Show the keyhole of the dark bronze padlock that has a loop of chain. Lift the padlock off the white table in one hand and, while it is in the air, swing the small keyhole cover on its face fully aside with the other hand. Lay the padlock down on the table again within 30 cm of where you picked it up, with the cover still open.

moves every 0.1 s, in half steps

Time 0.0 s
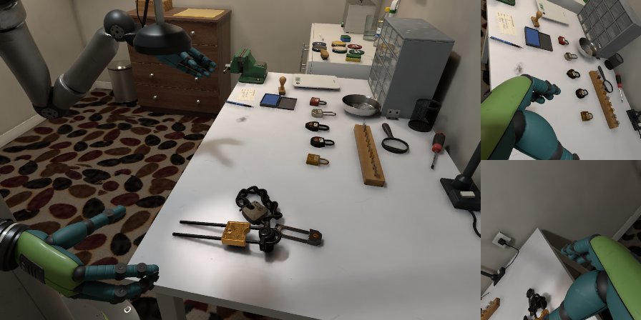C535 R462587321576523562558519421096t515488623i521606624m504606625r487607622l472604602e332596290 L474566452580541457468468411096t515512623i521394624m504394625r487393622l472396602e362595453

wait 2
Li501500500r500511501l500502501
Li502500500m501500500r500542494l502524507
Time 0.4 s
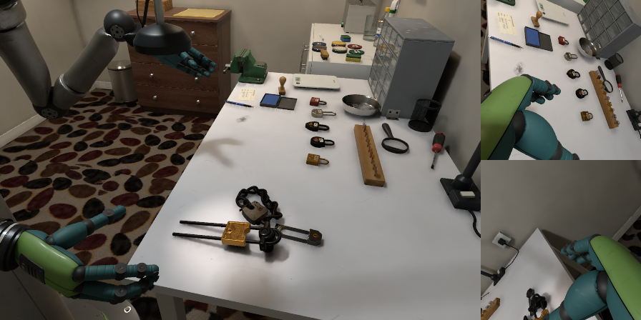C535 R462587321576523561558519421096t515488623i521606624m504606625r487607622l472604602e332596290 L474566452580541457468468411096t515512623i521394624m504394625r487396622l472396603e362595453

Li502500500m502500500r502563467l506554496
Lr503551448l507561468
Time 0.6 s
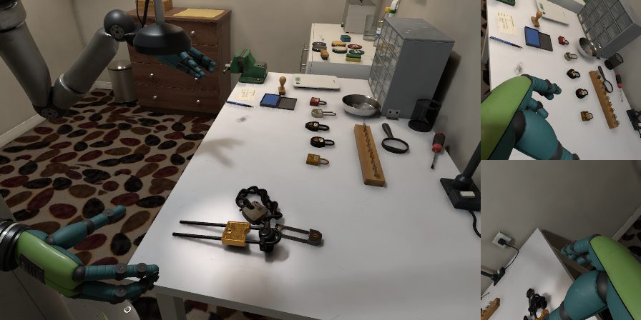C535 R462587321576523561558519421096t515488623i521606624m504606625r487607622l472604602e332596290 L474566452580541457468468411096t515512623i523395624m505394625r488437613l474423609e362595453

Ll505539455
Ll501511465
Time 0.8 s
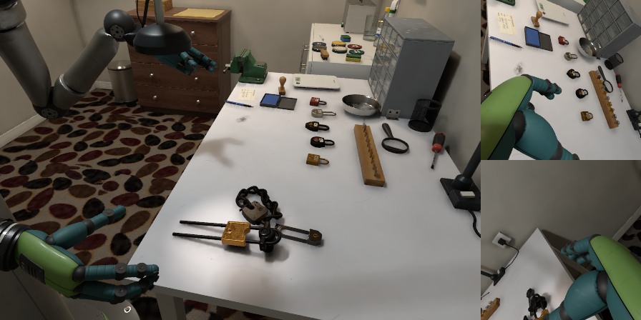C535 R462587321576523561558519421096t515488623i521606624m504606625r487607622l472604602e332596290 L474566452580541456468468411096t515512623i523394624m506394625r490460575l479462577e362595453

Ll500500486
Li501502501r500499495l500499493
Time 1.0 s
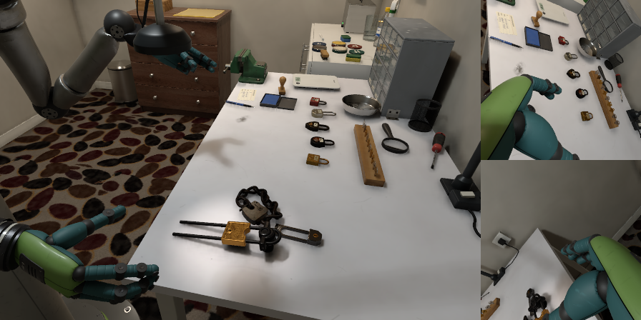C535 R462587321576523562558519421096t515488623i521606624m504606625r487607622l472604602e332596290 L474566452580541456468468411096t515512623i523394624m506394625r490461571l478462563e362595453

L503502497504504499500t500494501i500509501m500506500
L505504490508512498500t500489501i500514501m500512500
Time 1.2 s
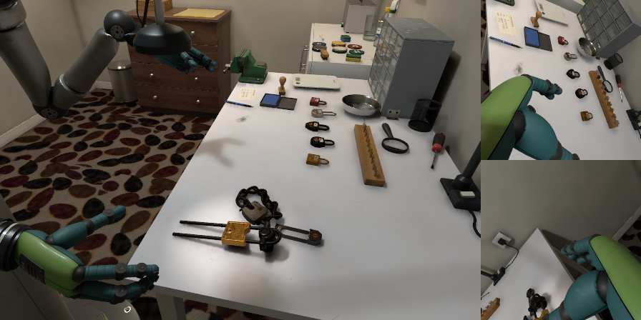C535 R462587321576523561558519421096t515488623i521606624m504606625r487607622l472604602e332596290 L474567451580541456467469411096t515511623i524398625m506395625r490460567l478461560e362595453

L513508480515526494500t500492501m500512500
L521512471524540489500t500494500i500503500m500505500
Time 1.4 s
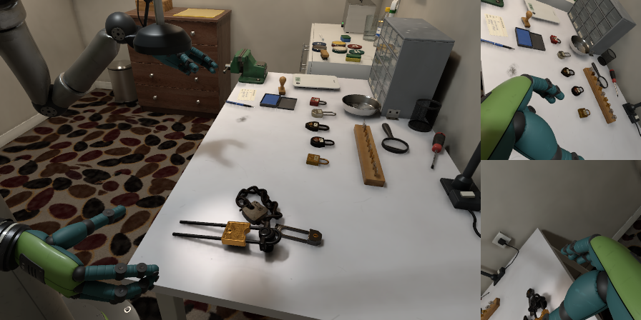C535 R462587321576523562558519421096t515488623i521606624m504606625r487607622l472604602e332596290 L475567449577542451458474413082t515503624i523408626m506404625r490460566l478461559e360594456

L525516464531548487500t500498500
L527518459533554486500t500488501i500505500m500505500r500500498l501500499e489456584
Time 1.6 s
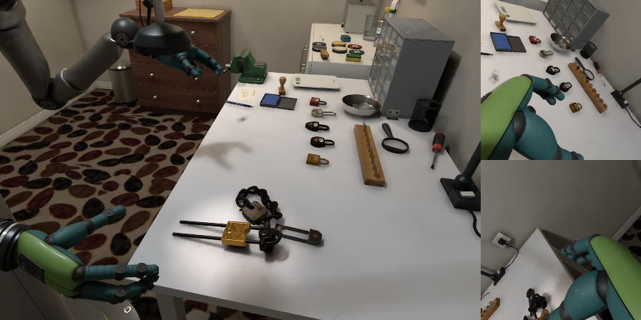C535 R462587321576523562558519421096t515488623i521606624m504606625r487607622l472604602e332596290 L478569445569544443442486419080t515501624i523407626m506405625r490460566l478461559e358591463

L529518456533554484500t500497500i500501500m500503500r500500499l501500500e505444594
L531518456535556484500t500489500i500503500m500505500e521434598
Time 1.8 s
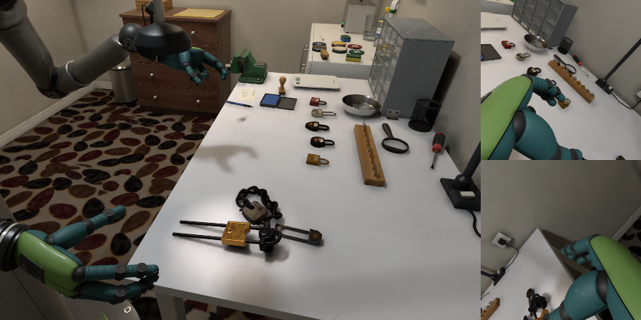C535 R462587321576523562558519421096t515488623i521606624m504606625r487607622l472604602e332596290 L481571440559548435427499432070t515495625i523411626m506409625r490460565l479461559e359585473

L530520452535556485500t500503500i500498500m500499500r500500501l500500501e540424599
L531522451535556485500
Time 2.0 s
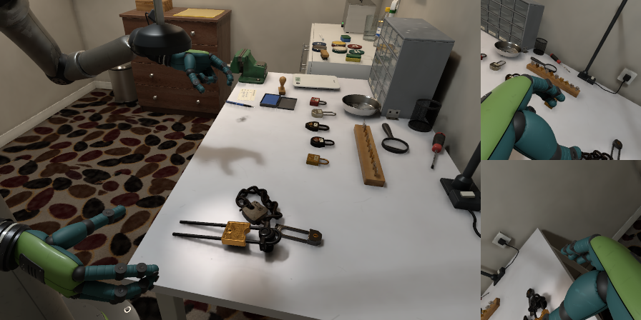C535 R462587321576523561558519421096t515488623i521606624m504606625r487607622l472604602e332596290 L483574434548554431414511449068t515493625i523410626m506410625r490460566l479461559e363577483

L531522451533556484500
L531522449533556484500
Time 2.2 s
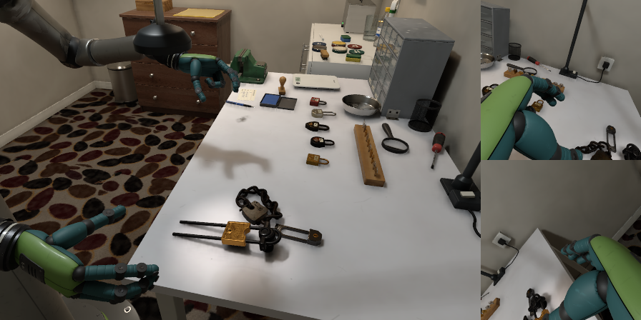C535 R462587321576523561558519421096t515488623i521606624m504606625r487607622l472604602e332596290 L486576429537560429407521470074t515497625i523409626m506408625r490460566l479461560e370566493

L530524452533552486500e604380563
L527524459530546487500e595408532
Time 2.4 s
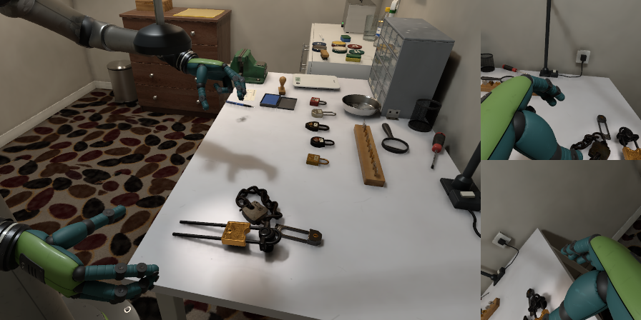C535 R462587321576523561558519421096t515488623i521606624m504606625r487607622l472604602e332596290 L489580423526567431404529492074t515498625i523409626m506408625r490460566l479461560e382553500

L527522463528542488500e580452503
L529524462530544487500e569498480
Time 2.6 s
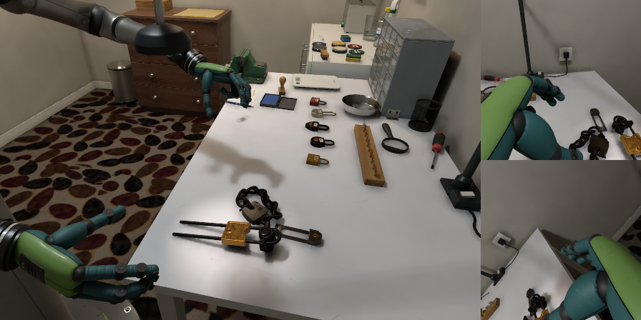C535 R462587321576523561558519421096t515488623i521606624m504606625r487607622l472604602e332596290 L491582420520571433405532506074t515498625i523409626m506408625r490460566l479461560e390548501

L529526456531548487500
L529530450531550487500
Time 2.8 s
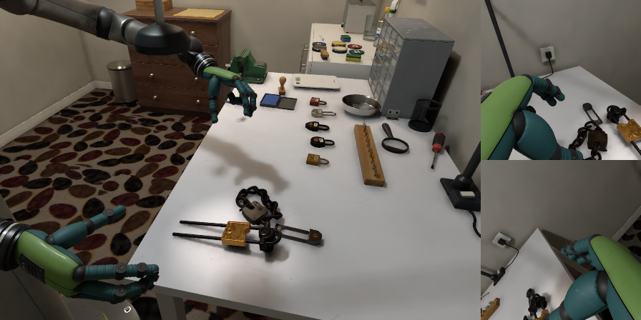C535 R462587321576523561558519421096t515488623i521606624m504606625r487607622l472604602e332596291 L494585415511579440411535531075t515498625i523409626m506408625r490460566l479461560e397551497

L528534446533552486500
L529538443535554485500
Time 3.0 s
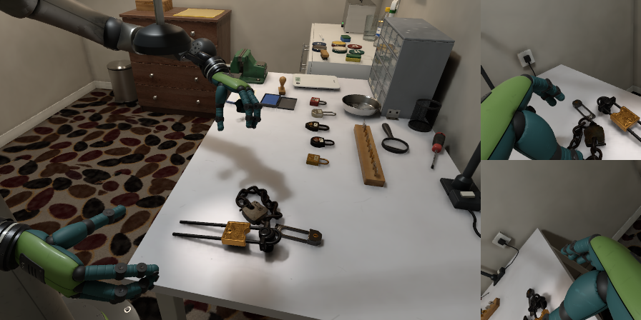C535 R462587321576523561558519421096t515488623i521606624m504606625r487607622l472604602e332596291 L497590409504586449421534551075t515498625i523409626m506408625r490460566l479461560e405557490

L529542443535556484500
L528546446535554484500
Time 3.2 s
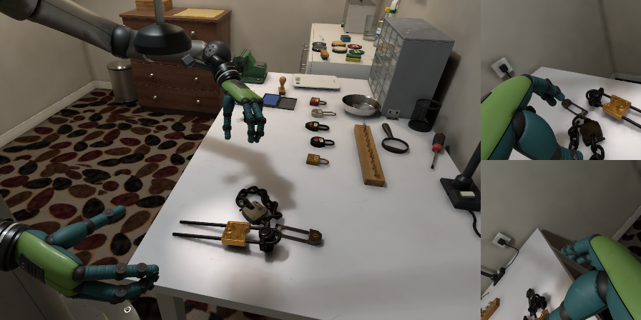C535 R462587321576523561558519421096t515488623i521606624m504606625r487607622l472604602e332596290 L500594404499592460436531571075t515498625i523409626m506408625r490460566l479461560e414560482

L528550446535554485500
L526556446535554485500
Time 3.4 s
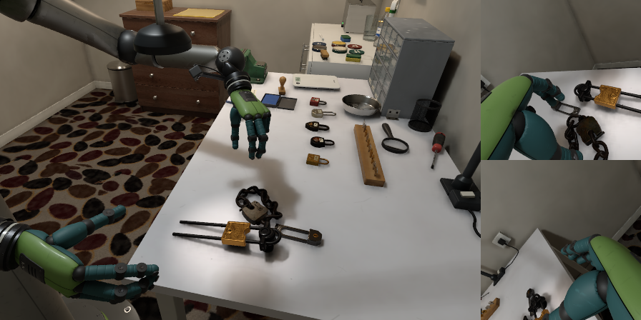C535 R462587321576523561558519421096t515488623i521606624m504606625r487607622l472604602e332596290 L503600398497596472454523586075t515498625i523409626m506408625r490460566l479461560e422561473

L525560449533554486500
L523568451533550486500
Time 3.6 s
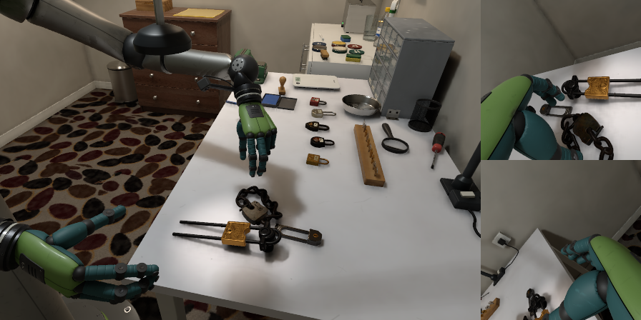C535 R462587321576523561558519421096t515488623i521606624m504606625r487607622l472604602e332596290 L506607393498599485474514595075t515498625i523409626m506408625r490460566l479461560e430561463

L524576453529546485500
L518572463520530490500
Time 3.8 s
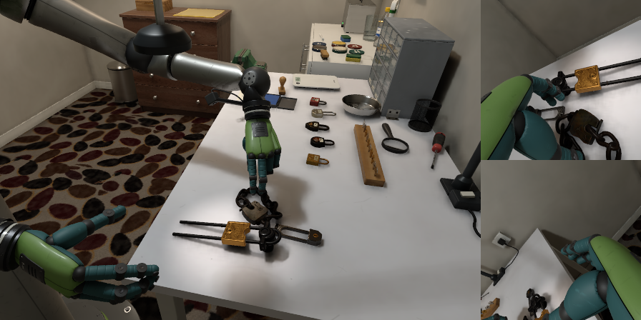C535 R462587321576523561558519421096t515488623i521606624m504606625r487607622l472604602e332596290 L508615388501600496491505600075t515498625i523409626m506408625r490460566l479461560e435561453

L513562473511516495500
L508542485
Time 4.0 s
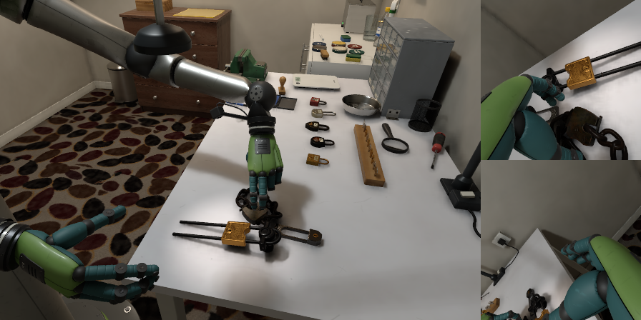C535 R462587321576523561558519421096t515488623i521606624m504606625r487607622l472604602e332596290 L510622385503600500498500600075t515498625i523409626m506408625r490460566l479461560e438561446

L504524493
hold
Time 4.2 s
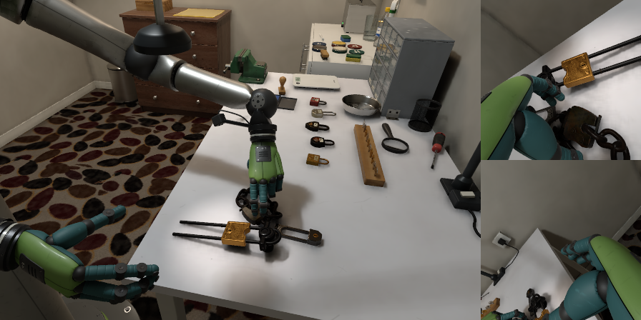C535 R462587321576523561558519421096t515488623i521606624m504606625r487607622l472604602e332596290 L510625384503600500499500600075t515498625i523409626m506408625r490460566l479461560e438562444

L500502500
hold
hold
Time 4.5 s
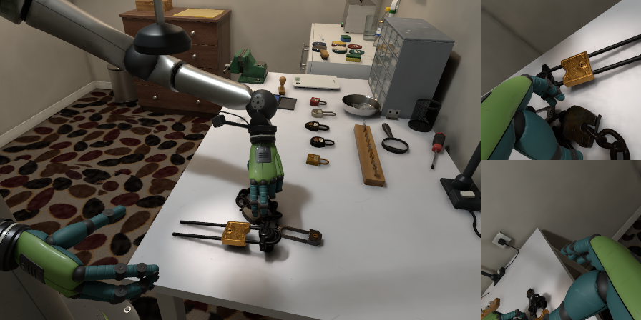C535 R462587321576523561558519421096t515488623i521606624m504606625r487607622l472604602e332596290 L510625384504600500498500600075t515498625i523409626m506408625r490460566l479461560e438562444

L499506498
L498514499
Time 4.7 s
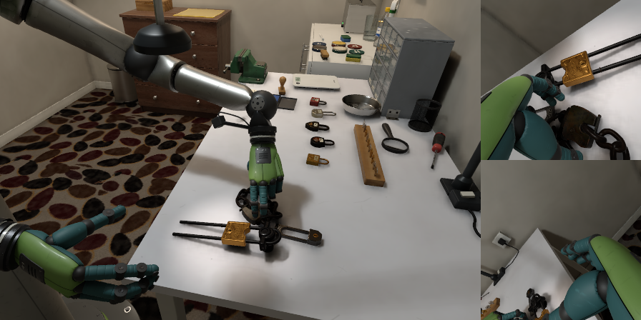C535 R462587321576523561558519421096t515488623i521606624m504606625r487607622l472604602e332596290 L510626384504600500498500600075t515498625i523409626m506408625r490460566l479461560e438562443

L496526499
L496536499
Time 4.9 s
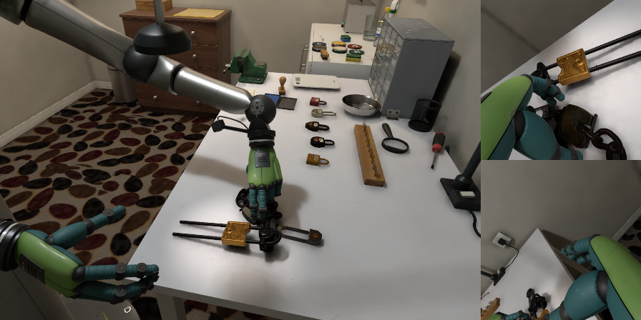C535 R462587321576523561558519421096t515488623i521606624m504606625r487607622l472604602e332596290 L510629384504600500498500600075t515498625i523409626m506408625r490460566l479461560e437563443

L498534499
L498526501
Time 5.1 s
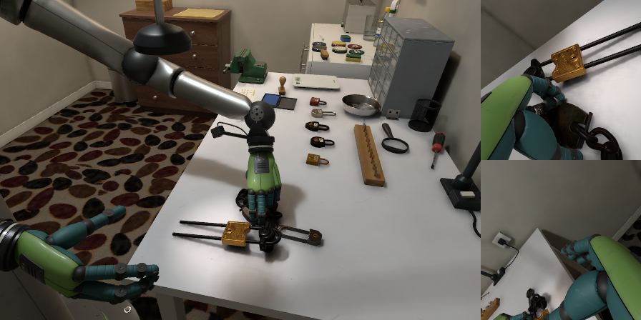C535 R462587321576523561558519421096t515488623i521606624m504606625r487607622l472604602e332596290 L509632384504600500498500600075t515498625i523409626m506408625r490460566l479461560e437564441

L500516500
L500510500
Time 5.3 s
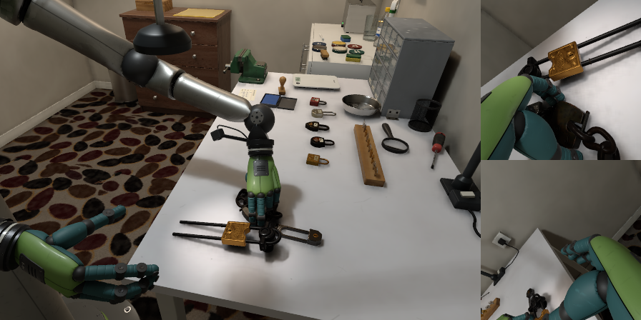C535 R462587321576523561558519421096t515488623i521606624m504606625r487607622l472604602e332596290 L509634384503600500498500600075t515498625i523409626m506408625r490460566l479461560e437564440

hold
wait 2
Lt500497500i500504500m500506500
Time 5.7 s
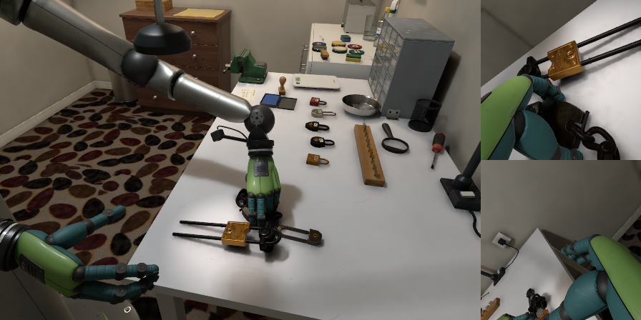C535 R462587321576523561558519421096t515488623i521606624m504606625r487607622l472604602e332596290 L509634384504600500498500600075t515498625i523409626m506408625r490460566l479461560e437564440

Lt500492500i500510500m500511500
Lt500491500i500511500m500512500
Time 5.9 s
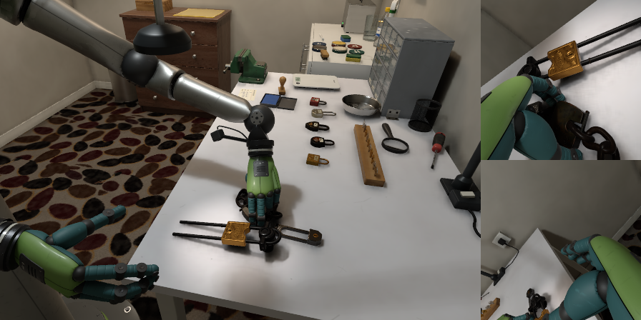C535 R462587321576523561558519421096t515488623i521606624m504606625r487607622l472604602e332596290 L509634384504600500498500600068t515495625i523413626m506412625r490460566l479461560e437564440

Lt500499500i500510500m500498500
Lt500487500i500504500m500505499r500500499l500500499
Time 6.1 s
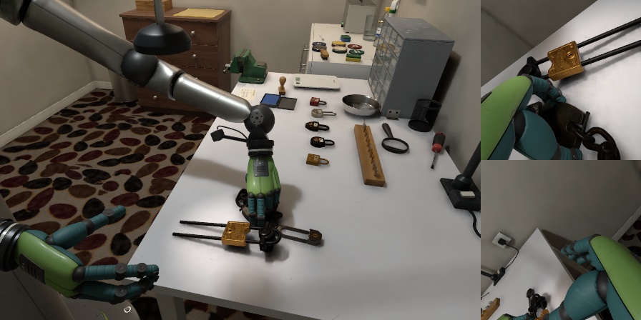C535 R462587321576523561558519421096t515488623i521606624m504606625r487607622l472604602e332596290 L509634384504600500498500600066t515496625i524416626m506414626r490460566l479461560e437564440

Lt501470497i499510499m500513497r500500497l500500497
Lt503457492i499516498m500520495l501500497
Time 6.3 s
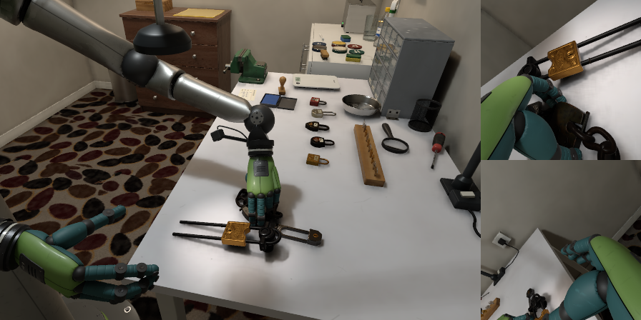C535 R462587321576523562558519421096t515488623i521606624m504606625r487607622l472604602e332596290 L509634384504600500498500600064t515494625i524415626m506414625r490460565l479461559e437564440

Lt503460492i498518498r500500497
Lt503459491i498521497m500522495r500500497l501499497
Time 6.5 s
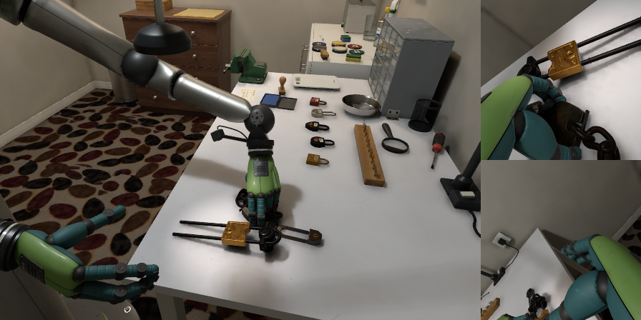C535 R462587321576523562558519421096t515488623i521606624m504606625r487607622l472604602e332596290 L509634384504600500498500600063t515492625i524415626m506414625r490460563l479461557e437564440

Lr500500497
Lr500500497l500500498
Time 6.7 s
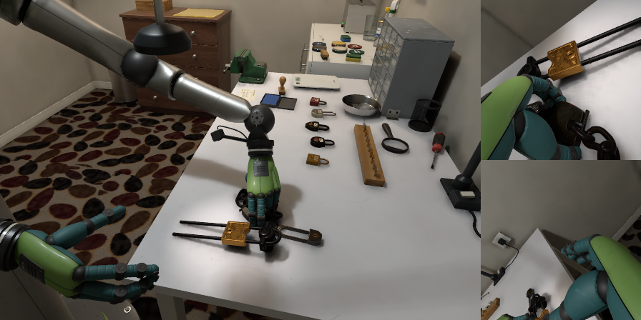C535 R462587321576523561558519421096t515488623i521606624m504606625r487607622l472604602e332596290 L509634384504600500498500600063t515492625i524415626m506414625r490460561l479460555e437564440

Lr500500497l500500498
hold
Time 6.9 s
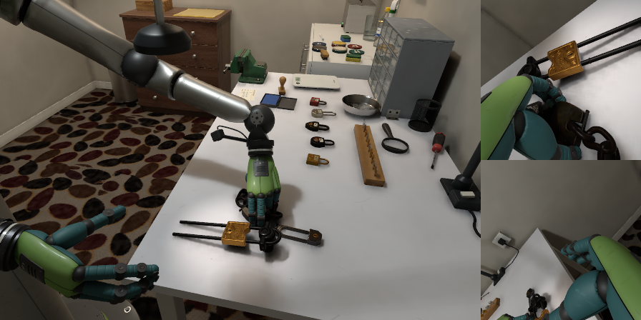C535 R462587321576523561558519421096t515488623i521606624m504606625r487607622l472604602e332596290 L509634384504600500498500600063t515492625i524416625m506414625r491460560l479461554e437564440

Lt501479498i499511499m500511498r500500499
Lt499500500i500500501m500501500r500500502l500500501
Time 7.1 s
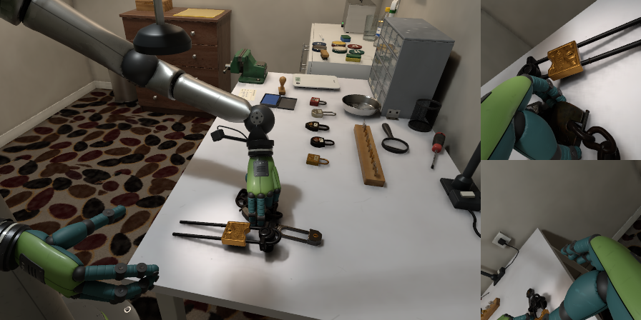C535 R462587321576523561558519421096t515488623i521606624m504606625r487607622l472604602e332596290 L509634384504600500498500600063t515493625i524416625m506414625r491460559l479460553e437564440

Lt500501500i500499500m500499500r500500502
Lt500501500i500498500m500498500
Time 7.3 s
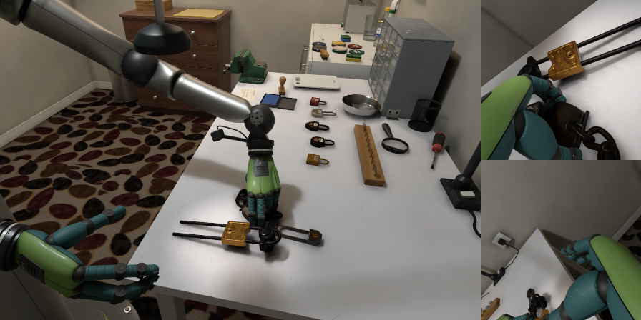C535 R462587321576523562558519421096t515488623i521606624m504606625r487607622l472604602e332596290 L509634384504600500498500600067t515495625i524414626m506413625r491460560l479460554e437564440

Lt500501500i500498500m500498500
Li500498500m500498500
L500500500500498500500t500494500i500502500m500503500r499500505l500501505
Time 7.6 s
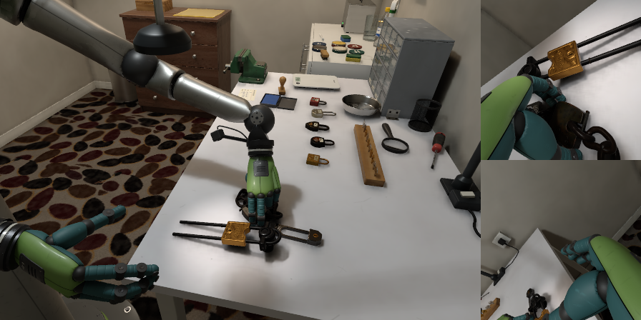C535 R462587321576523562558519421096t515488623i521606624m504606625r487607622l472604602e332596290 L509634384504600500498500600070t515496625i524413626m506411625r491460560l479460554e437564440

L498500501500494500500t501481499i499509499m500510499r499499503l500500503
L498500501500494500500t502467496i499516499m500516498r500499500l500499500
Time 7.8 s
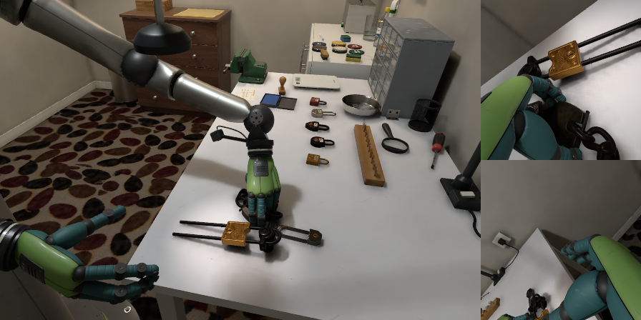C535 R462587321576523562558519421096t515488623i521606624m504606625r487607622l472604602e332596290 L509634384504600500496500600066t515494625i524414626m506412625r490460564l479461557e436565440

L498500501t503460492i498520498m500520496r500500497l501499497
Lm500520496r500500497
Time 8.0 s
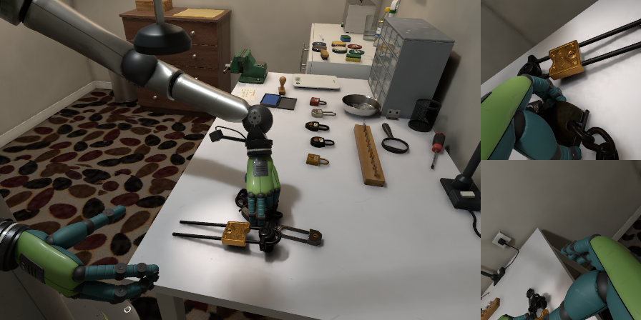C535 R462587321576523562558519421096t515488623i521606624m504606625r487607622l472604602e332596290 L509634384504600500495500600063t515492625i524415625m506413625r490459562l479460556e436565441

Lt503459491i498522497m500522495r500500497l501499498
Ll500499498
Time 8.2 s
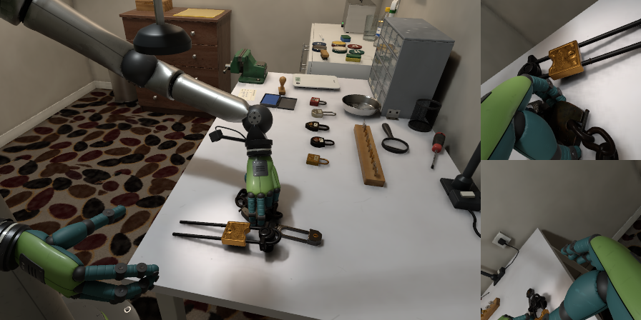C535 R462587321576523562558519421096t515488623i521606624m504606625r487607622l472604602e332596290 L509634384504600500495500600063t515492625i524415625m506413625r490459560l479459554e436565441

Lr500499497l500500498
Ll500500498
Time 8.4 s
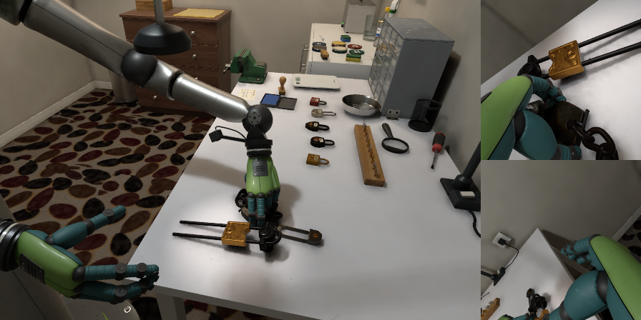C535 R462587321576523561558519421096t515488623i521606624m504606625r487607622l472604602e332596290 L509634384504600500495500600063t515492625i524415625m506413625r490459558l479459553e436565441

Lt501479498i499511500m500512499r500500499l500500499
Lt499500500i499500500m500501500r500501502l500500501
Lt500501500i500499500m500499500
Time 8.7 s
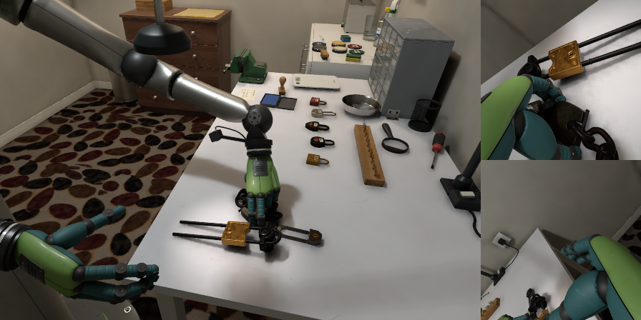C535 R462587321576523561558519421096t515488623i521606624m504606625r487607622l472604602e332596290 L509634384504600500495500600064t515493625i524414626m506413625r490459558l478459552e436565441

Lt500501500i500498500m500498500r500500501
Lt500501500i500498500m500498500
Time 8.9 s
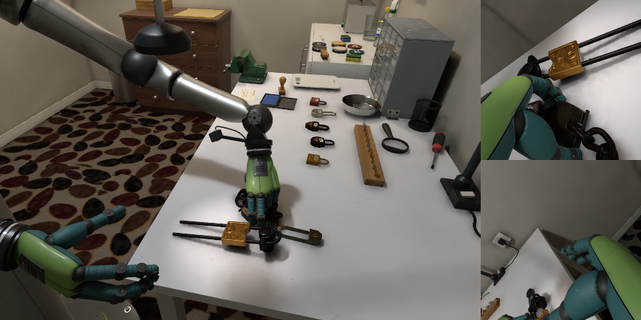C535 R462587321576523562558519421096t515488623i521606624m504606625r487607622l472604602e332596290 L509634384504600500495500600069t515495625i524412626m506411625r490460559l478460553e436565441

Lt500501500i500497500m500497500
Lt500506500i500494500m500494500r500500502l500500502
Lt500504500i500497500m500496500l500501504
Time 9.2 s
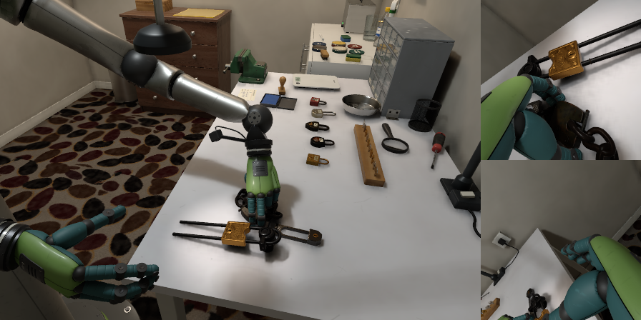C535 R462587321576523561558519421096t515488623i521606624m504606625r487607622l472604602e332596290 L509634384504600500495500600073t515497625i524410626m506408625r490459560l478460554e436565441

Lt500502500m500499500
Lm500502500r500500502l501501504
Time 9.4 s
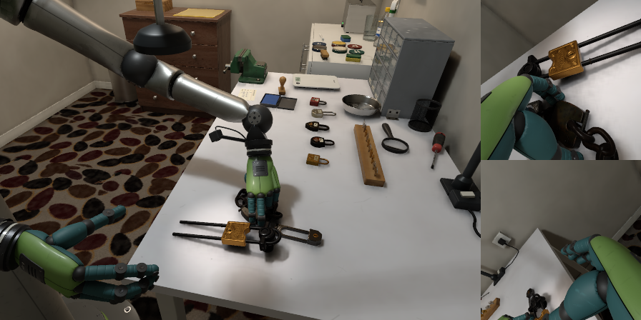C535 R462587321576523561558519421096t515488623i521606624m504606625r487607622l472604602e332596290 L509634384504600500495500600077t515499625i524408626m506406625r490460561l478460557e436565441

L500500500500498500500t500499500r500500502
L499500498500496500500r500500502
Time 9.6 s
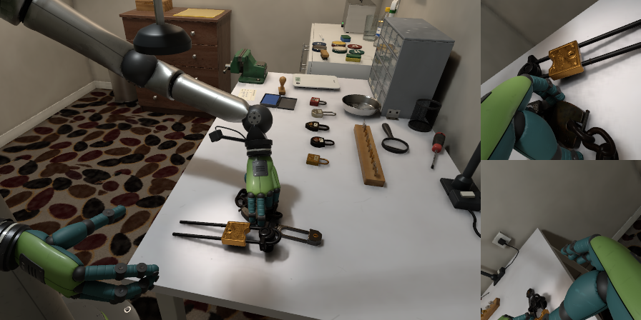C535 R462587321576523561558519421096t515488623i521606624m504606625r487607622l472604602e332596290 L509634384504600500495500600076t515499625i524409626m506408625r490460563l479461559e436565441

L498500499500494500500r500500502l500500501
L498500499500494500500r500500502
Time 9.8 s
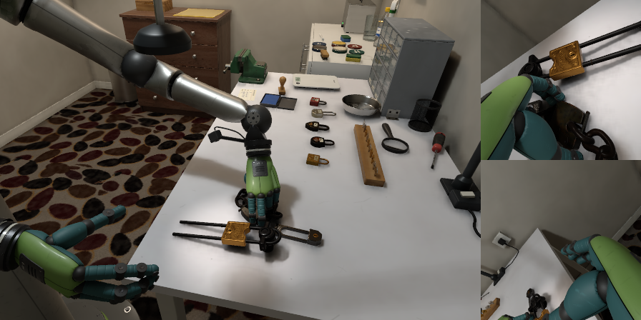C535 R462587321576523562558519421096t515488623i521606624m504606625r487607622l472604602e332596290 L509634384503600500492500600075t515499625i524409626m506408625r490460564l479461559e435565442

L498500501500494500500r500500502
hold
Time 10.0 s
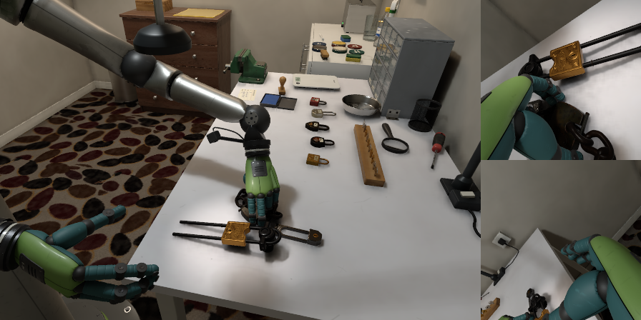C535 R462587321576523562558519421096t515488623i521606624m504606625r487607622l472604602e332596290 L509634384503600500490500600075t515499625i524409626m506408625r490460565l479461559e435566443

hold
hold
Lt500495500i500505500m500505500
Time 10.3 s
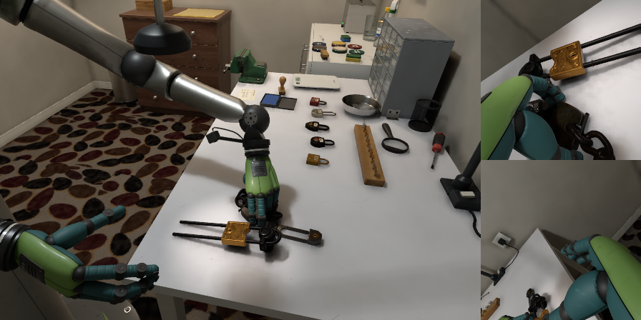C535 R462587321576523562558519421096t515488623i521606624m504606625r487607622l472604602e332596290 L508634384503600500490500599075t515499625i524409626m506408625r490460566l479461559e435566443

Lt500490500i500511500m500511500
Lt500489500i500511500m500512500
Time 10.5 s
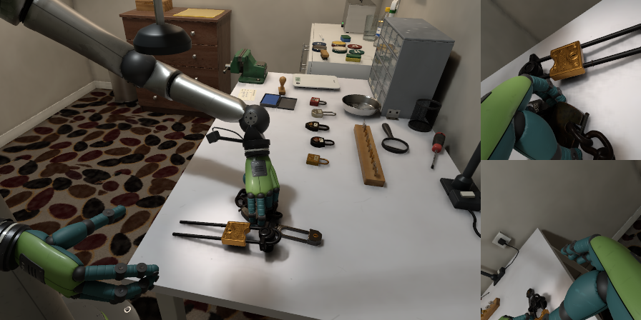C535 R462587321576523561558519421096t515488623i521606624m504606625r487607622l472604602e332596290 L508634384503600500490500599066t515495625i524415626m506413626r490460566l479461559e435566443

Lt500502500i500511500m500499500
Lt500486500i499504500m500506499r500500499l500500499
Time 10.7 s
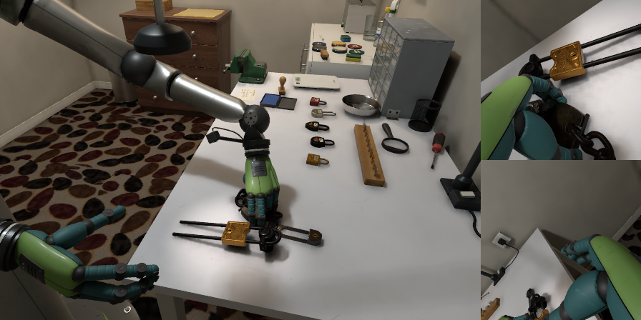C535 R462587321576523561558519421096t515488623i521606624m504606625r487607622l472604602e332596290 L508634384503600500490500599066t515497625i524418626m506413626r490460566l479461559e435566443

Lt501469496i498510499m500513497r500500497l500500497
Lt503455491i498516497m499519495l501500497
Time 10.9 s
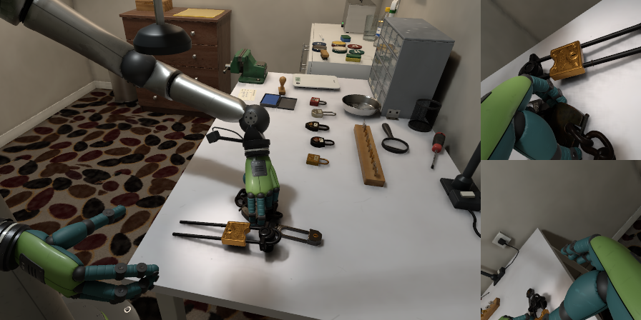C535 R462587321576523562558519421096t515488623i521606624m504606625r487607622l472604602e332596290 L508634384503600500490500599063t515493625i524417626m506414625r490460564l479461558e435566443

Lt503458492i498518498m499519496r500500497
Lt503458490i498521497m500523495r500500497l501499498
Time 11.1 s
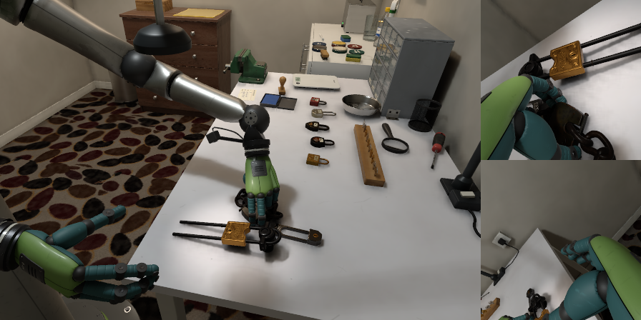C535 R462587321576523562558519421096t515488623i521606624m504606625r487607622l472604602e332596290 L508634384503600500490500599062t516492625i524417625m506414625r490460562l479461556e435566443

Ll501500498
Lr500500497l500500498
L500500500r500500497l500500498
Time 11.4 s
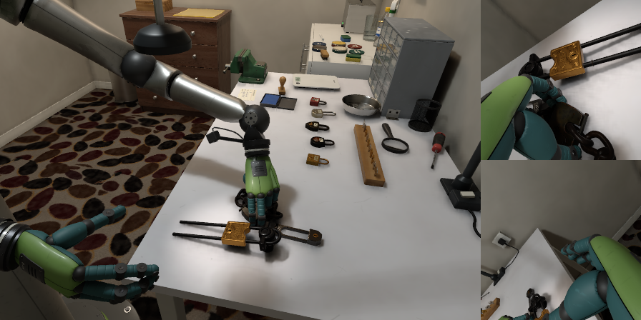C535 R462587321576523561558519421096t515488623i521606624m504606625r487607622l472604602e332596290 L509634384503600500490500599062t516492625i524417625m506414625r491460560l479461555e435566443

hold
Lt501478498i499511499m500512498r500500499
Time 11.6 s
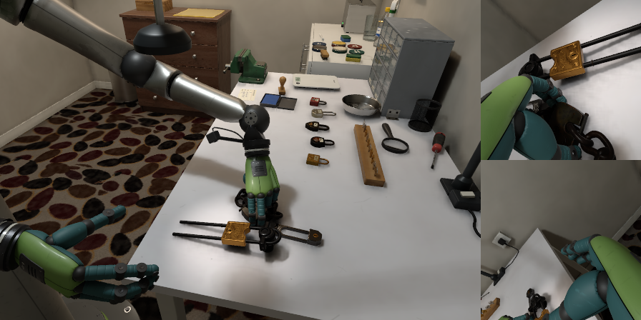C535 R462587321576523561558519421096t515488623i521606624m504606625r487607622l472604602e332596290 L509634384503600500490500599062t516492625i524417625m506414625r491460559l479460553e435566443

Lt500500501i499500500m500501500r500500502l500500501
Lt500501500i500499500m500499500
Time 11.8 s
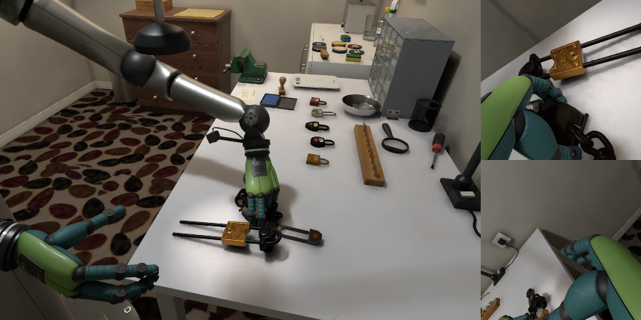C535 R462587321576523561558519421096t515488623i521606624m504606625r487607622l472604602e332596290 L509634384503600500490500599064t515494625i524416625m506414625r491460559l479460553e435566443

Lt500501500i500498500m500498500
Lt500500499i500498500m500498500
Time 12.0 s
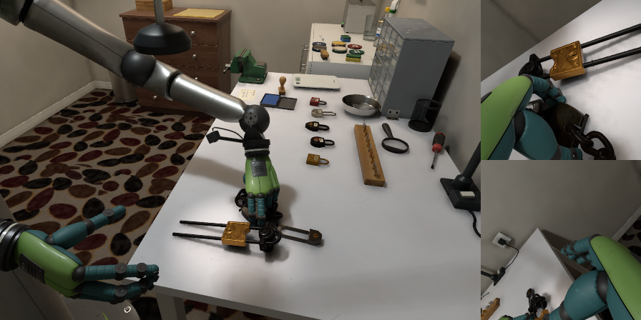C535 R462587321576523562558519421096t515488623i521606624m504606625r487607622l472604602e332596290 L509634384503600500490500599067t516495625i524415625m506412625r491460560l479460554e435566443

Lt500501500i500497500m500497500
Lt500506500i500494500m500494500r500500502l500500502
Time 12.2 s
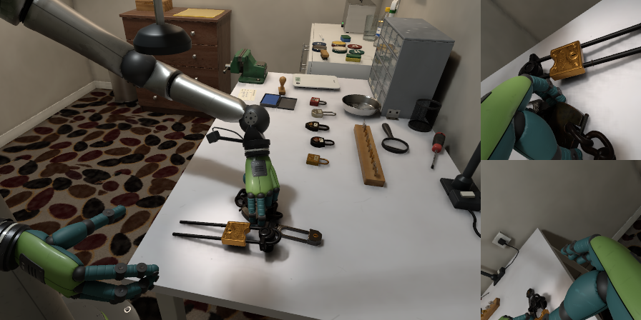C535 R462587321576523561558519421096t515488623i521606624m504606625r487607622l472604602e332596290 L509634384503600500490500599070t516496624i524413625m506410625r491460560l479460554e435566443

Lt500505500i500495500m500495500r499500503l500500503
Lt500502500m500499500r499499503
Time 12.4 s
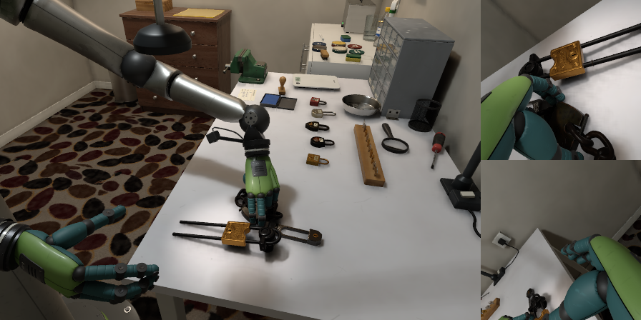C535 R462587321576523561558519421096t515488623i521606624m504606625r487607622l472604602e332596290 L509634384503600500490500599077t515500624i524409626m506406625r490460563l478460557e435566443

Lt500498500m500502500r500500503l500500502
L500500500500502500500r500500502l500500502
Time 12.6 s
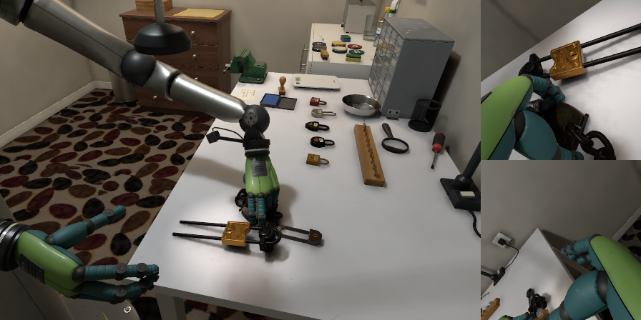C535 R462587321576523561558519421096t515488623i521606624m504606625r487607622l472604602e332596290 L509634384503600500490500599076t516499624i524409625m506408625r490460564l478460558e435566443

L502500501500504500500r500500502
L502500501500504500500
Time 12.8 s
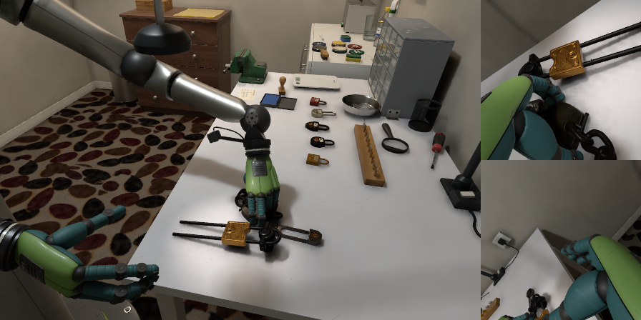C535 R462587321576523561558519421096t515488623i521606624m504606625r487607622l472604602e332596290 L509634384503600500492500600075t516498624i524409625m506409625r490460565l478460559e435566442

L502500499
hold
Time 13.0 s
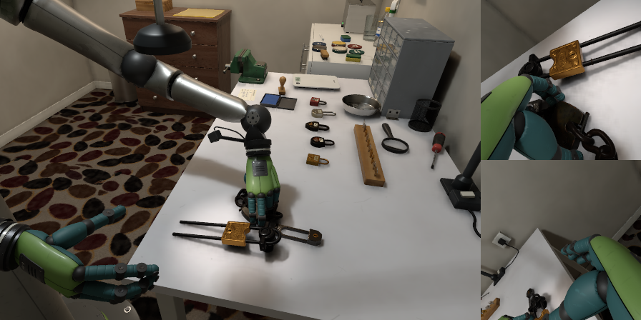C535 R462587321576523561558519421096t515488623i521606624m504606625r487607622l472604602e332596290 L509634384503600500492500600074t516498624i524409625m506409625r490460566l478460559e435565442

hold
hold
L500500500500504500500
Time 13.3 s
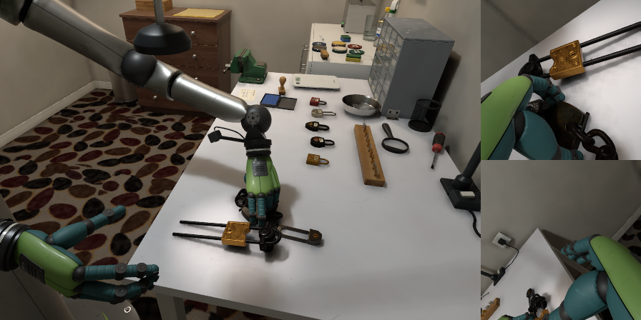C535 R462587321576523561558519421096t515488623i521606624m504606625r487607622l472604602e332596290 L509634384503600500492500600074t516498624i524409625m506409625r490460566l478460559e435565442

Lt499498500i500502500m500503500
Lt499492500i500508500m500508500
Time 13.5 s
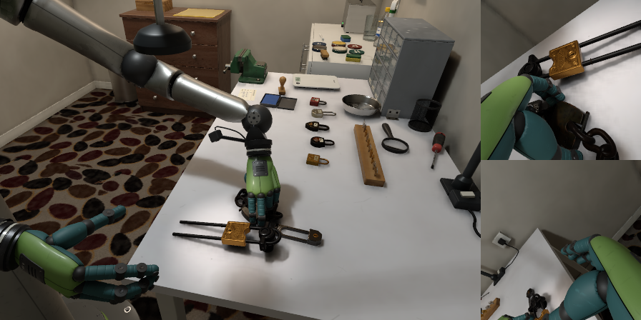C535 R462587321576523561558519421096t515488623i521606624m504606625r487607622l472604602e332596290 L509634384503600500494500600072t515497624i524410625m506410625r490460566l478460559e436565441

L500500500500502500500t500488500i500512500m500512500
Lt500498500i500511500m500504500
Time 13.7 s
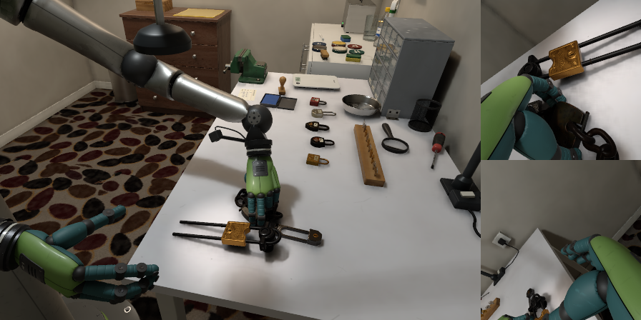C535 R462587321576523561558519421096t515488623i521606624m504606625r487607622l472604602e332596290 L509634384504600500495500600065t515495624i524415626m506414626r490460566l478460559e436565441

Lt500494500i499501500
Lt501478498i499507499m500509498r500500498l501500499
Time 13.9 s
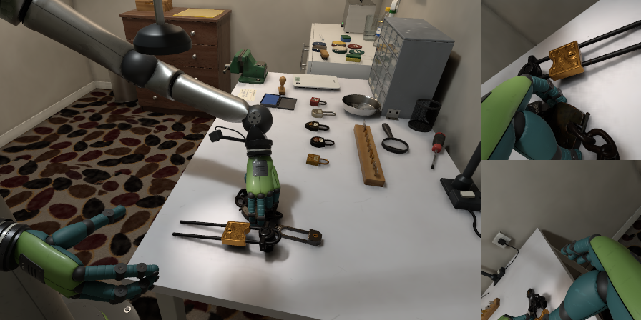C535 R462587321576523561558519421096t515488623i521606624m504606625r487607622l472604602e332596290 L509634384504600500495500600066t515496624i524416626m506414626r490460566l478460559e436565441

Lt502463495i498513499m499515497r500500497l501500497
Lt502460493i498517498m499518496
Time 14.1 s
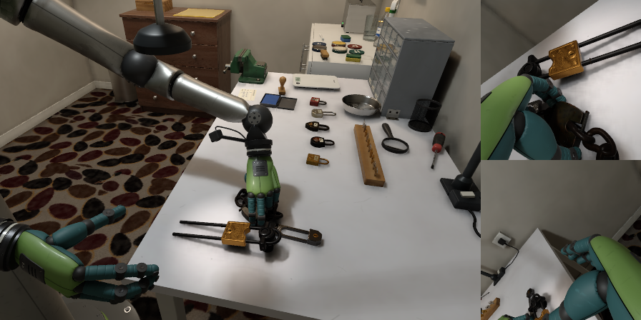C535 R462587321576523562558519421096t515488623i521606624m504606625r487607622l472604602e332596290 L509634384503600500495500600063t515493624i524415625m506414625r490460563l479460557e436565441

Lt502460492i498520498m500521496r500500497
L500500500m500521495r500500497l501499498
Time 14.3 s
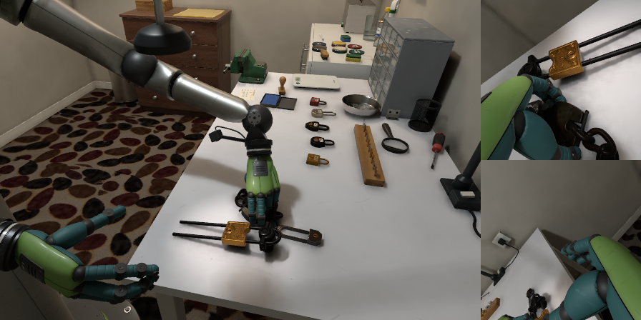C535 R462587321576523561558519421096t515488623i521606624m504606625r487607622l472604602e332596290 L509634384503600500495500600063t515492624i524415625m506414625r490460562l479460556e436565441

Ll501499498
Lr500500497l500500498
Ll500500498
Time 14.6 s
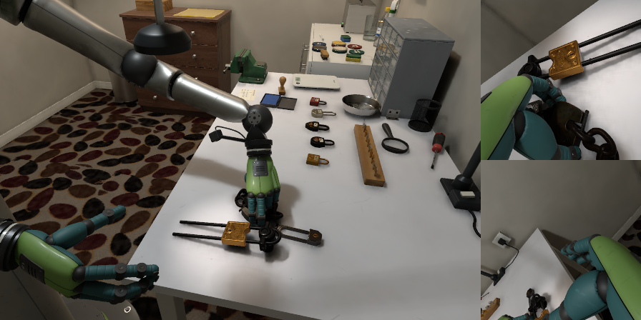C535 R462587321576523561558519421096t515488623i521606624m504606625r487607622l472604602e332596290 L509634384503600500495500600063t515492625i524415625m506414625r490460560l479460554e436565441

hold
L500494500r500499498l500499498
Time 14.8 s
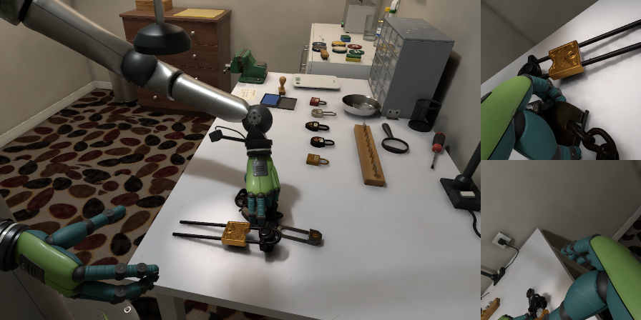C535 R462587321576523561558519421096t515488623i521606624m504606625r487607622l472604602e332596290 L509634384503600500495500600063t515492625i524415625m506414625r490460559l479460553e436565441

L500484500
L500468500e504488522
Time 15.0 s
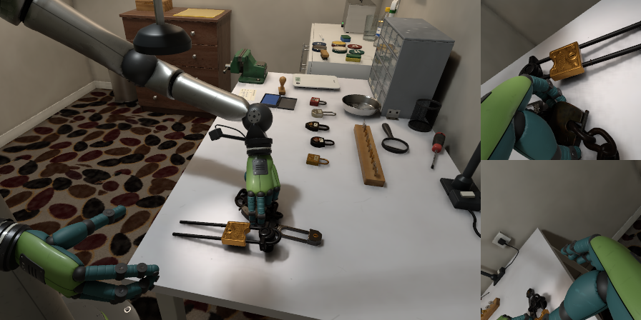C535 R462587321576523562558519421096t515488623i521606624m504606625r487607622l472604602e332596290 L509633384503600500495500600063t515492625i524415625m506414625r490459557l478459552e436565442

L499452498r500499499l500499499
L502434499
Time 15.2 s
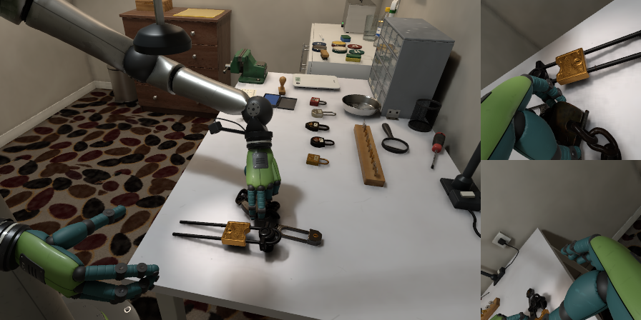C535 R462587321576523562558519421096t515488623i521606624m504606625r487607622l472604602e332596290 L509627384503600500495500600063t515492625i524415625m506414625r490458557l478458551e436563445

R501500502 L502424499
R509500508500498500500 L500422500r499499499
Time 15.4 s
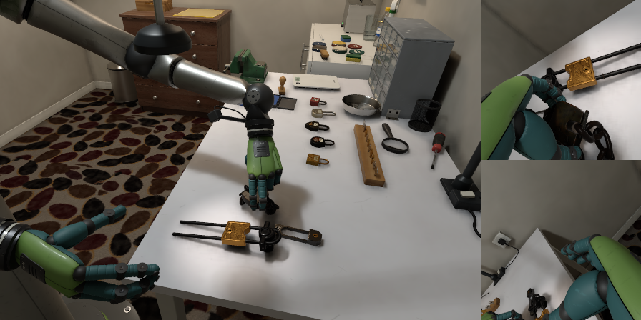C535 R462587321575523562559519421096t515488623i521606624m504606625r487607622l472604602e332596290 L509619384504600500495500600063t515492625i524415626m506414625r490458557l478458551e437561448

R520500517501496502500 L498420499
R539500534499494504500 L499418498
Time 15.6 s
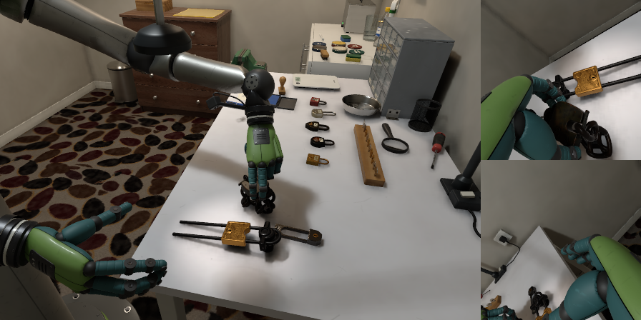C535 R465587324574523563560520422096t515488623i521606624m504606625r487607622l472604602e335596291 L509611384504600500495500600063t515492625i524415626m506414625r490458556l478458551e437559450

R556500548499494504500 L502420499500498500500
R565500558499492504500e582506522 L501432502500488500500
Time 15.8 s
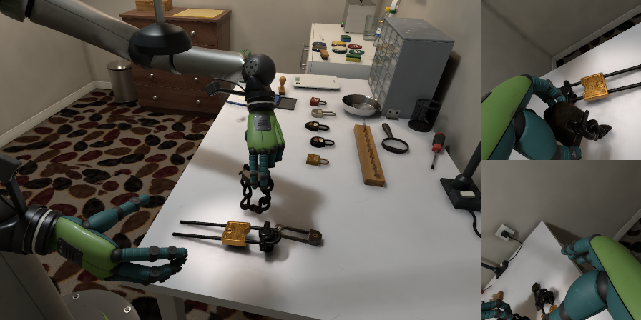C535 R472587329572525565561521424096t515488623i521606624m504606625r487607622l472604602e342597293 L509603384504600501493500600063t515492625i524415626m506414625r490458556l478458551e438557452

R568502561499490504500e586500516 L499444502500480500500
R568504561499490504500e590492503 L497464503498474501500t501461491
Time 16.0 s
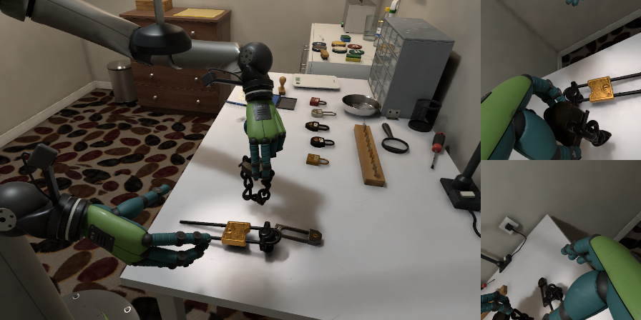C535 R479587336569526568564522426096t515488623i521606624m504606625r487607622l472604602e351598295 L509598384504600501484500599063t515492625i524415626m506414625r490458556l478458551e438555455

R569504563502492506500e596482493 L498478501498472501500
R567506564501492504500e597474484 L498488501500472500500
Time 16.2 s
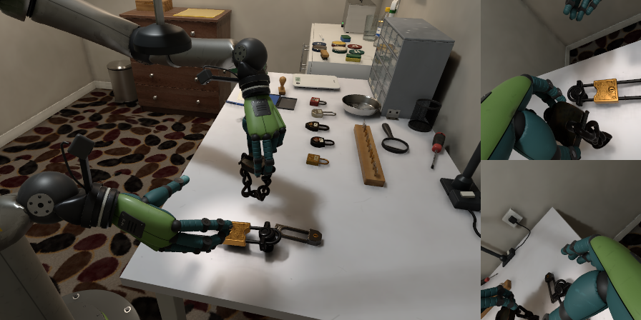C535 R487588343567527570566524428096t515488623i521606624m504606625r487607622l472604602e362596294 L508597385503600501474500597063t515492624i524415626m506414625r490458556l478458551e437555457

R569510563499492504500e593472496 L499490502500470500500
R568512561499494504500e583476519 L497492503499470498500
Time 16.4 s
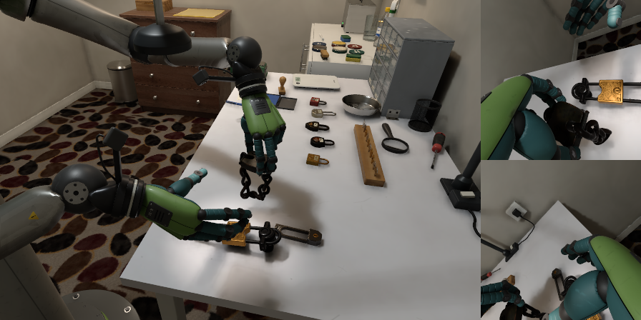C535 R494589350564528571567525430096t515488623i521606624m504606625r487607622l472604602e372593294 L508596385503600502463500593063t514492624i524415626m506414625r490458556l478458551e436556459

R562512563499494504500 L497494503498472499500
R560514562 L499494502498476501500
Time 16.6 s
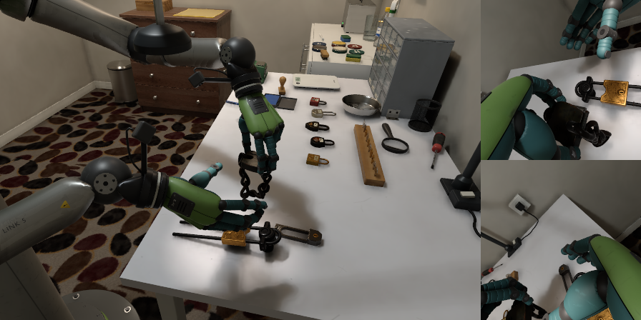C535 R501591357562529573568525432096t515488623i521606624m504606625r487607622l472604602e380591298 L508596385503600501453500588063t514492624i524415626m506414625r490458556l478458551e434556461

R555514559 L499496502500480500500
R543512546500498500500 L498496501500486500500e498496507
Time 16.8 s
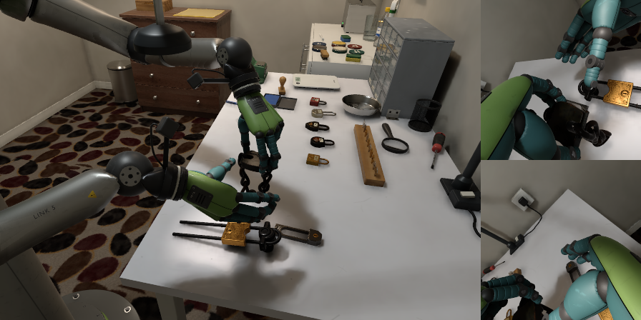C535 R507593363562529573569526432096t515488623i521606624m504606625r487607622l472604602e385589305 L508596386503600502448500585063t514492624i524415626m506414625r490458556l478458551e434557462

R530508531 L498496501500492500500e500496506
R518506518 Le501496502
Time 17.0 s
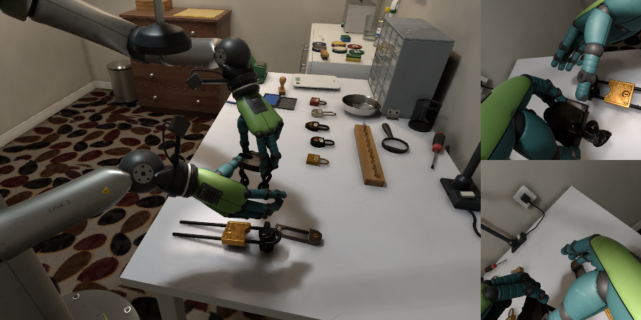C535 R510594366561529573569526432096t515488623i521606624m504606625r487607622l472604602e388588308 L508596385503600502446500584063t514492624i524415626m506414625r490458556l478458551e434556462

R508502512
R503502503
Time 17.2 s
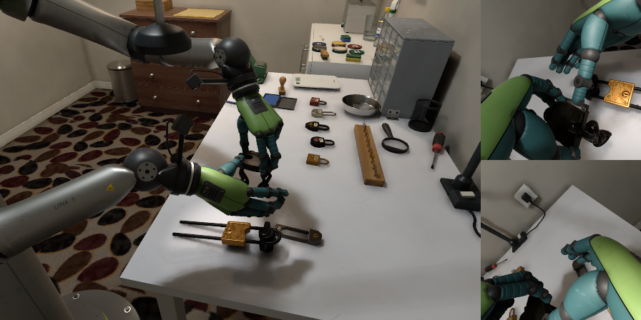C535 R511594367562529573569525432096t515488623i521606624m504606625r487607622l472604602e389587310 L508596386503600502446500584063t514492624i524415626m506414625r490458556l478458551e433556462

hold
hold
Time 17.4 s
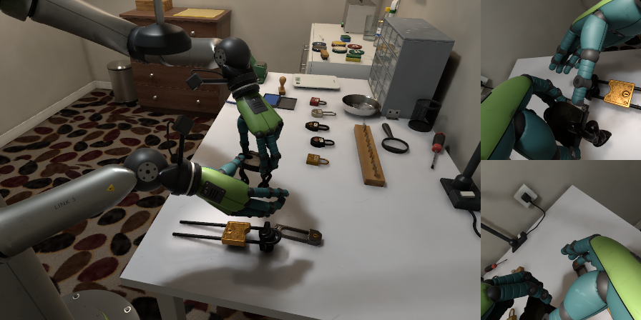C535 R511594367562529573569526432096t515488623i521606624m504606625r487607622l472604602e389587310 L508596386503600502446500584063t514492624i524415626m506414625r490458556l478458551e434556462

hold
R503500503e507494496
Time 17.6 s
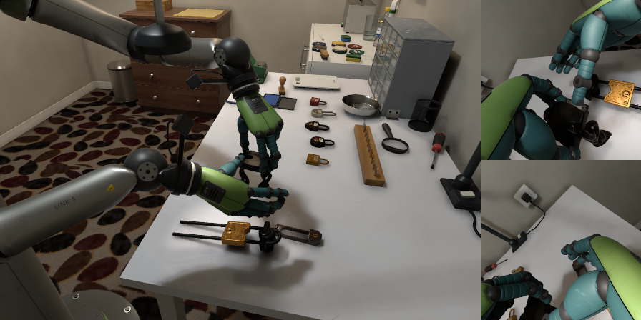C535 R511594367562529573569526432096t515488623i521606624m504606625r487607622l472604602e389587310 L508596386503600502446500584063t514492624i524415626m506414625r490458556l478458551e434556462

R507502508e515490494
R514502513e524484495
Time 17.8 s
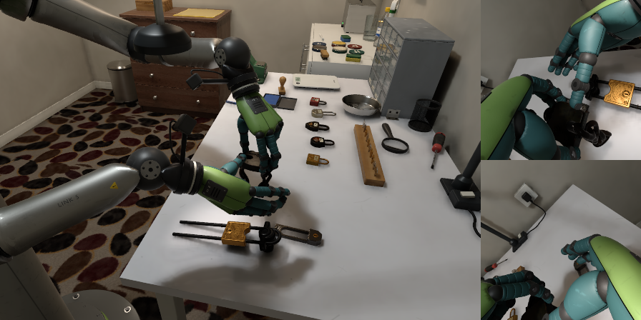C535 R512594368562529573569526432096t515488623i521606624m504606625r487607622l472604602e391586309 L508596386503600502446500584063t514492624i524415626m506414625r490458556l478458551e434556462

R522504517e531478499
R525504522e536474502
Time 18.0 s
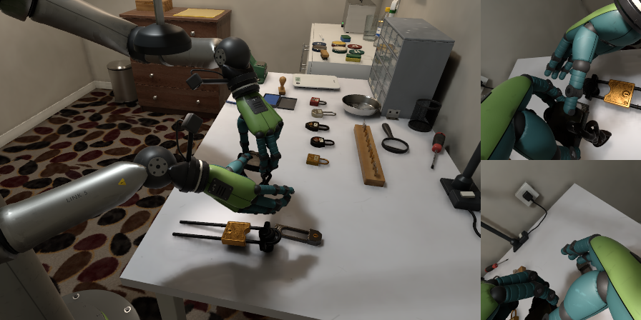C535 R515595370562529573569526432096t515488623i521606624m504606625r487607622l472604602e394584309 L508596386503600502446500584063t514492624i524415626m506414625r490458556l478458551e434556462

R523506522e535474504
R517508516e524480505
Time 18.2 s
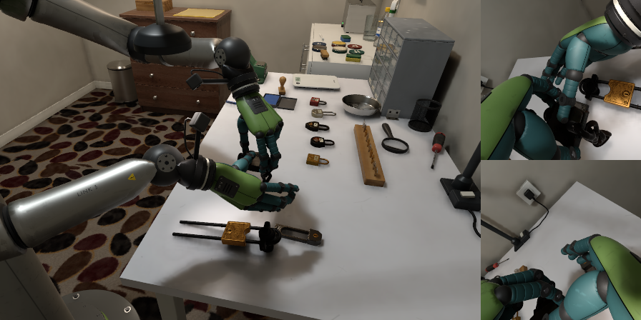C535 R517595372562529573569526432096t515488623i521606624m504606625r487607622l472604602e398581310 L508596386503600502446500584063t514492624i524415626m506414625r490458556l478458551e434556462

R509510508e515488502
R503508503e510492497
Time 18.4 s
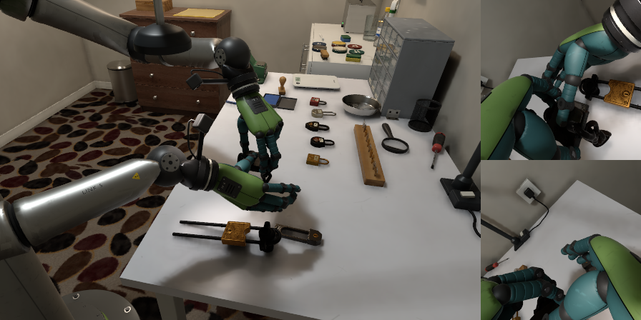C535 R518596373562529573569526432096t515488623i521606624m504606625r487607622l472604602e399580310 L508596386503600502446500584063t514492624i524415626m506414625r490458556l478458551e434556462

Re508492493
R500502500
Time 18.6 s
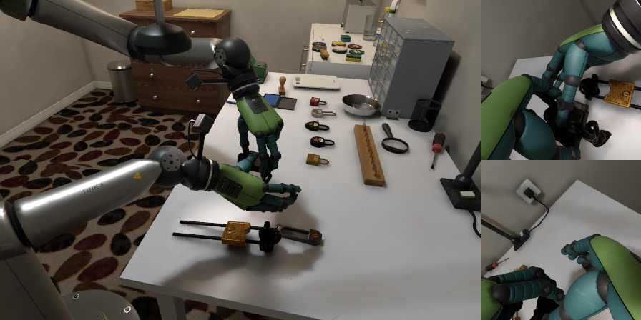C535 R518597373562529573569526432096t516488623i521606624m504606625r487607622l472604602e400579309 L508596386503600502446500584063t514492624i524415626m506414625r490458556l478458551e434556462

hold
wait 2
R499500502
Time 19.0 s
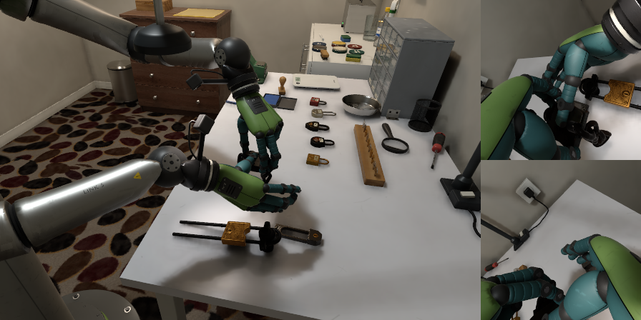C535 R518597373562529573569526432096t516487623i521606624m504606625r487607622l472604602e400579309 L508596386503600502446500584063t514492624i524415626m506414625r490458556l478458551e434556462

R497500505t499501500e505496494
R494500508e508492491
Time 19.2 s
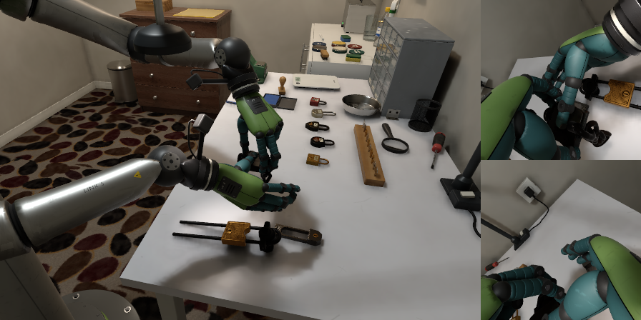C535 R518597374562529573569526432096t516488623i521606624m504606625r487607622l472604602e401578309 L508596386503600502446500584063t514492624i524416626m506414625r490458556l478458551e433556462

R493500511t498500500e507494494
R494500514e506494500
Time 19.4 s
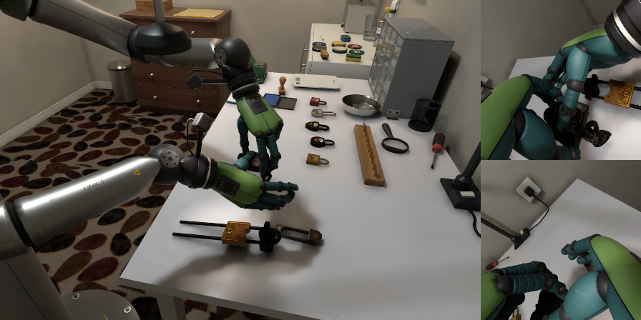C535 R517597375562529573569526432096t516488623i521606624m504606625r487607622l472604602e402578308 L508596386503600502446500584063t514492624i524416626m506414625r490458556l478458551e433556462

R498500513e509492502
R500500515e511490503
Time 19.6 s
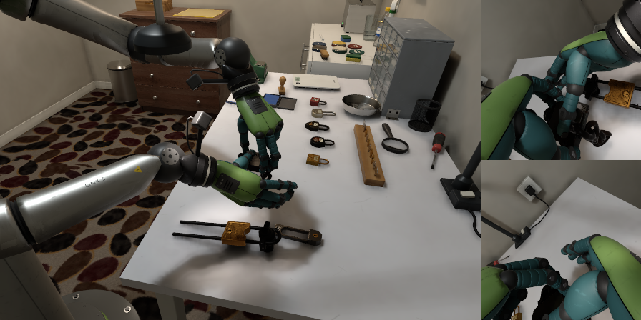C535 R517597377562529573569526432096t516488623i521606624m504606625r487607622l472604602e402577308 L508596386503600502446500584063t514492624i524416626m506414625r490458556l478458551e433556462

R503498516e512490507
R505498515e513488509
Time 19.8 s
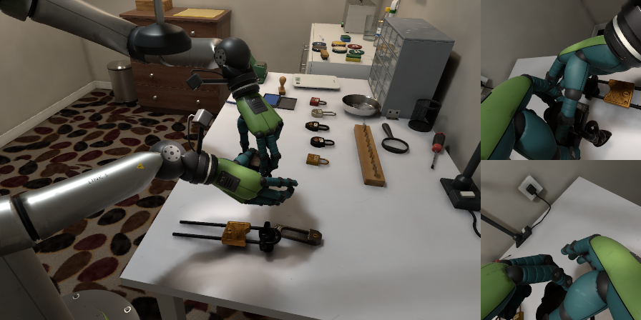C535 R517597378562529573569526432096t515488623i521606624m504606625r487607622l472604602e404576308 L508596386503600502446500584063t514492624i524416626m506414625r490458556l478458551e433556463

R506500513e514488506
R509500510e514486506
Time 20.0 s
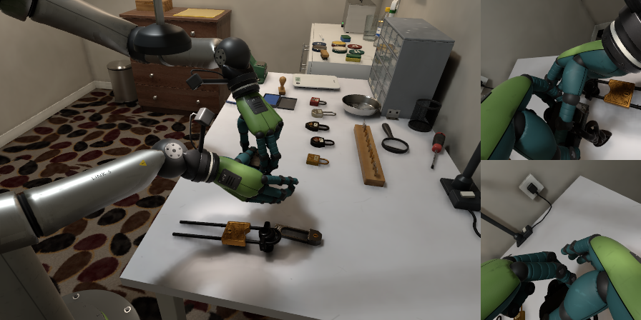C535 R518597380562529573569526432096t515487623i521606624m504606625r487607622l472604602e405575309 L508596386503600502446500584063t514492624i524416626m506414625r490458556l478458551e433556462

R511500507e516484506
R508500506e513486502
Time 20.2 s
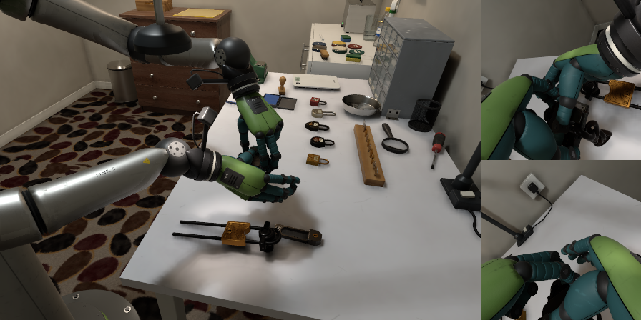C535 R519597380562529573569526432096t515487623i521606624m504606625r487607622l472604602e407573309 L508596386503600502446500584063t514492624i524416626m506414625r490458556l478458551e433556462

R507498502e511488501
Re506494500
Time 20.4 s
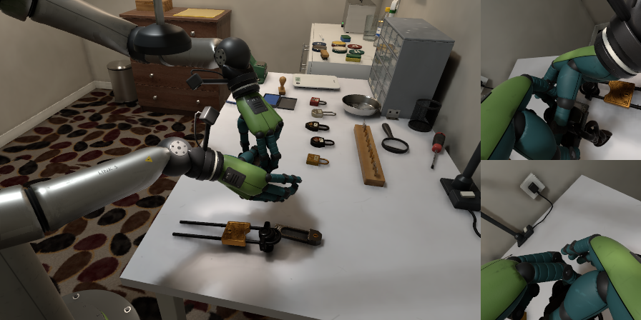C535 R520597381562529573569526432096t515487623i521606624m504606625r487607622l472604602e408572309 L508596386503600502446500584063t514492624i524416626m506414625r490458556l478458551e433556462

hold
Rt499502501
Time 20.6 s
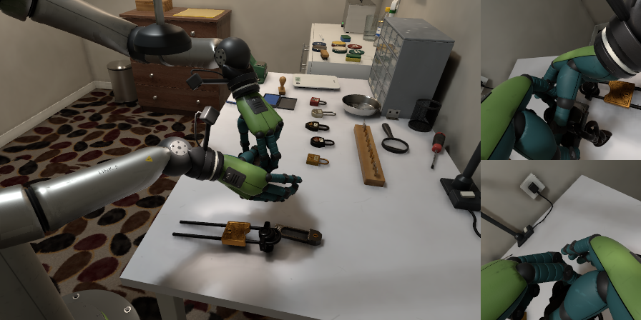C535 R520597381562529573569526432096t514487623i521606624m504606625r487607622l472604602e408571309 L508596386503600502446500584063t514492624i524416626m506414625r490458556l478458551e434556462

R500500500
Rt500502501
R498496499
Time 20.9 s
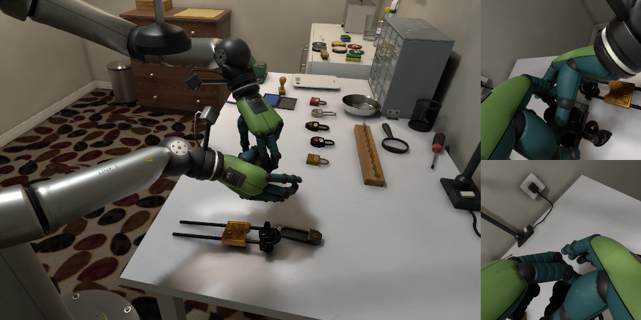C535 R520597381562529573569526432096t514487623i521606624m504606625r487607622l472604602e408571309 L508596386503600502446500584063t514492624i524416626m506414625r490458556l478458551e434556462

R490492495e503494482
R479482479e498498457
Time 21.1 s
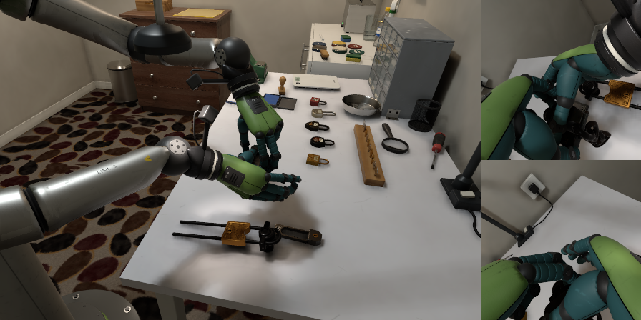C535 R519596380562529573569526432096t514488623i521606624m504606625r487607622l472604602e408571308 L508596386503600502446500584063t514492624i524416626m506414625r490458556l478458551e434556462

R469474459t501500500e486504437
R460478437e475508422 L499496504
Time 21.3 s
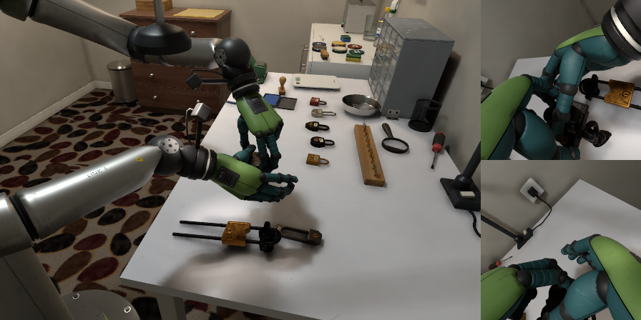C535 R516593376562529573568526432096t515489623i521606624m504606625r487607622l472604602e407571301 L508596386503600502446500584063t514492624i524416626m506414625r490458556l478458551e434556462

R458484421t500499500e466508412 L499496511
R458490412e453514418 L498496521
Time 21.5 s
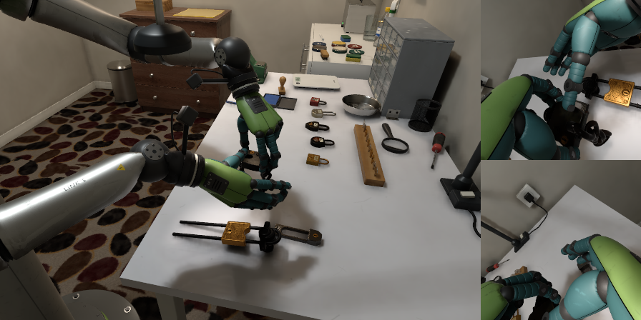C535 R511591367562529573568526432096t515488623i521606624m504606625r487607622l472604602e403572292 L508596387503600502446500584063t514492624i524416626m506414625r490458556l478458551e433556463

R459494410e440526430 L499496534
R460496407 L499498546
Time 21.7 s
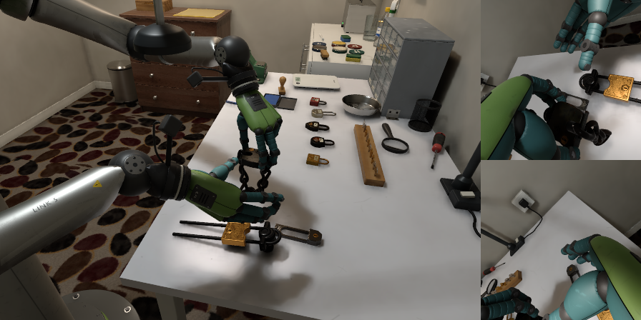C535 R507591360562529573568526432096t515488623i521606624m504606625r487607622l472604602e397575284 L508596389503600502446500584063t514492624i524416626m506414625r490458556l478458551e432556466

R462496407 L498498557
R462496405 L495500568
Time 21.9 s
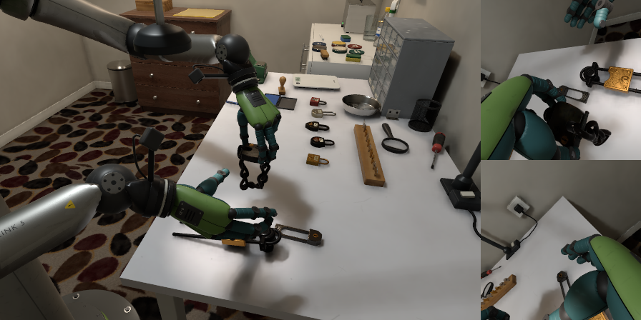C535 R502590348562529573569526432096t515488623i521606624m504606625r487607622l472604602e391575276 L508597396503600502446500584063t514492624i524416626m506414625r490458556l478458551e430555469

R462496405e447482420 L496500578
R462496405e448474422 L497500582
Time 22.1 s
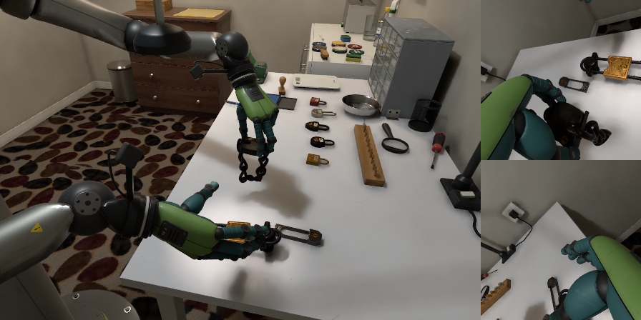C535 R498590337562529573569526432096t515488623i521606624m504606625r487607622l472604602e385574267 L507597404503600501446500584063t514492624i524416626m506414625r490458556l478458551e427554474

R460498407500500500500e445472427 L497500580
R461498411e445470435 L496498570
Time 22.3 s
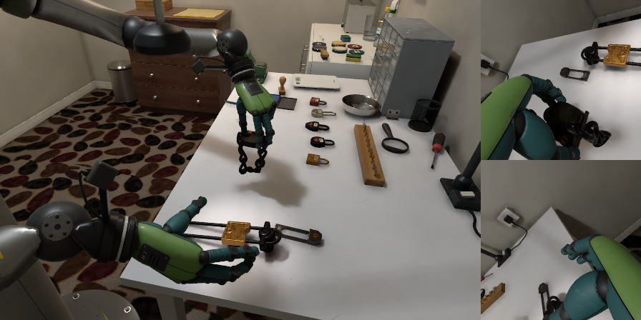C535 R493589327562529573569526432096t515488623i521606624m504606625r487607622l472604602e379571259 L507597413503600501446500584063t514492624i524416626m506414625r490458556l478458551e424552479

R465496416e450468442 L497498561
R473498437e461474459 L498498551t504461492i498521497m501521495
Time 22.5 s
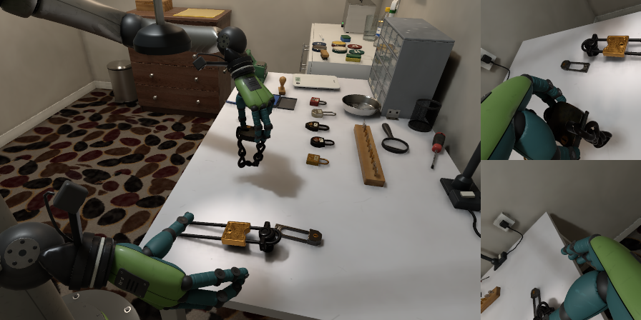C535 R489589318562529573569526432096t515488623i521606624m504606625r487607622l472604602e373567252 L507598420503600501446501584063t514492624i524416626m506414625r490458556l478458551e421551482

R485500463e476484476 L497498540
R493500483 L500496527
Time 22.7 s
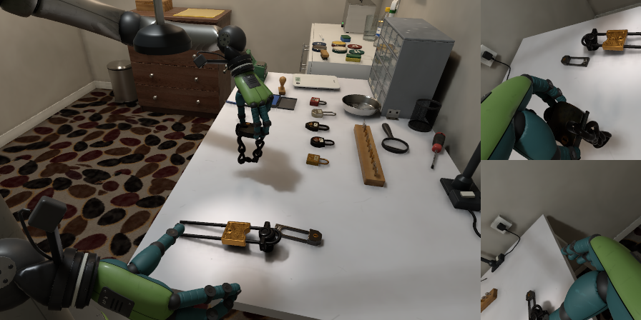C535 R487589314562529573569526432096t515488623i521606624m504606625r487607622l472604602e370565250 L506598425503600501446501584063t515493624i524416626m506414625r490458556l478458551e420550484

L500496515
L500498506
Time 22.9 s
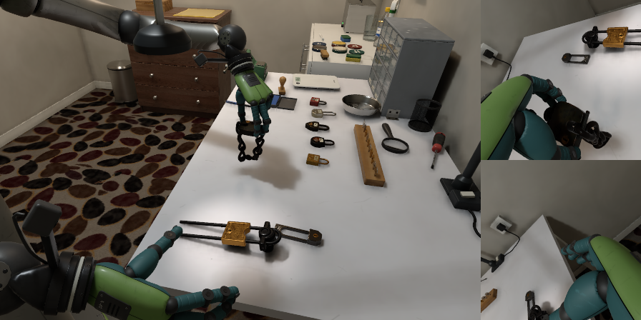C535 R487589313562529573569526432096t515488623i521606624m504606625r487607622l472604602e370565249 L506598426503600501446501584063t515493624i524416626m507414625r490458556l478458551e419550485

hold
L499502498
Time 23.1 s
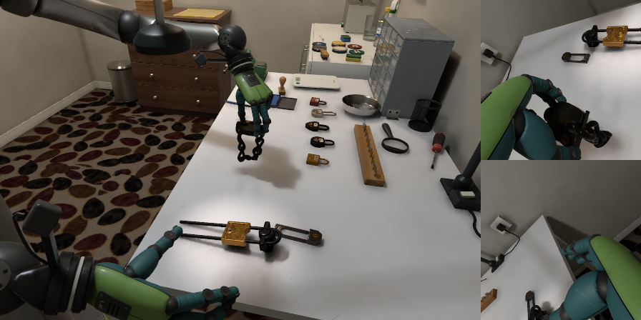C535 R487589313562529573569526432096t515488623i521606624m504606625r487607622l472604602e370565249 L506598427503600501446500584063t515493624i524416626m507414625r490458556l478458551e419550485

L498510494
L497526490
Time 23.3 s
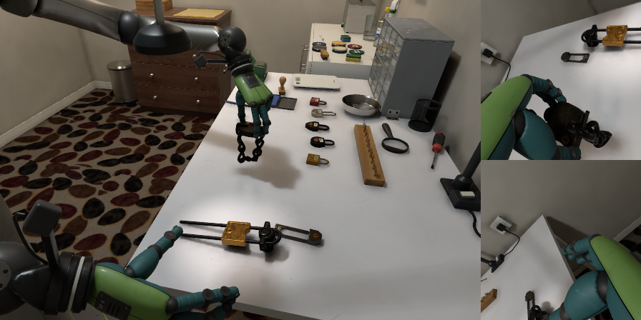C535 R487589313562529573569526432096t515488623i521606624m504606625r487607622l472604602e370565249 L506600426503600501446500584063t515493624i524416626m507414625r490458556l478458551e419550484

L495538485
L493542471
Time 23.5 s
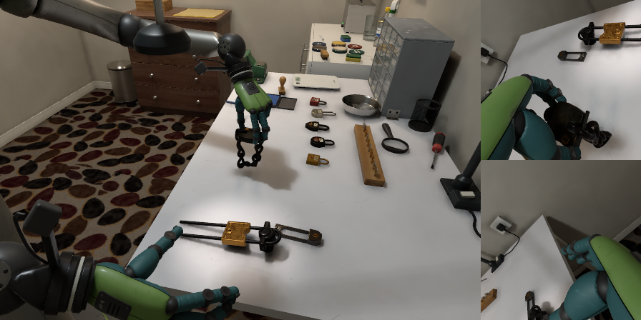C535 R487589313562529573569526432096t515488623i521606624m504606625r487607622l472604602e370565249 L506604425503600502446500584063t515493624i524416626m507414625r490458556l478458551e419552483

L491542457
L491540448
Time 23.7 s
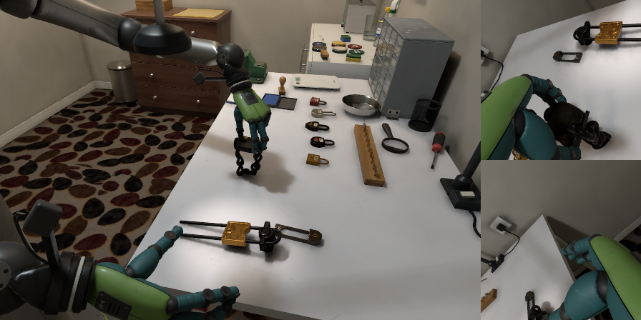C535 R487589313562529573569526432096t515488623i521606624m504606625r487607622l472604602e370565249 L505609420503600501446500584063t515493624i524416625m507414625r490458556l478458551e419555481

L491542448
L492544450
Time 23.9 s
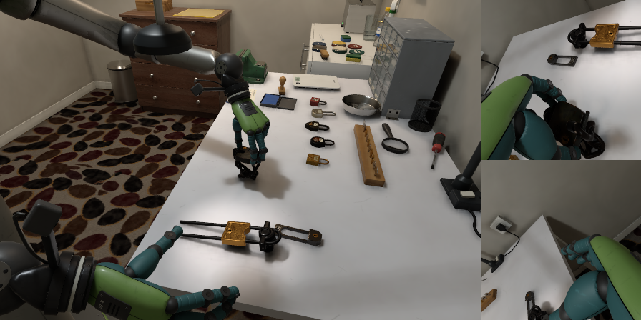C535 R487589313562529573569525432096t515488623i521606624m504606625r487607622l472604602e370565249 L504614414503600501446500584063t515493624i524416625m507414625r490458556l478458551e420558478

L493550454
L499552454
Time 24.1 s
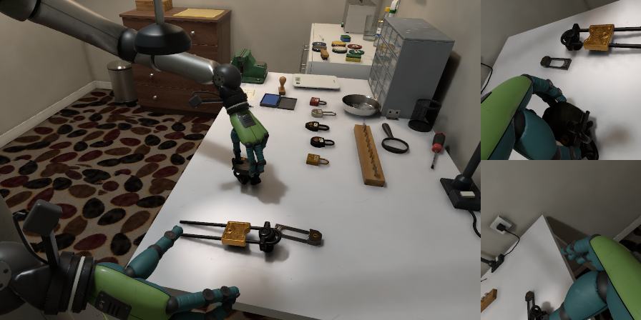C535 R487589313562529573569525432096t515488623i521606624m504606625r487607622l472604602e370565249 L503619409503600502446500584063t515493624i524416625m507414625r490458556l478458551e421561475

L503552455
L508548458
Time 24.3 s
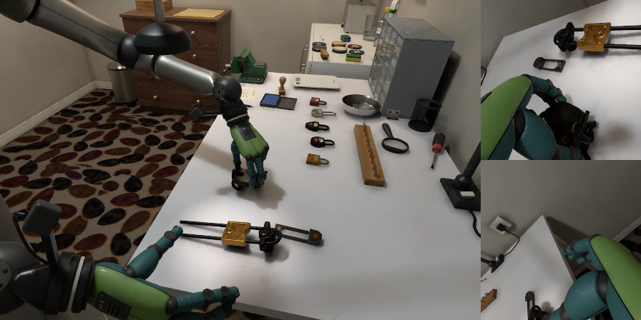C535 R487589313562529573569526432096t515488623i521606624m504606625r487607622l472604602e370565249 L504625405503600502446500584063t515493624i524416625m507414625r490458556l478458551e422564470

L508540458
L504528457
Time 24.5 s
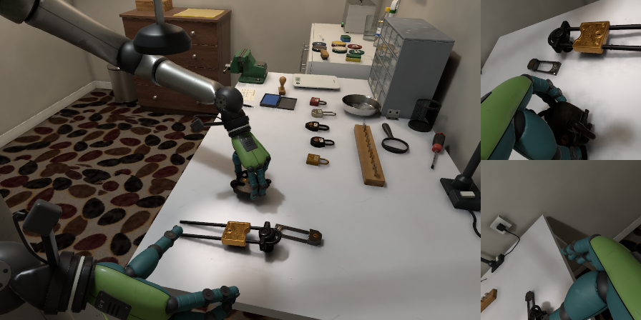C535 R487589313562529573569525432096t515488623i521606624m504606625r487607622l472604602e370565249 L505629400503600502446500584062t515493624i524416625m507415625r490458556l478458551e423566465

L495524462
R502500499 L492526471i498519497m500518496
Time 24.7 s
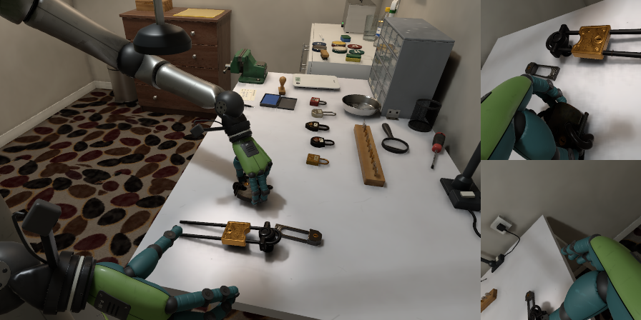C535 R487589313562529573569525432096t515488623i521606624m504606625r487607622l472604602e370565249 L505630396503600502445500584062t509494624i524418625m507415625r490458556l478458551e424567463

L491528482t511459492i498517497m500519496
L489528493
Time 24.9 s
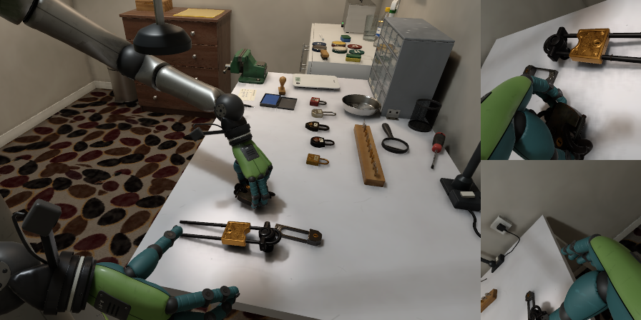C535 R487589313562529573569525432096t515488623i521606624m504606625r487607622l472604602e370565249 L505630394503600503446499584062t505493623i524418625m507415625r490458556l478458551e425568461

L490528495t511460493i498517498m499520496
hold
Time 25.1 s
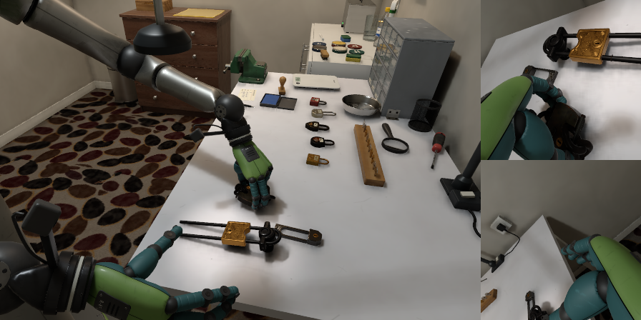C535 R487589313562529573569525432096t515488623i521606624m504606625r487607622l472604602e370565249 L506631394503600504446499584062t505493623i524418625m507414626r490458556l478458551e425568461

hold
hold
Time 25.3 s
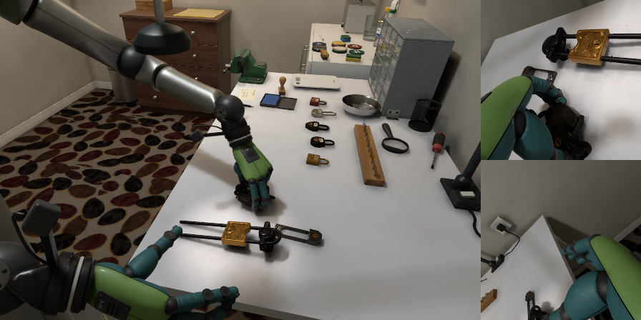C535 R487589313562529573569525432096t515488623i521606624m504606625r487607622l472604602e370565249 L506631393503600504446499584062t503493623i524418625m507414626r490458556l478458551e425568460

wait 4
R502502499
hold
hold
hold
L490520503
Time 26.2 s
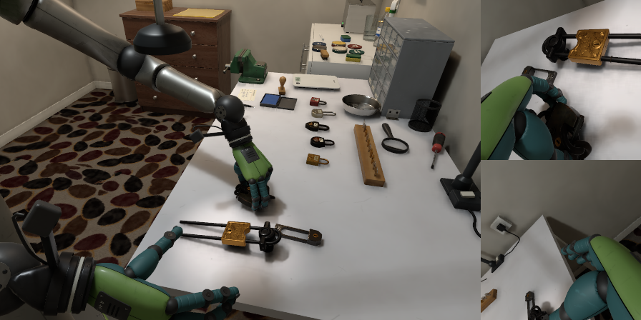C535 R487589313562529573569525432096t515488623i521606624m504606625r487607622l472604602e370565249 L506631393503600504446499584062t503493623i524418625m507414626r490458556l478458551e425568460

L490514503
L492504500e495498510
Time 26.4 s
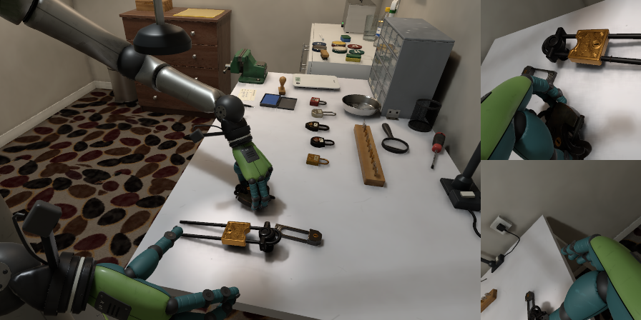C535 R487589313562529573569525432096t515488623i521606624m504606625r487607622l472604602e370565249 L505631393503600504446498584062t503492623i524418625m507414626r490458556l478458551e425568461

L494494500
L500488492
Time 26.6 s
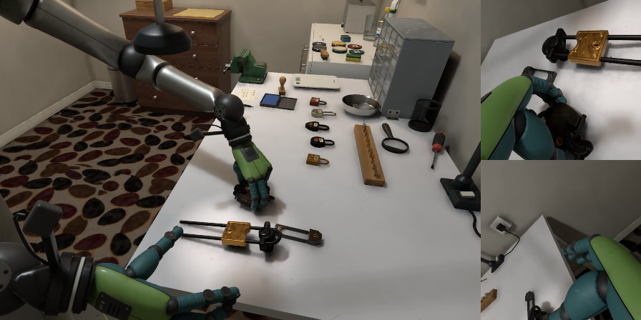C535 R487589313562529573569526432096t515488623i521606624m504606625r487607622l472604602e370565249 L505630393503600503446499584062t506493623i524418625m507414626r490458556l478458551e426567461

L506484484
R500500500 L510486476t504460492m499519495
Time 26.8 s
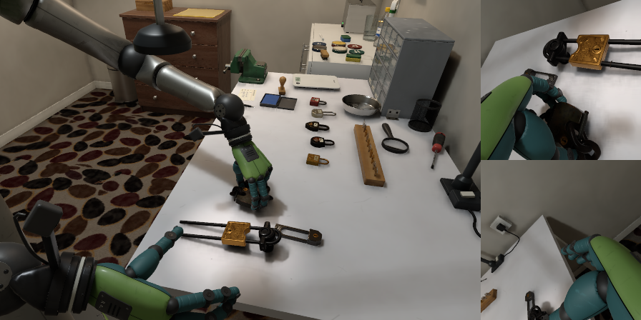C535 R487589313562529573569526432096t515488623i521606624m504606625r487607622l472604602e370565249 L505629392503600502446500584050t510485624i524419625m506420625r490458556l478458551e426567461

L509498472t503464490i498525495m500519495
L509508474
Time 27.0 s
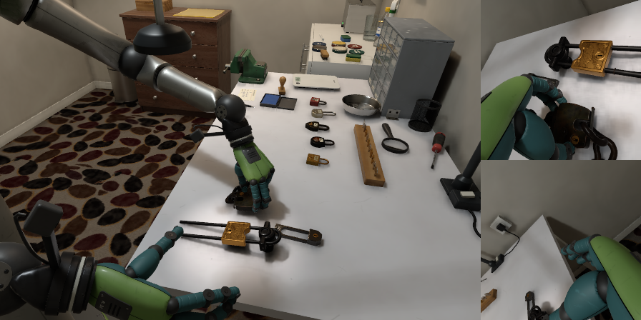C535 R487589313562529573569526432096t515488623i521606624m504606625r487607622l472604602e370565249 L506629390503600502446500584049t510485624i524419625m506421625r490458556l478458551e427567458

L506516479
L504518486
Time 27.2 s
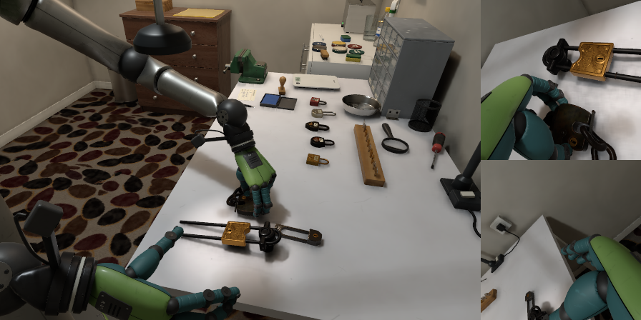C535 R487589313562529573569526432096t515488623i521606624m504606625r487607622l472604602e370565249 L507631386503600502446500584048t506485623i525421625m507421625r490458556l478458551e428568456

L502516491t506465491i497521495
L501510496t506467492i497520496m499517496
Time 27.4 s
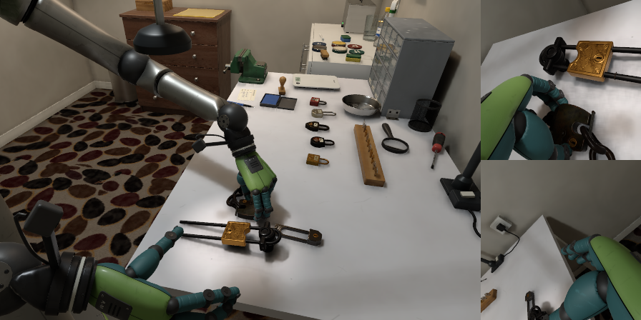C535 R487589313562529573569526432096t515488623i521606624m504606625r487607622l472604602e370565249 L507633385503600502446500584048t505485623i525422625m507421625r490458556l478458551e428569454

Lt506468493i497519496m499516496
Lt507470494i497518497m499515497
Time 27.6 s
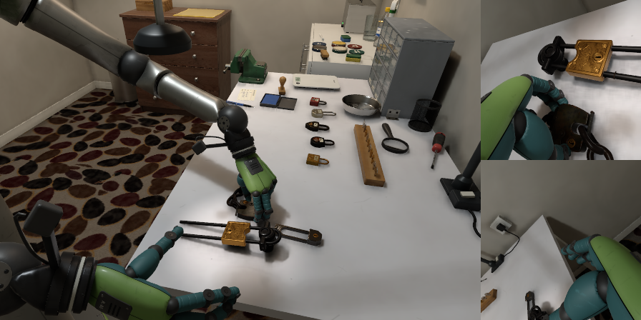C535 R487589313562529573569526432096t515488623i521606624m504606625r487607622l472604602e370565249 L507634385503600502446500584048t504485623i525422625m507422626r490458556l478458551e428569454

Lt507472495i497517497m499514497
Lt507473495i497516497m499513496
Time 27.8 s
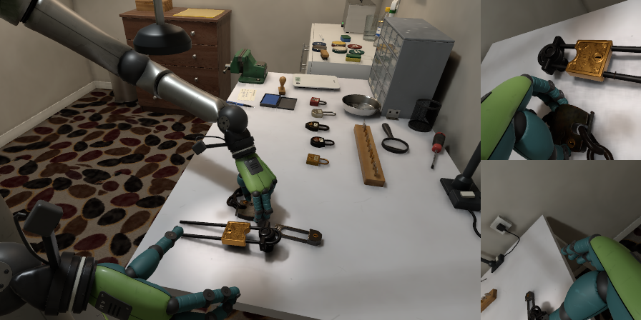C535 R487589313562529573569526432096t515488623i521606624m504606625r487607622l472604602e370565249 L507634385503600502446500584048t504485623i525422625m507422626r490458556l478458551e428569454

Lt507474495m499512496
L500500500i498515497
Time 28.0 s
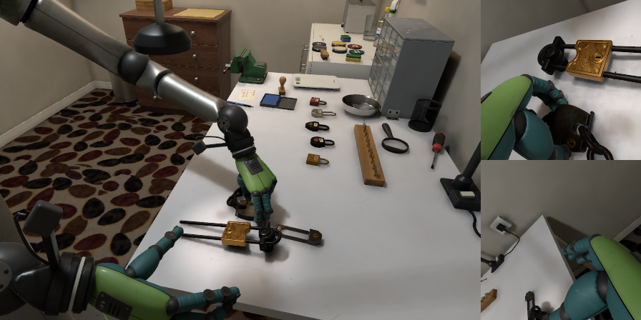C535 R487589313562529573569526432096t515488623i521606624m504606625r487607622l472604602e370565249 L507634385503600502446500584048t504485623i525422625m507422626r490458556l478458551e428569454

Lt507470494i498517497m499514496
L500504500t505476496i498514498m499512497
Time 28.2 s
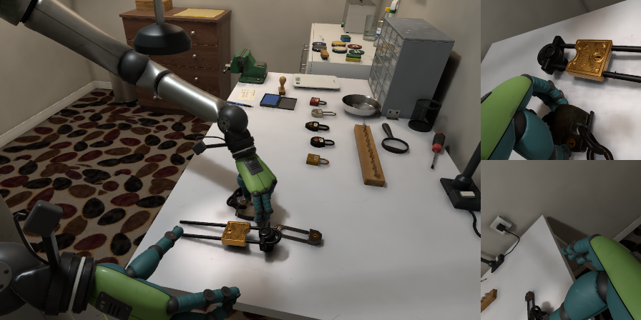C535 R487589313562529573569525432096t515488623i521606624m504606625r487607622l472604602e370565249 L507634385503600502446500584048t504485623i525422625m507422626r490458556l478458551e428569454

Lt502492499i499505499m500504499
Lt500501500i500499500m500499500
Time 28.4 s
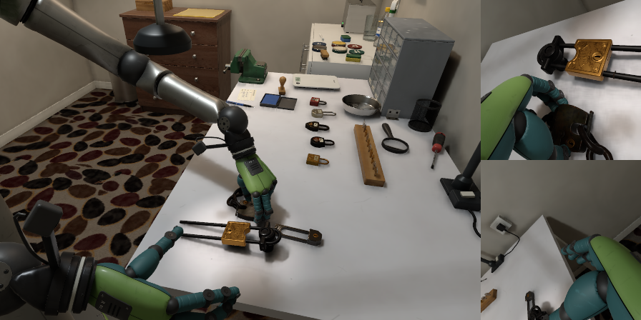C535 R487589313562529573569525432096t515488623i521606624m504606625r487607622l472604602e370565249 L508634385503600501446500584048t504485623i525422625m507422626r490458556l478458551e428569453

Lt500501500i500498500m500498500
Lt501501500i500498500m500498500
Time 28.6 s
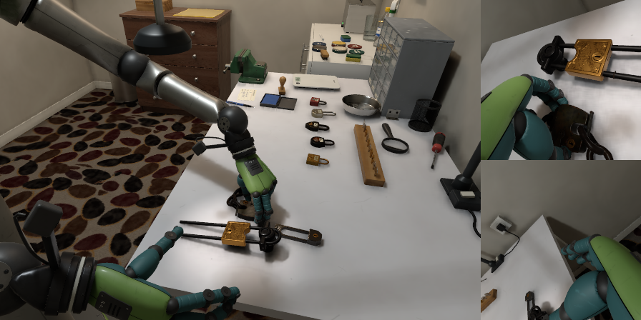C535 R487589313562529573569525432096t515488623i521606624m504606625r487607622l472604602e370565249 L508634385503600502446500584052t503487623i525421625m507420626r490458556l478458551e428569453

Lt501502500i500498500m500498500
Lt503506500i499495500m500495500r500501501l500501501
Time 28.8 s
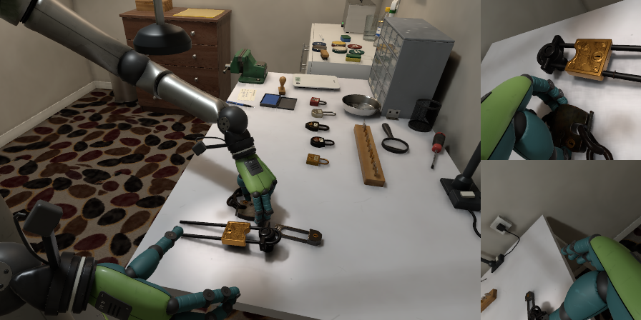C535 R487589313562529573569525432096t515488623i521606624m504606625r487607622l472604602e370565249 L507634385503600502446500584054t503488623i525419625m507419626r490458556l478458551e428569453

Lt508511501i499490500m500490500r500503503l500500503
Lt510512501i499490500m499490500r500502506l500501504
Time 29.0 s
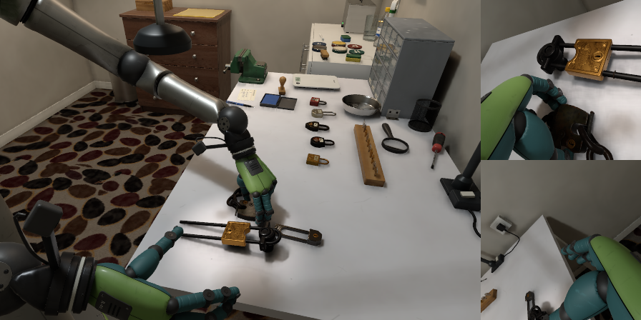C535 R487589313562529573569525432096t515488623i521606624m504606625r487607622l472604602e370565249 L507634385503600502446500584064t507493623i525415625m507414626r490459557l478459552e428569453

Lt508506501l501502506
Lt504501501
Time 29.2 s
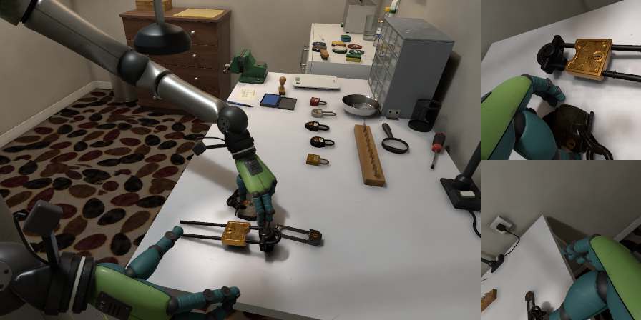C535 R487589313562529573569525432096t515488623i521606624m504606625r487607622l472604602e370565249 L507634385503600502446500584076t513500624i524409625m506409626r490460561l478459555e428569453

Lr500500502l500500502
L500498500r500500502l500500502
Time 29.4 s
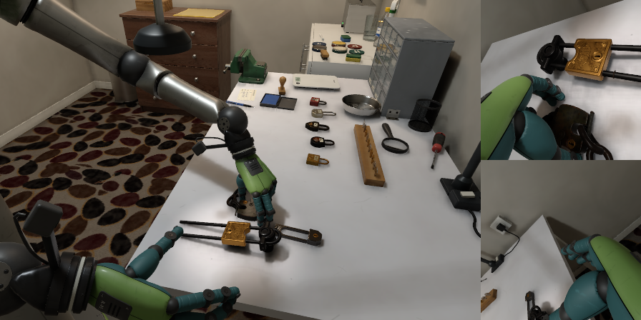C535 R487589313562529573569525432096t515488623i521606624m504606625r487607622l472604602e370565249 L507634385503600502446500584077t514500624i524408625m506408626r490460563l478460558e428569453

L499486504t501498500
L500470508t502498500r500500502
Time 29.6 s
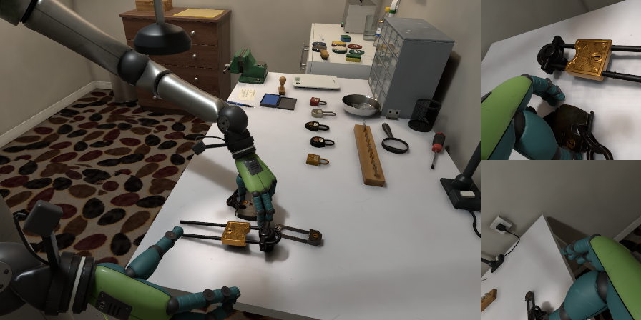C535 R487589313562529573569526432096t515488623i521606624m504606625r487607622l472604602e370565249 L507634385503600502446500584077t514500624i524408625m506408626r490460564l478460558e428569454

L497442511499500498500r500500502
L487422514498500494500
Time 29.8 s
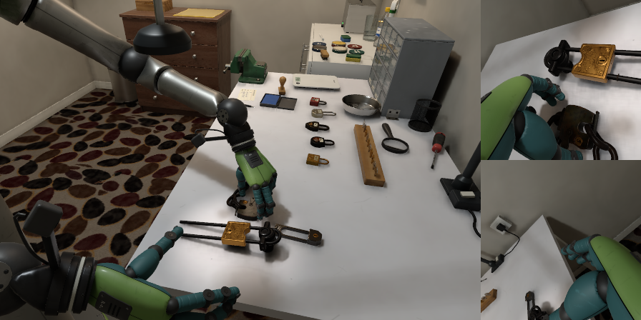C535 R487589313562529573569526432096t515488623i521606624m504606625r487607622l472604602e370565249 L507628387504600501446501584075t515498624i524408625m506408626r490460565l478460559e428567457

L466420527495500483500l501501500
L445430541492500473500
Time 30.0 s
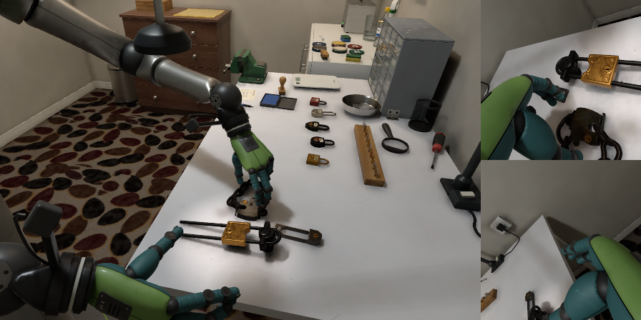C535 R487589313562529573569526432096t515488623i521606624m504606625r487607622l472604602e370565249 L504619389509600500446505584075t515498624i524408625m506408626r490460566l478461559e425565465

L434438546491500469500
L435448542492500471500t499500500
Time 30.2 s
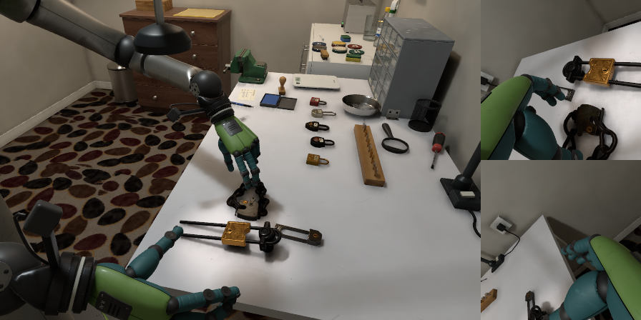C535 R487589313562529573569525432096t515488623i521606624m504606625r487607622l472604602e370565249 L498612394521598497447514583075t516498624i524408625m506408626r490460566l479461559e417564476

L451462531493500477500
L470476519495502485500
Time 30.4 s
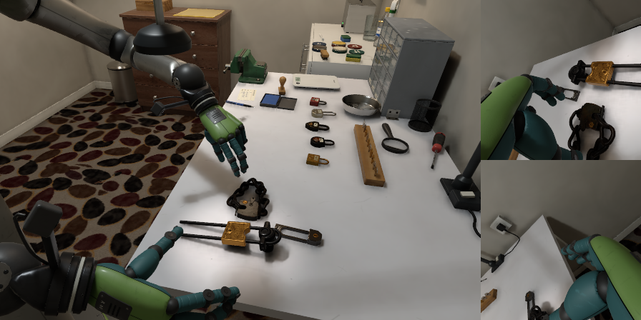C535 R487589313562529573569525432096t515488623i521606624m504606625r487607622l472604602e370565249 L493607398530595495448521583075t515498624i524408625m506408626r490460566l479461559e410562483

L488490510
L497498503
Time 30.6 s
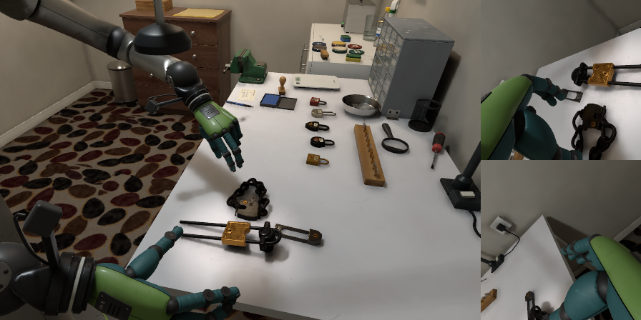C535 R487589313562529573569525432096t515488623i521606624m504606625r487607622l472604602e370565249 L491606399533594493450523583075t515498624i524408625m506408626r490460566l479461559e408561485

hold
hold
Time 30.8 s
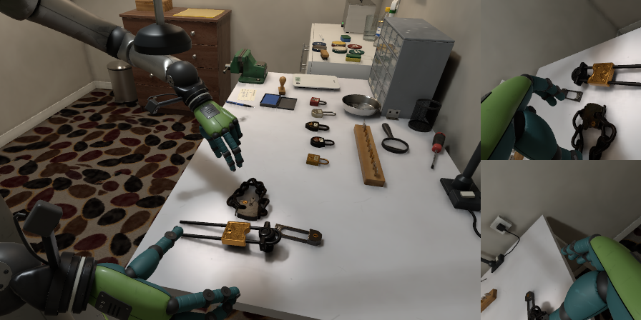C535 R487589313562529573569525432096t515488623i521606624m504606625r487607622l472604602e370565249 L491606399533594493450523583075t515498624i524408625m506408626r490460566l479461559e408561485

hold
hold
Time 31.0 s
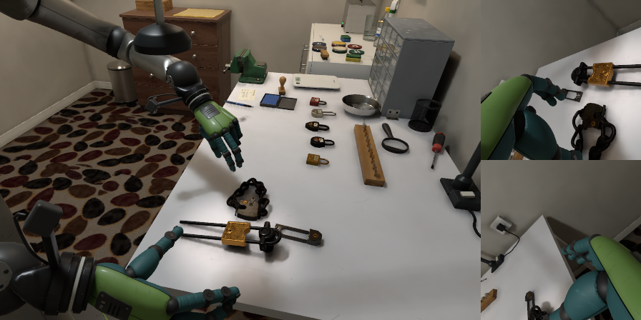C535 R487589313562529573569525432096t515488623i521606624m504606625r487607622l472604602e370565249 L491606399533594493450523583075t515498624i524408625m506408626r490460566l479461559e408561485

L500500500
hold
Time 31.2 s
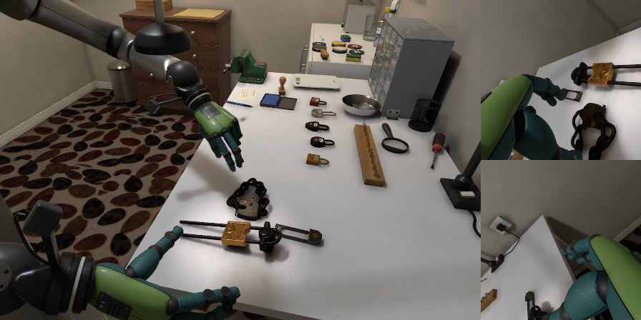C535 R487589313562529573569525432096t515488623i521606624m504606625r487607622l472604602e370565249 L491606399533594494450523583075t515498624i524408625m506408626r490460566l479461559e408561485

hold
hold
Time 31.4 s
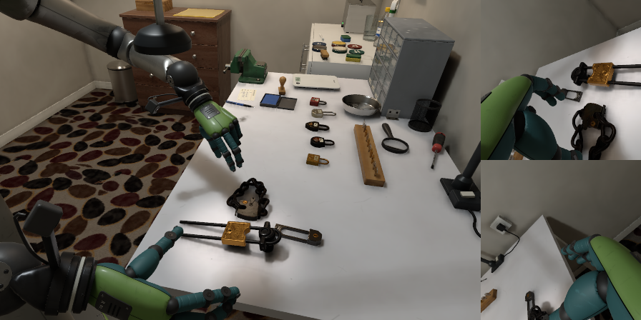C535 R487589313562529573569526432096t515488623i521606624m504606625r487607622l472604602e370565249 L491606399532594494450523583075t515498624i524408625m506408626r490460566l479461559e408561485

done
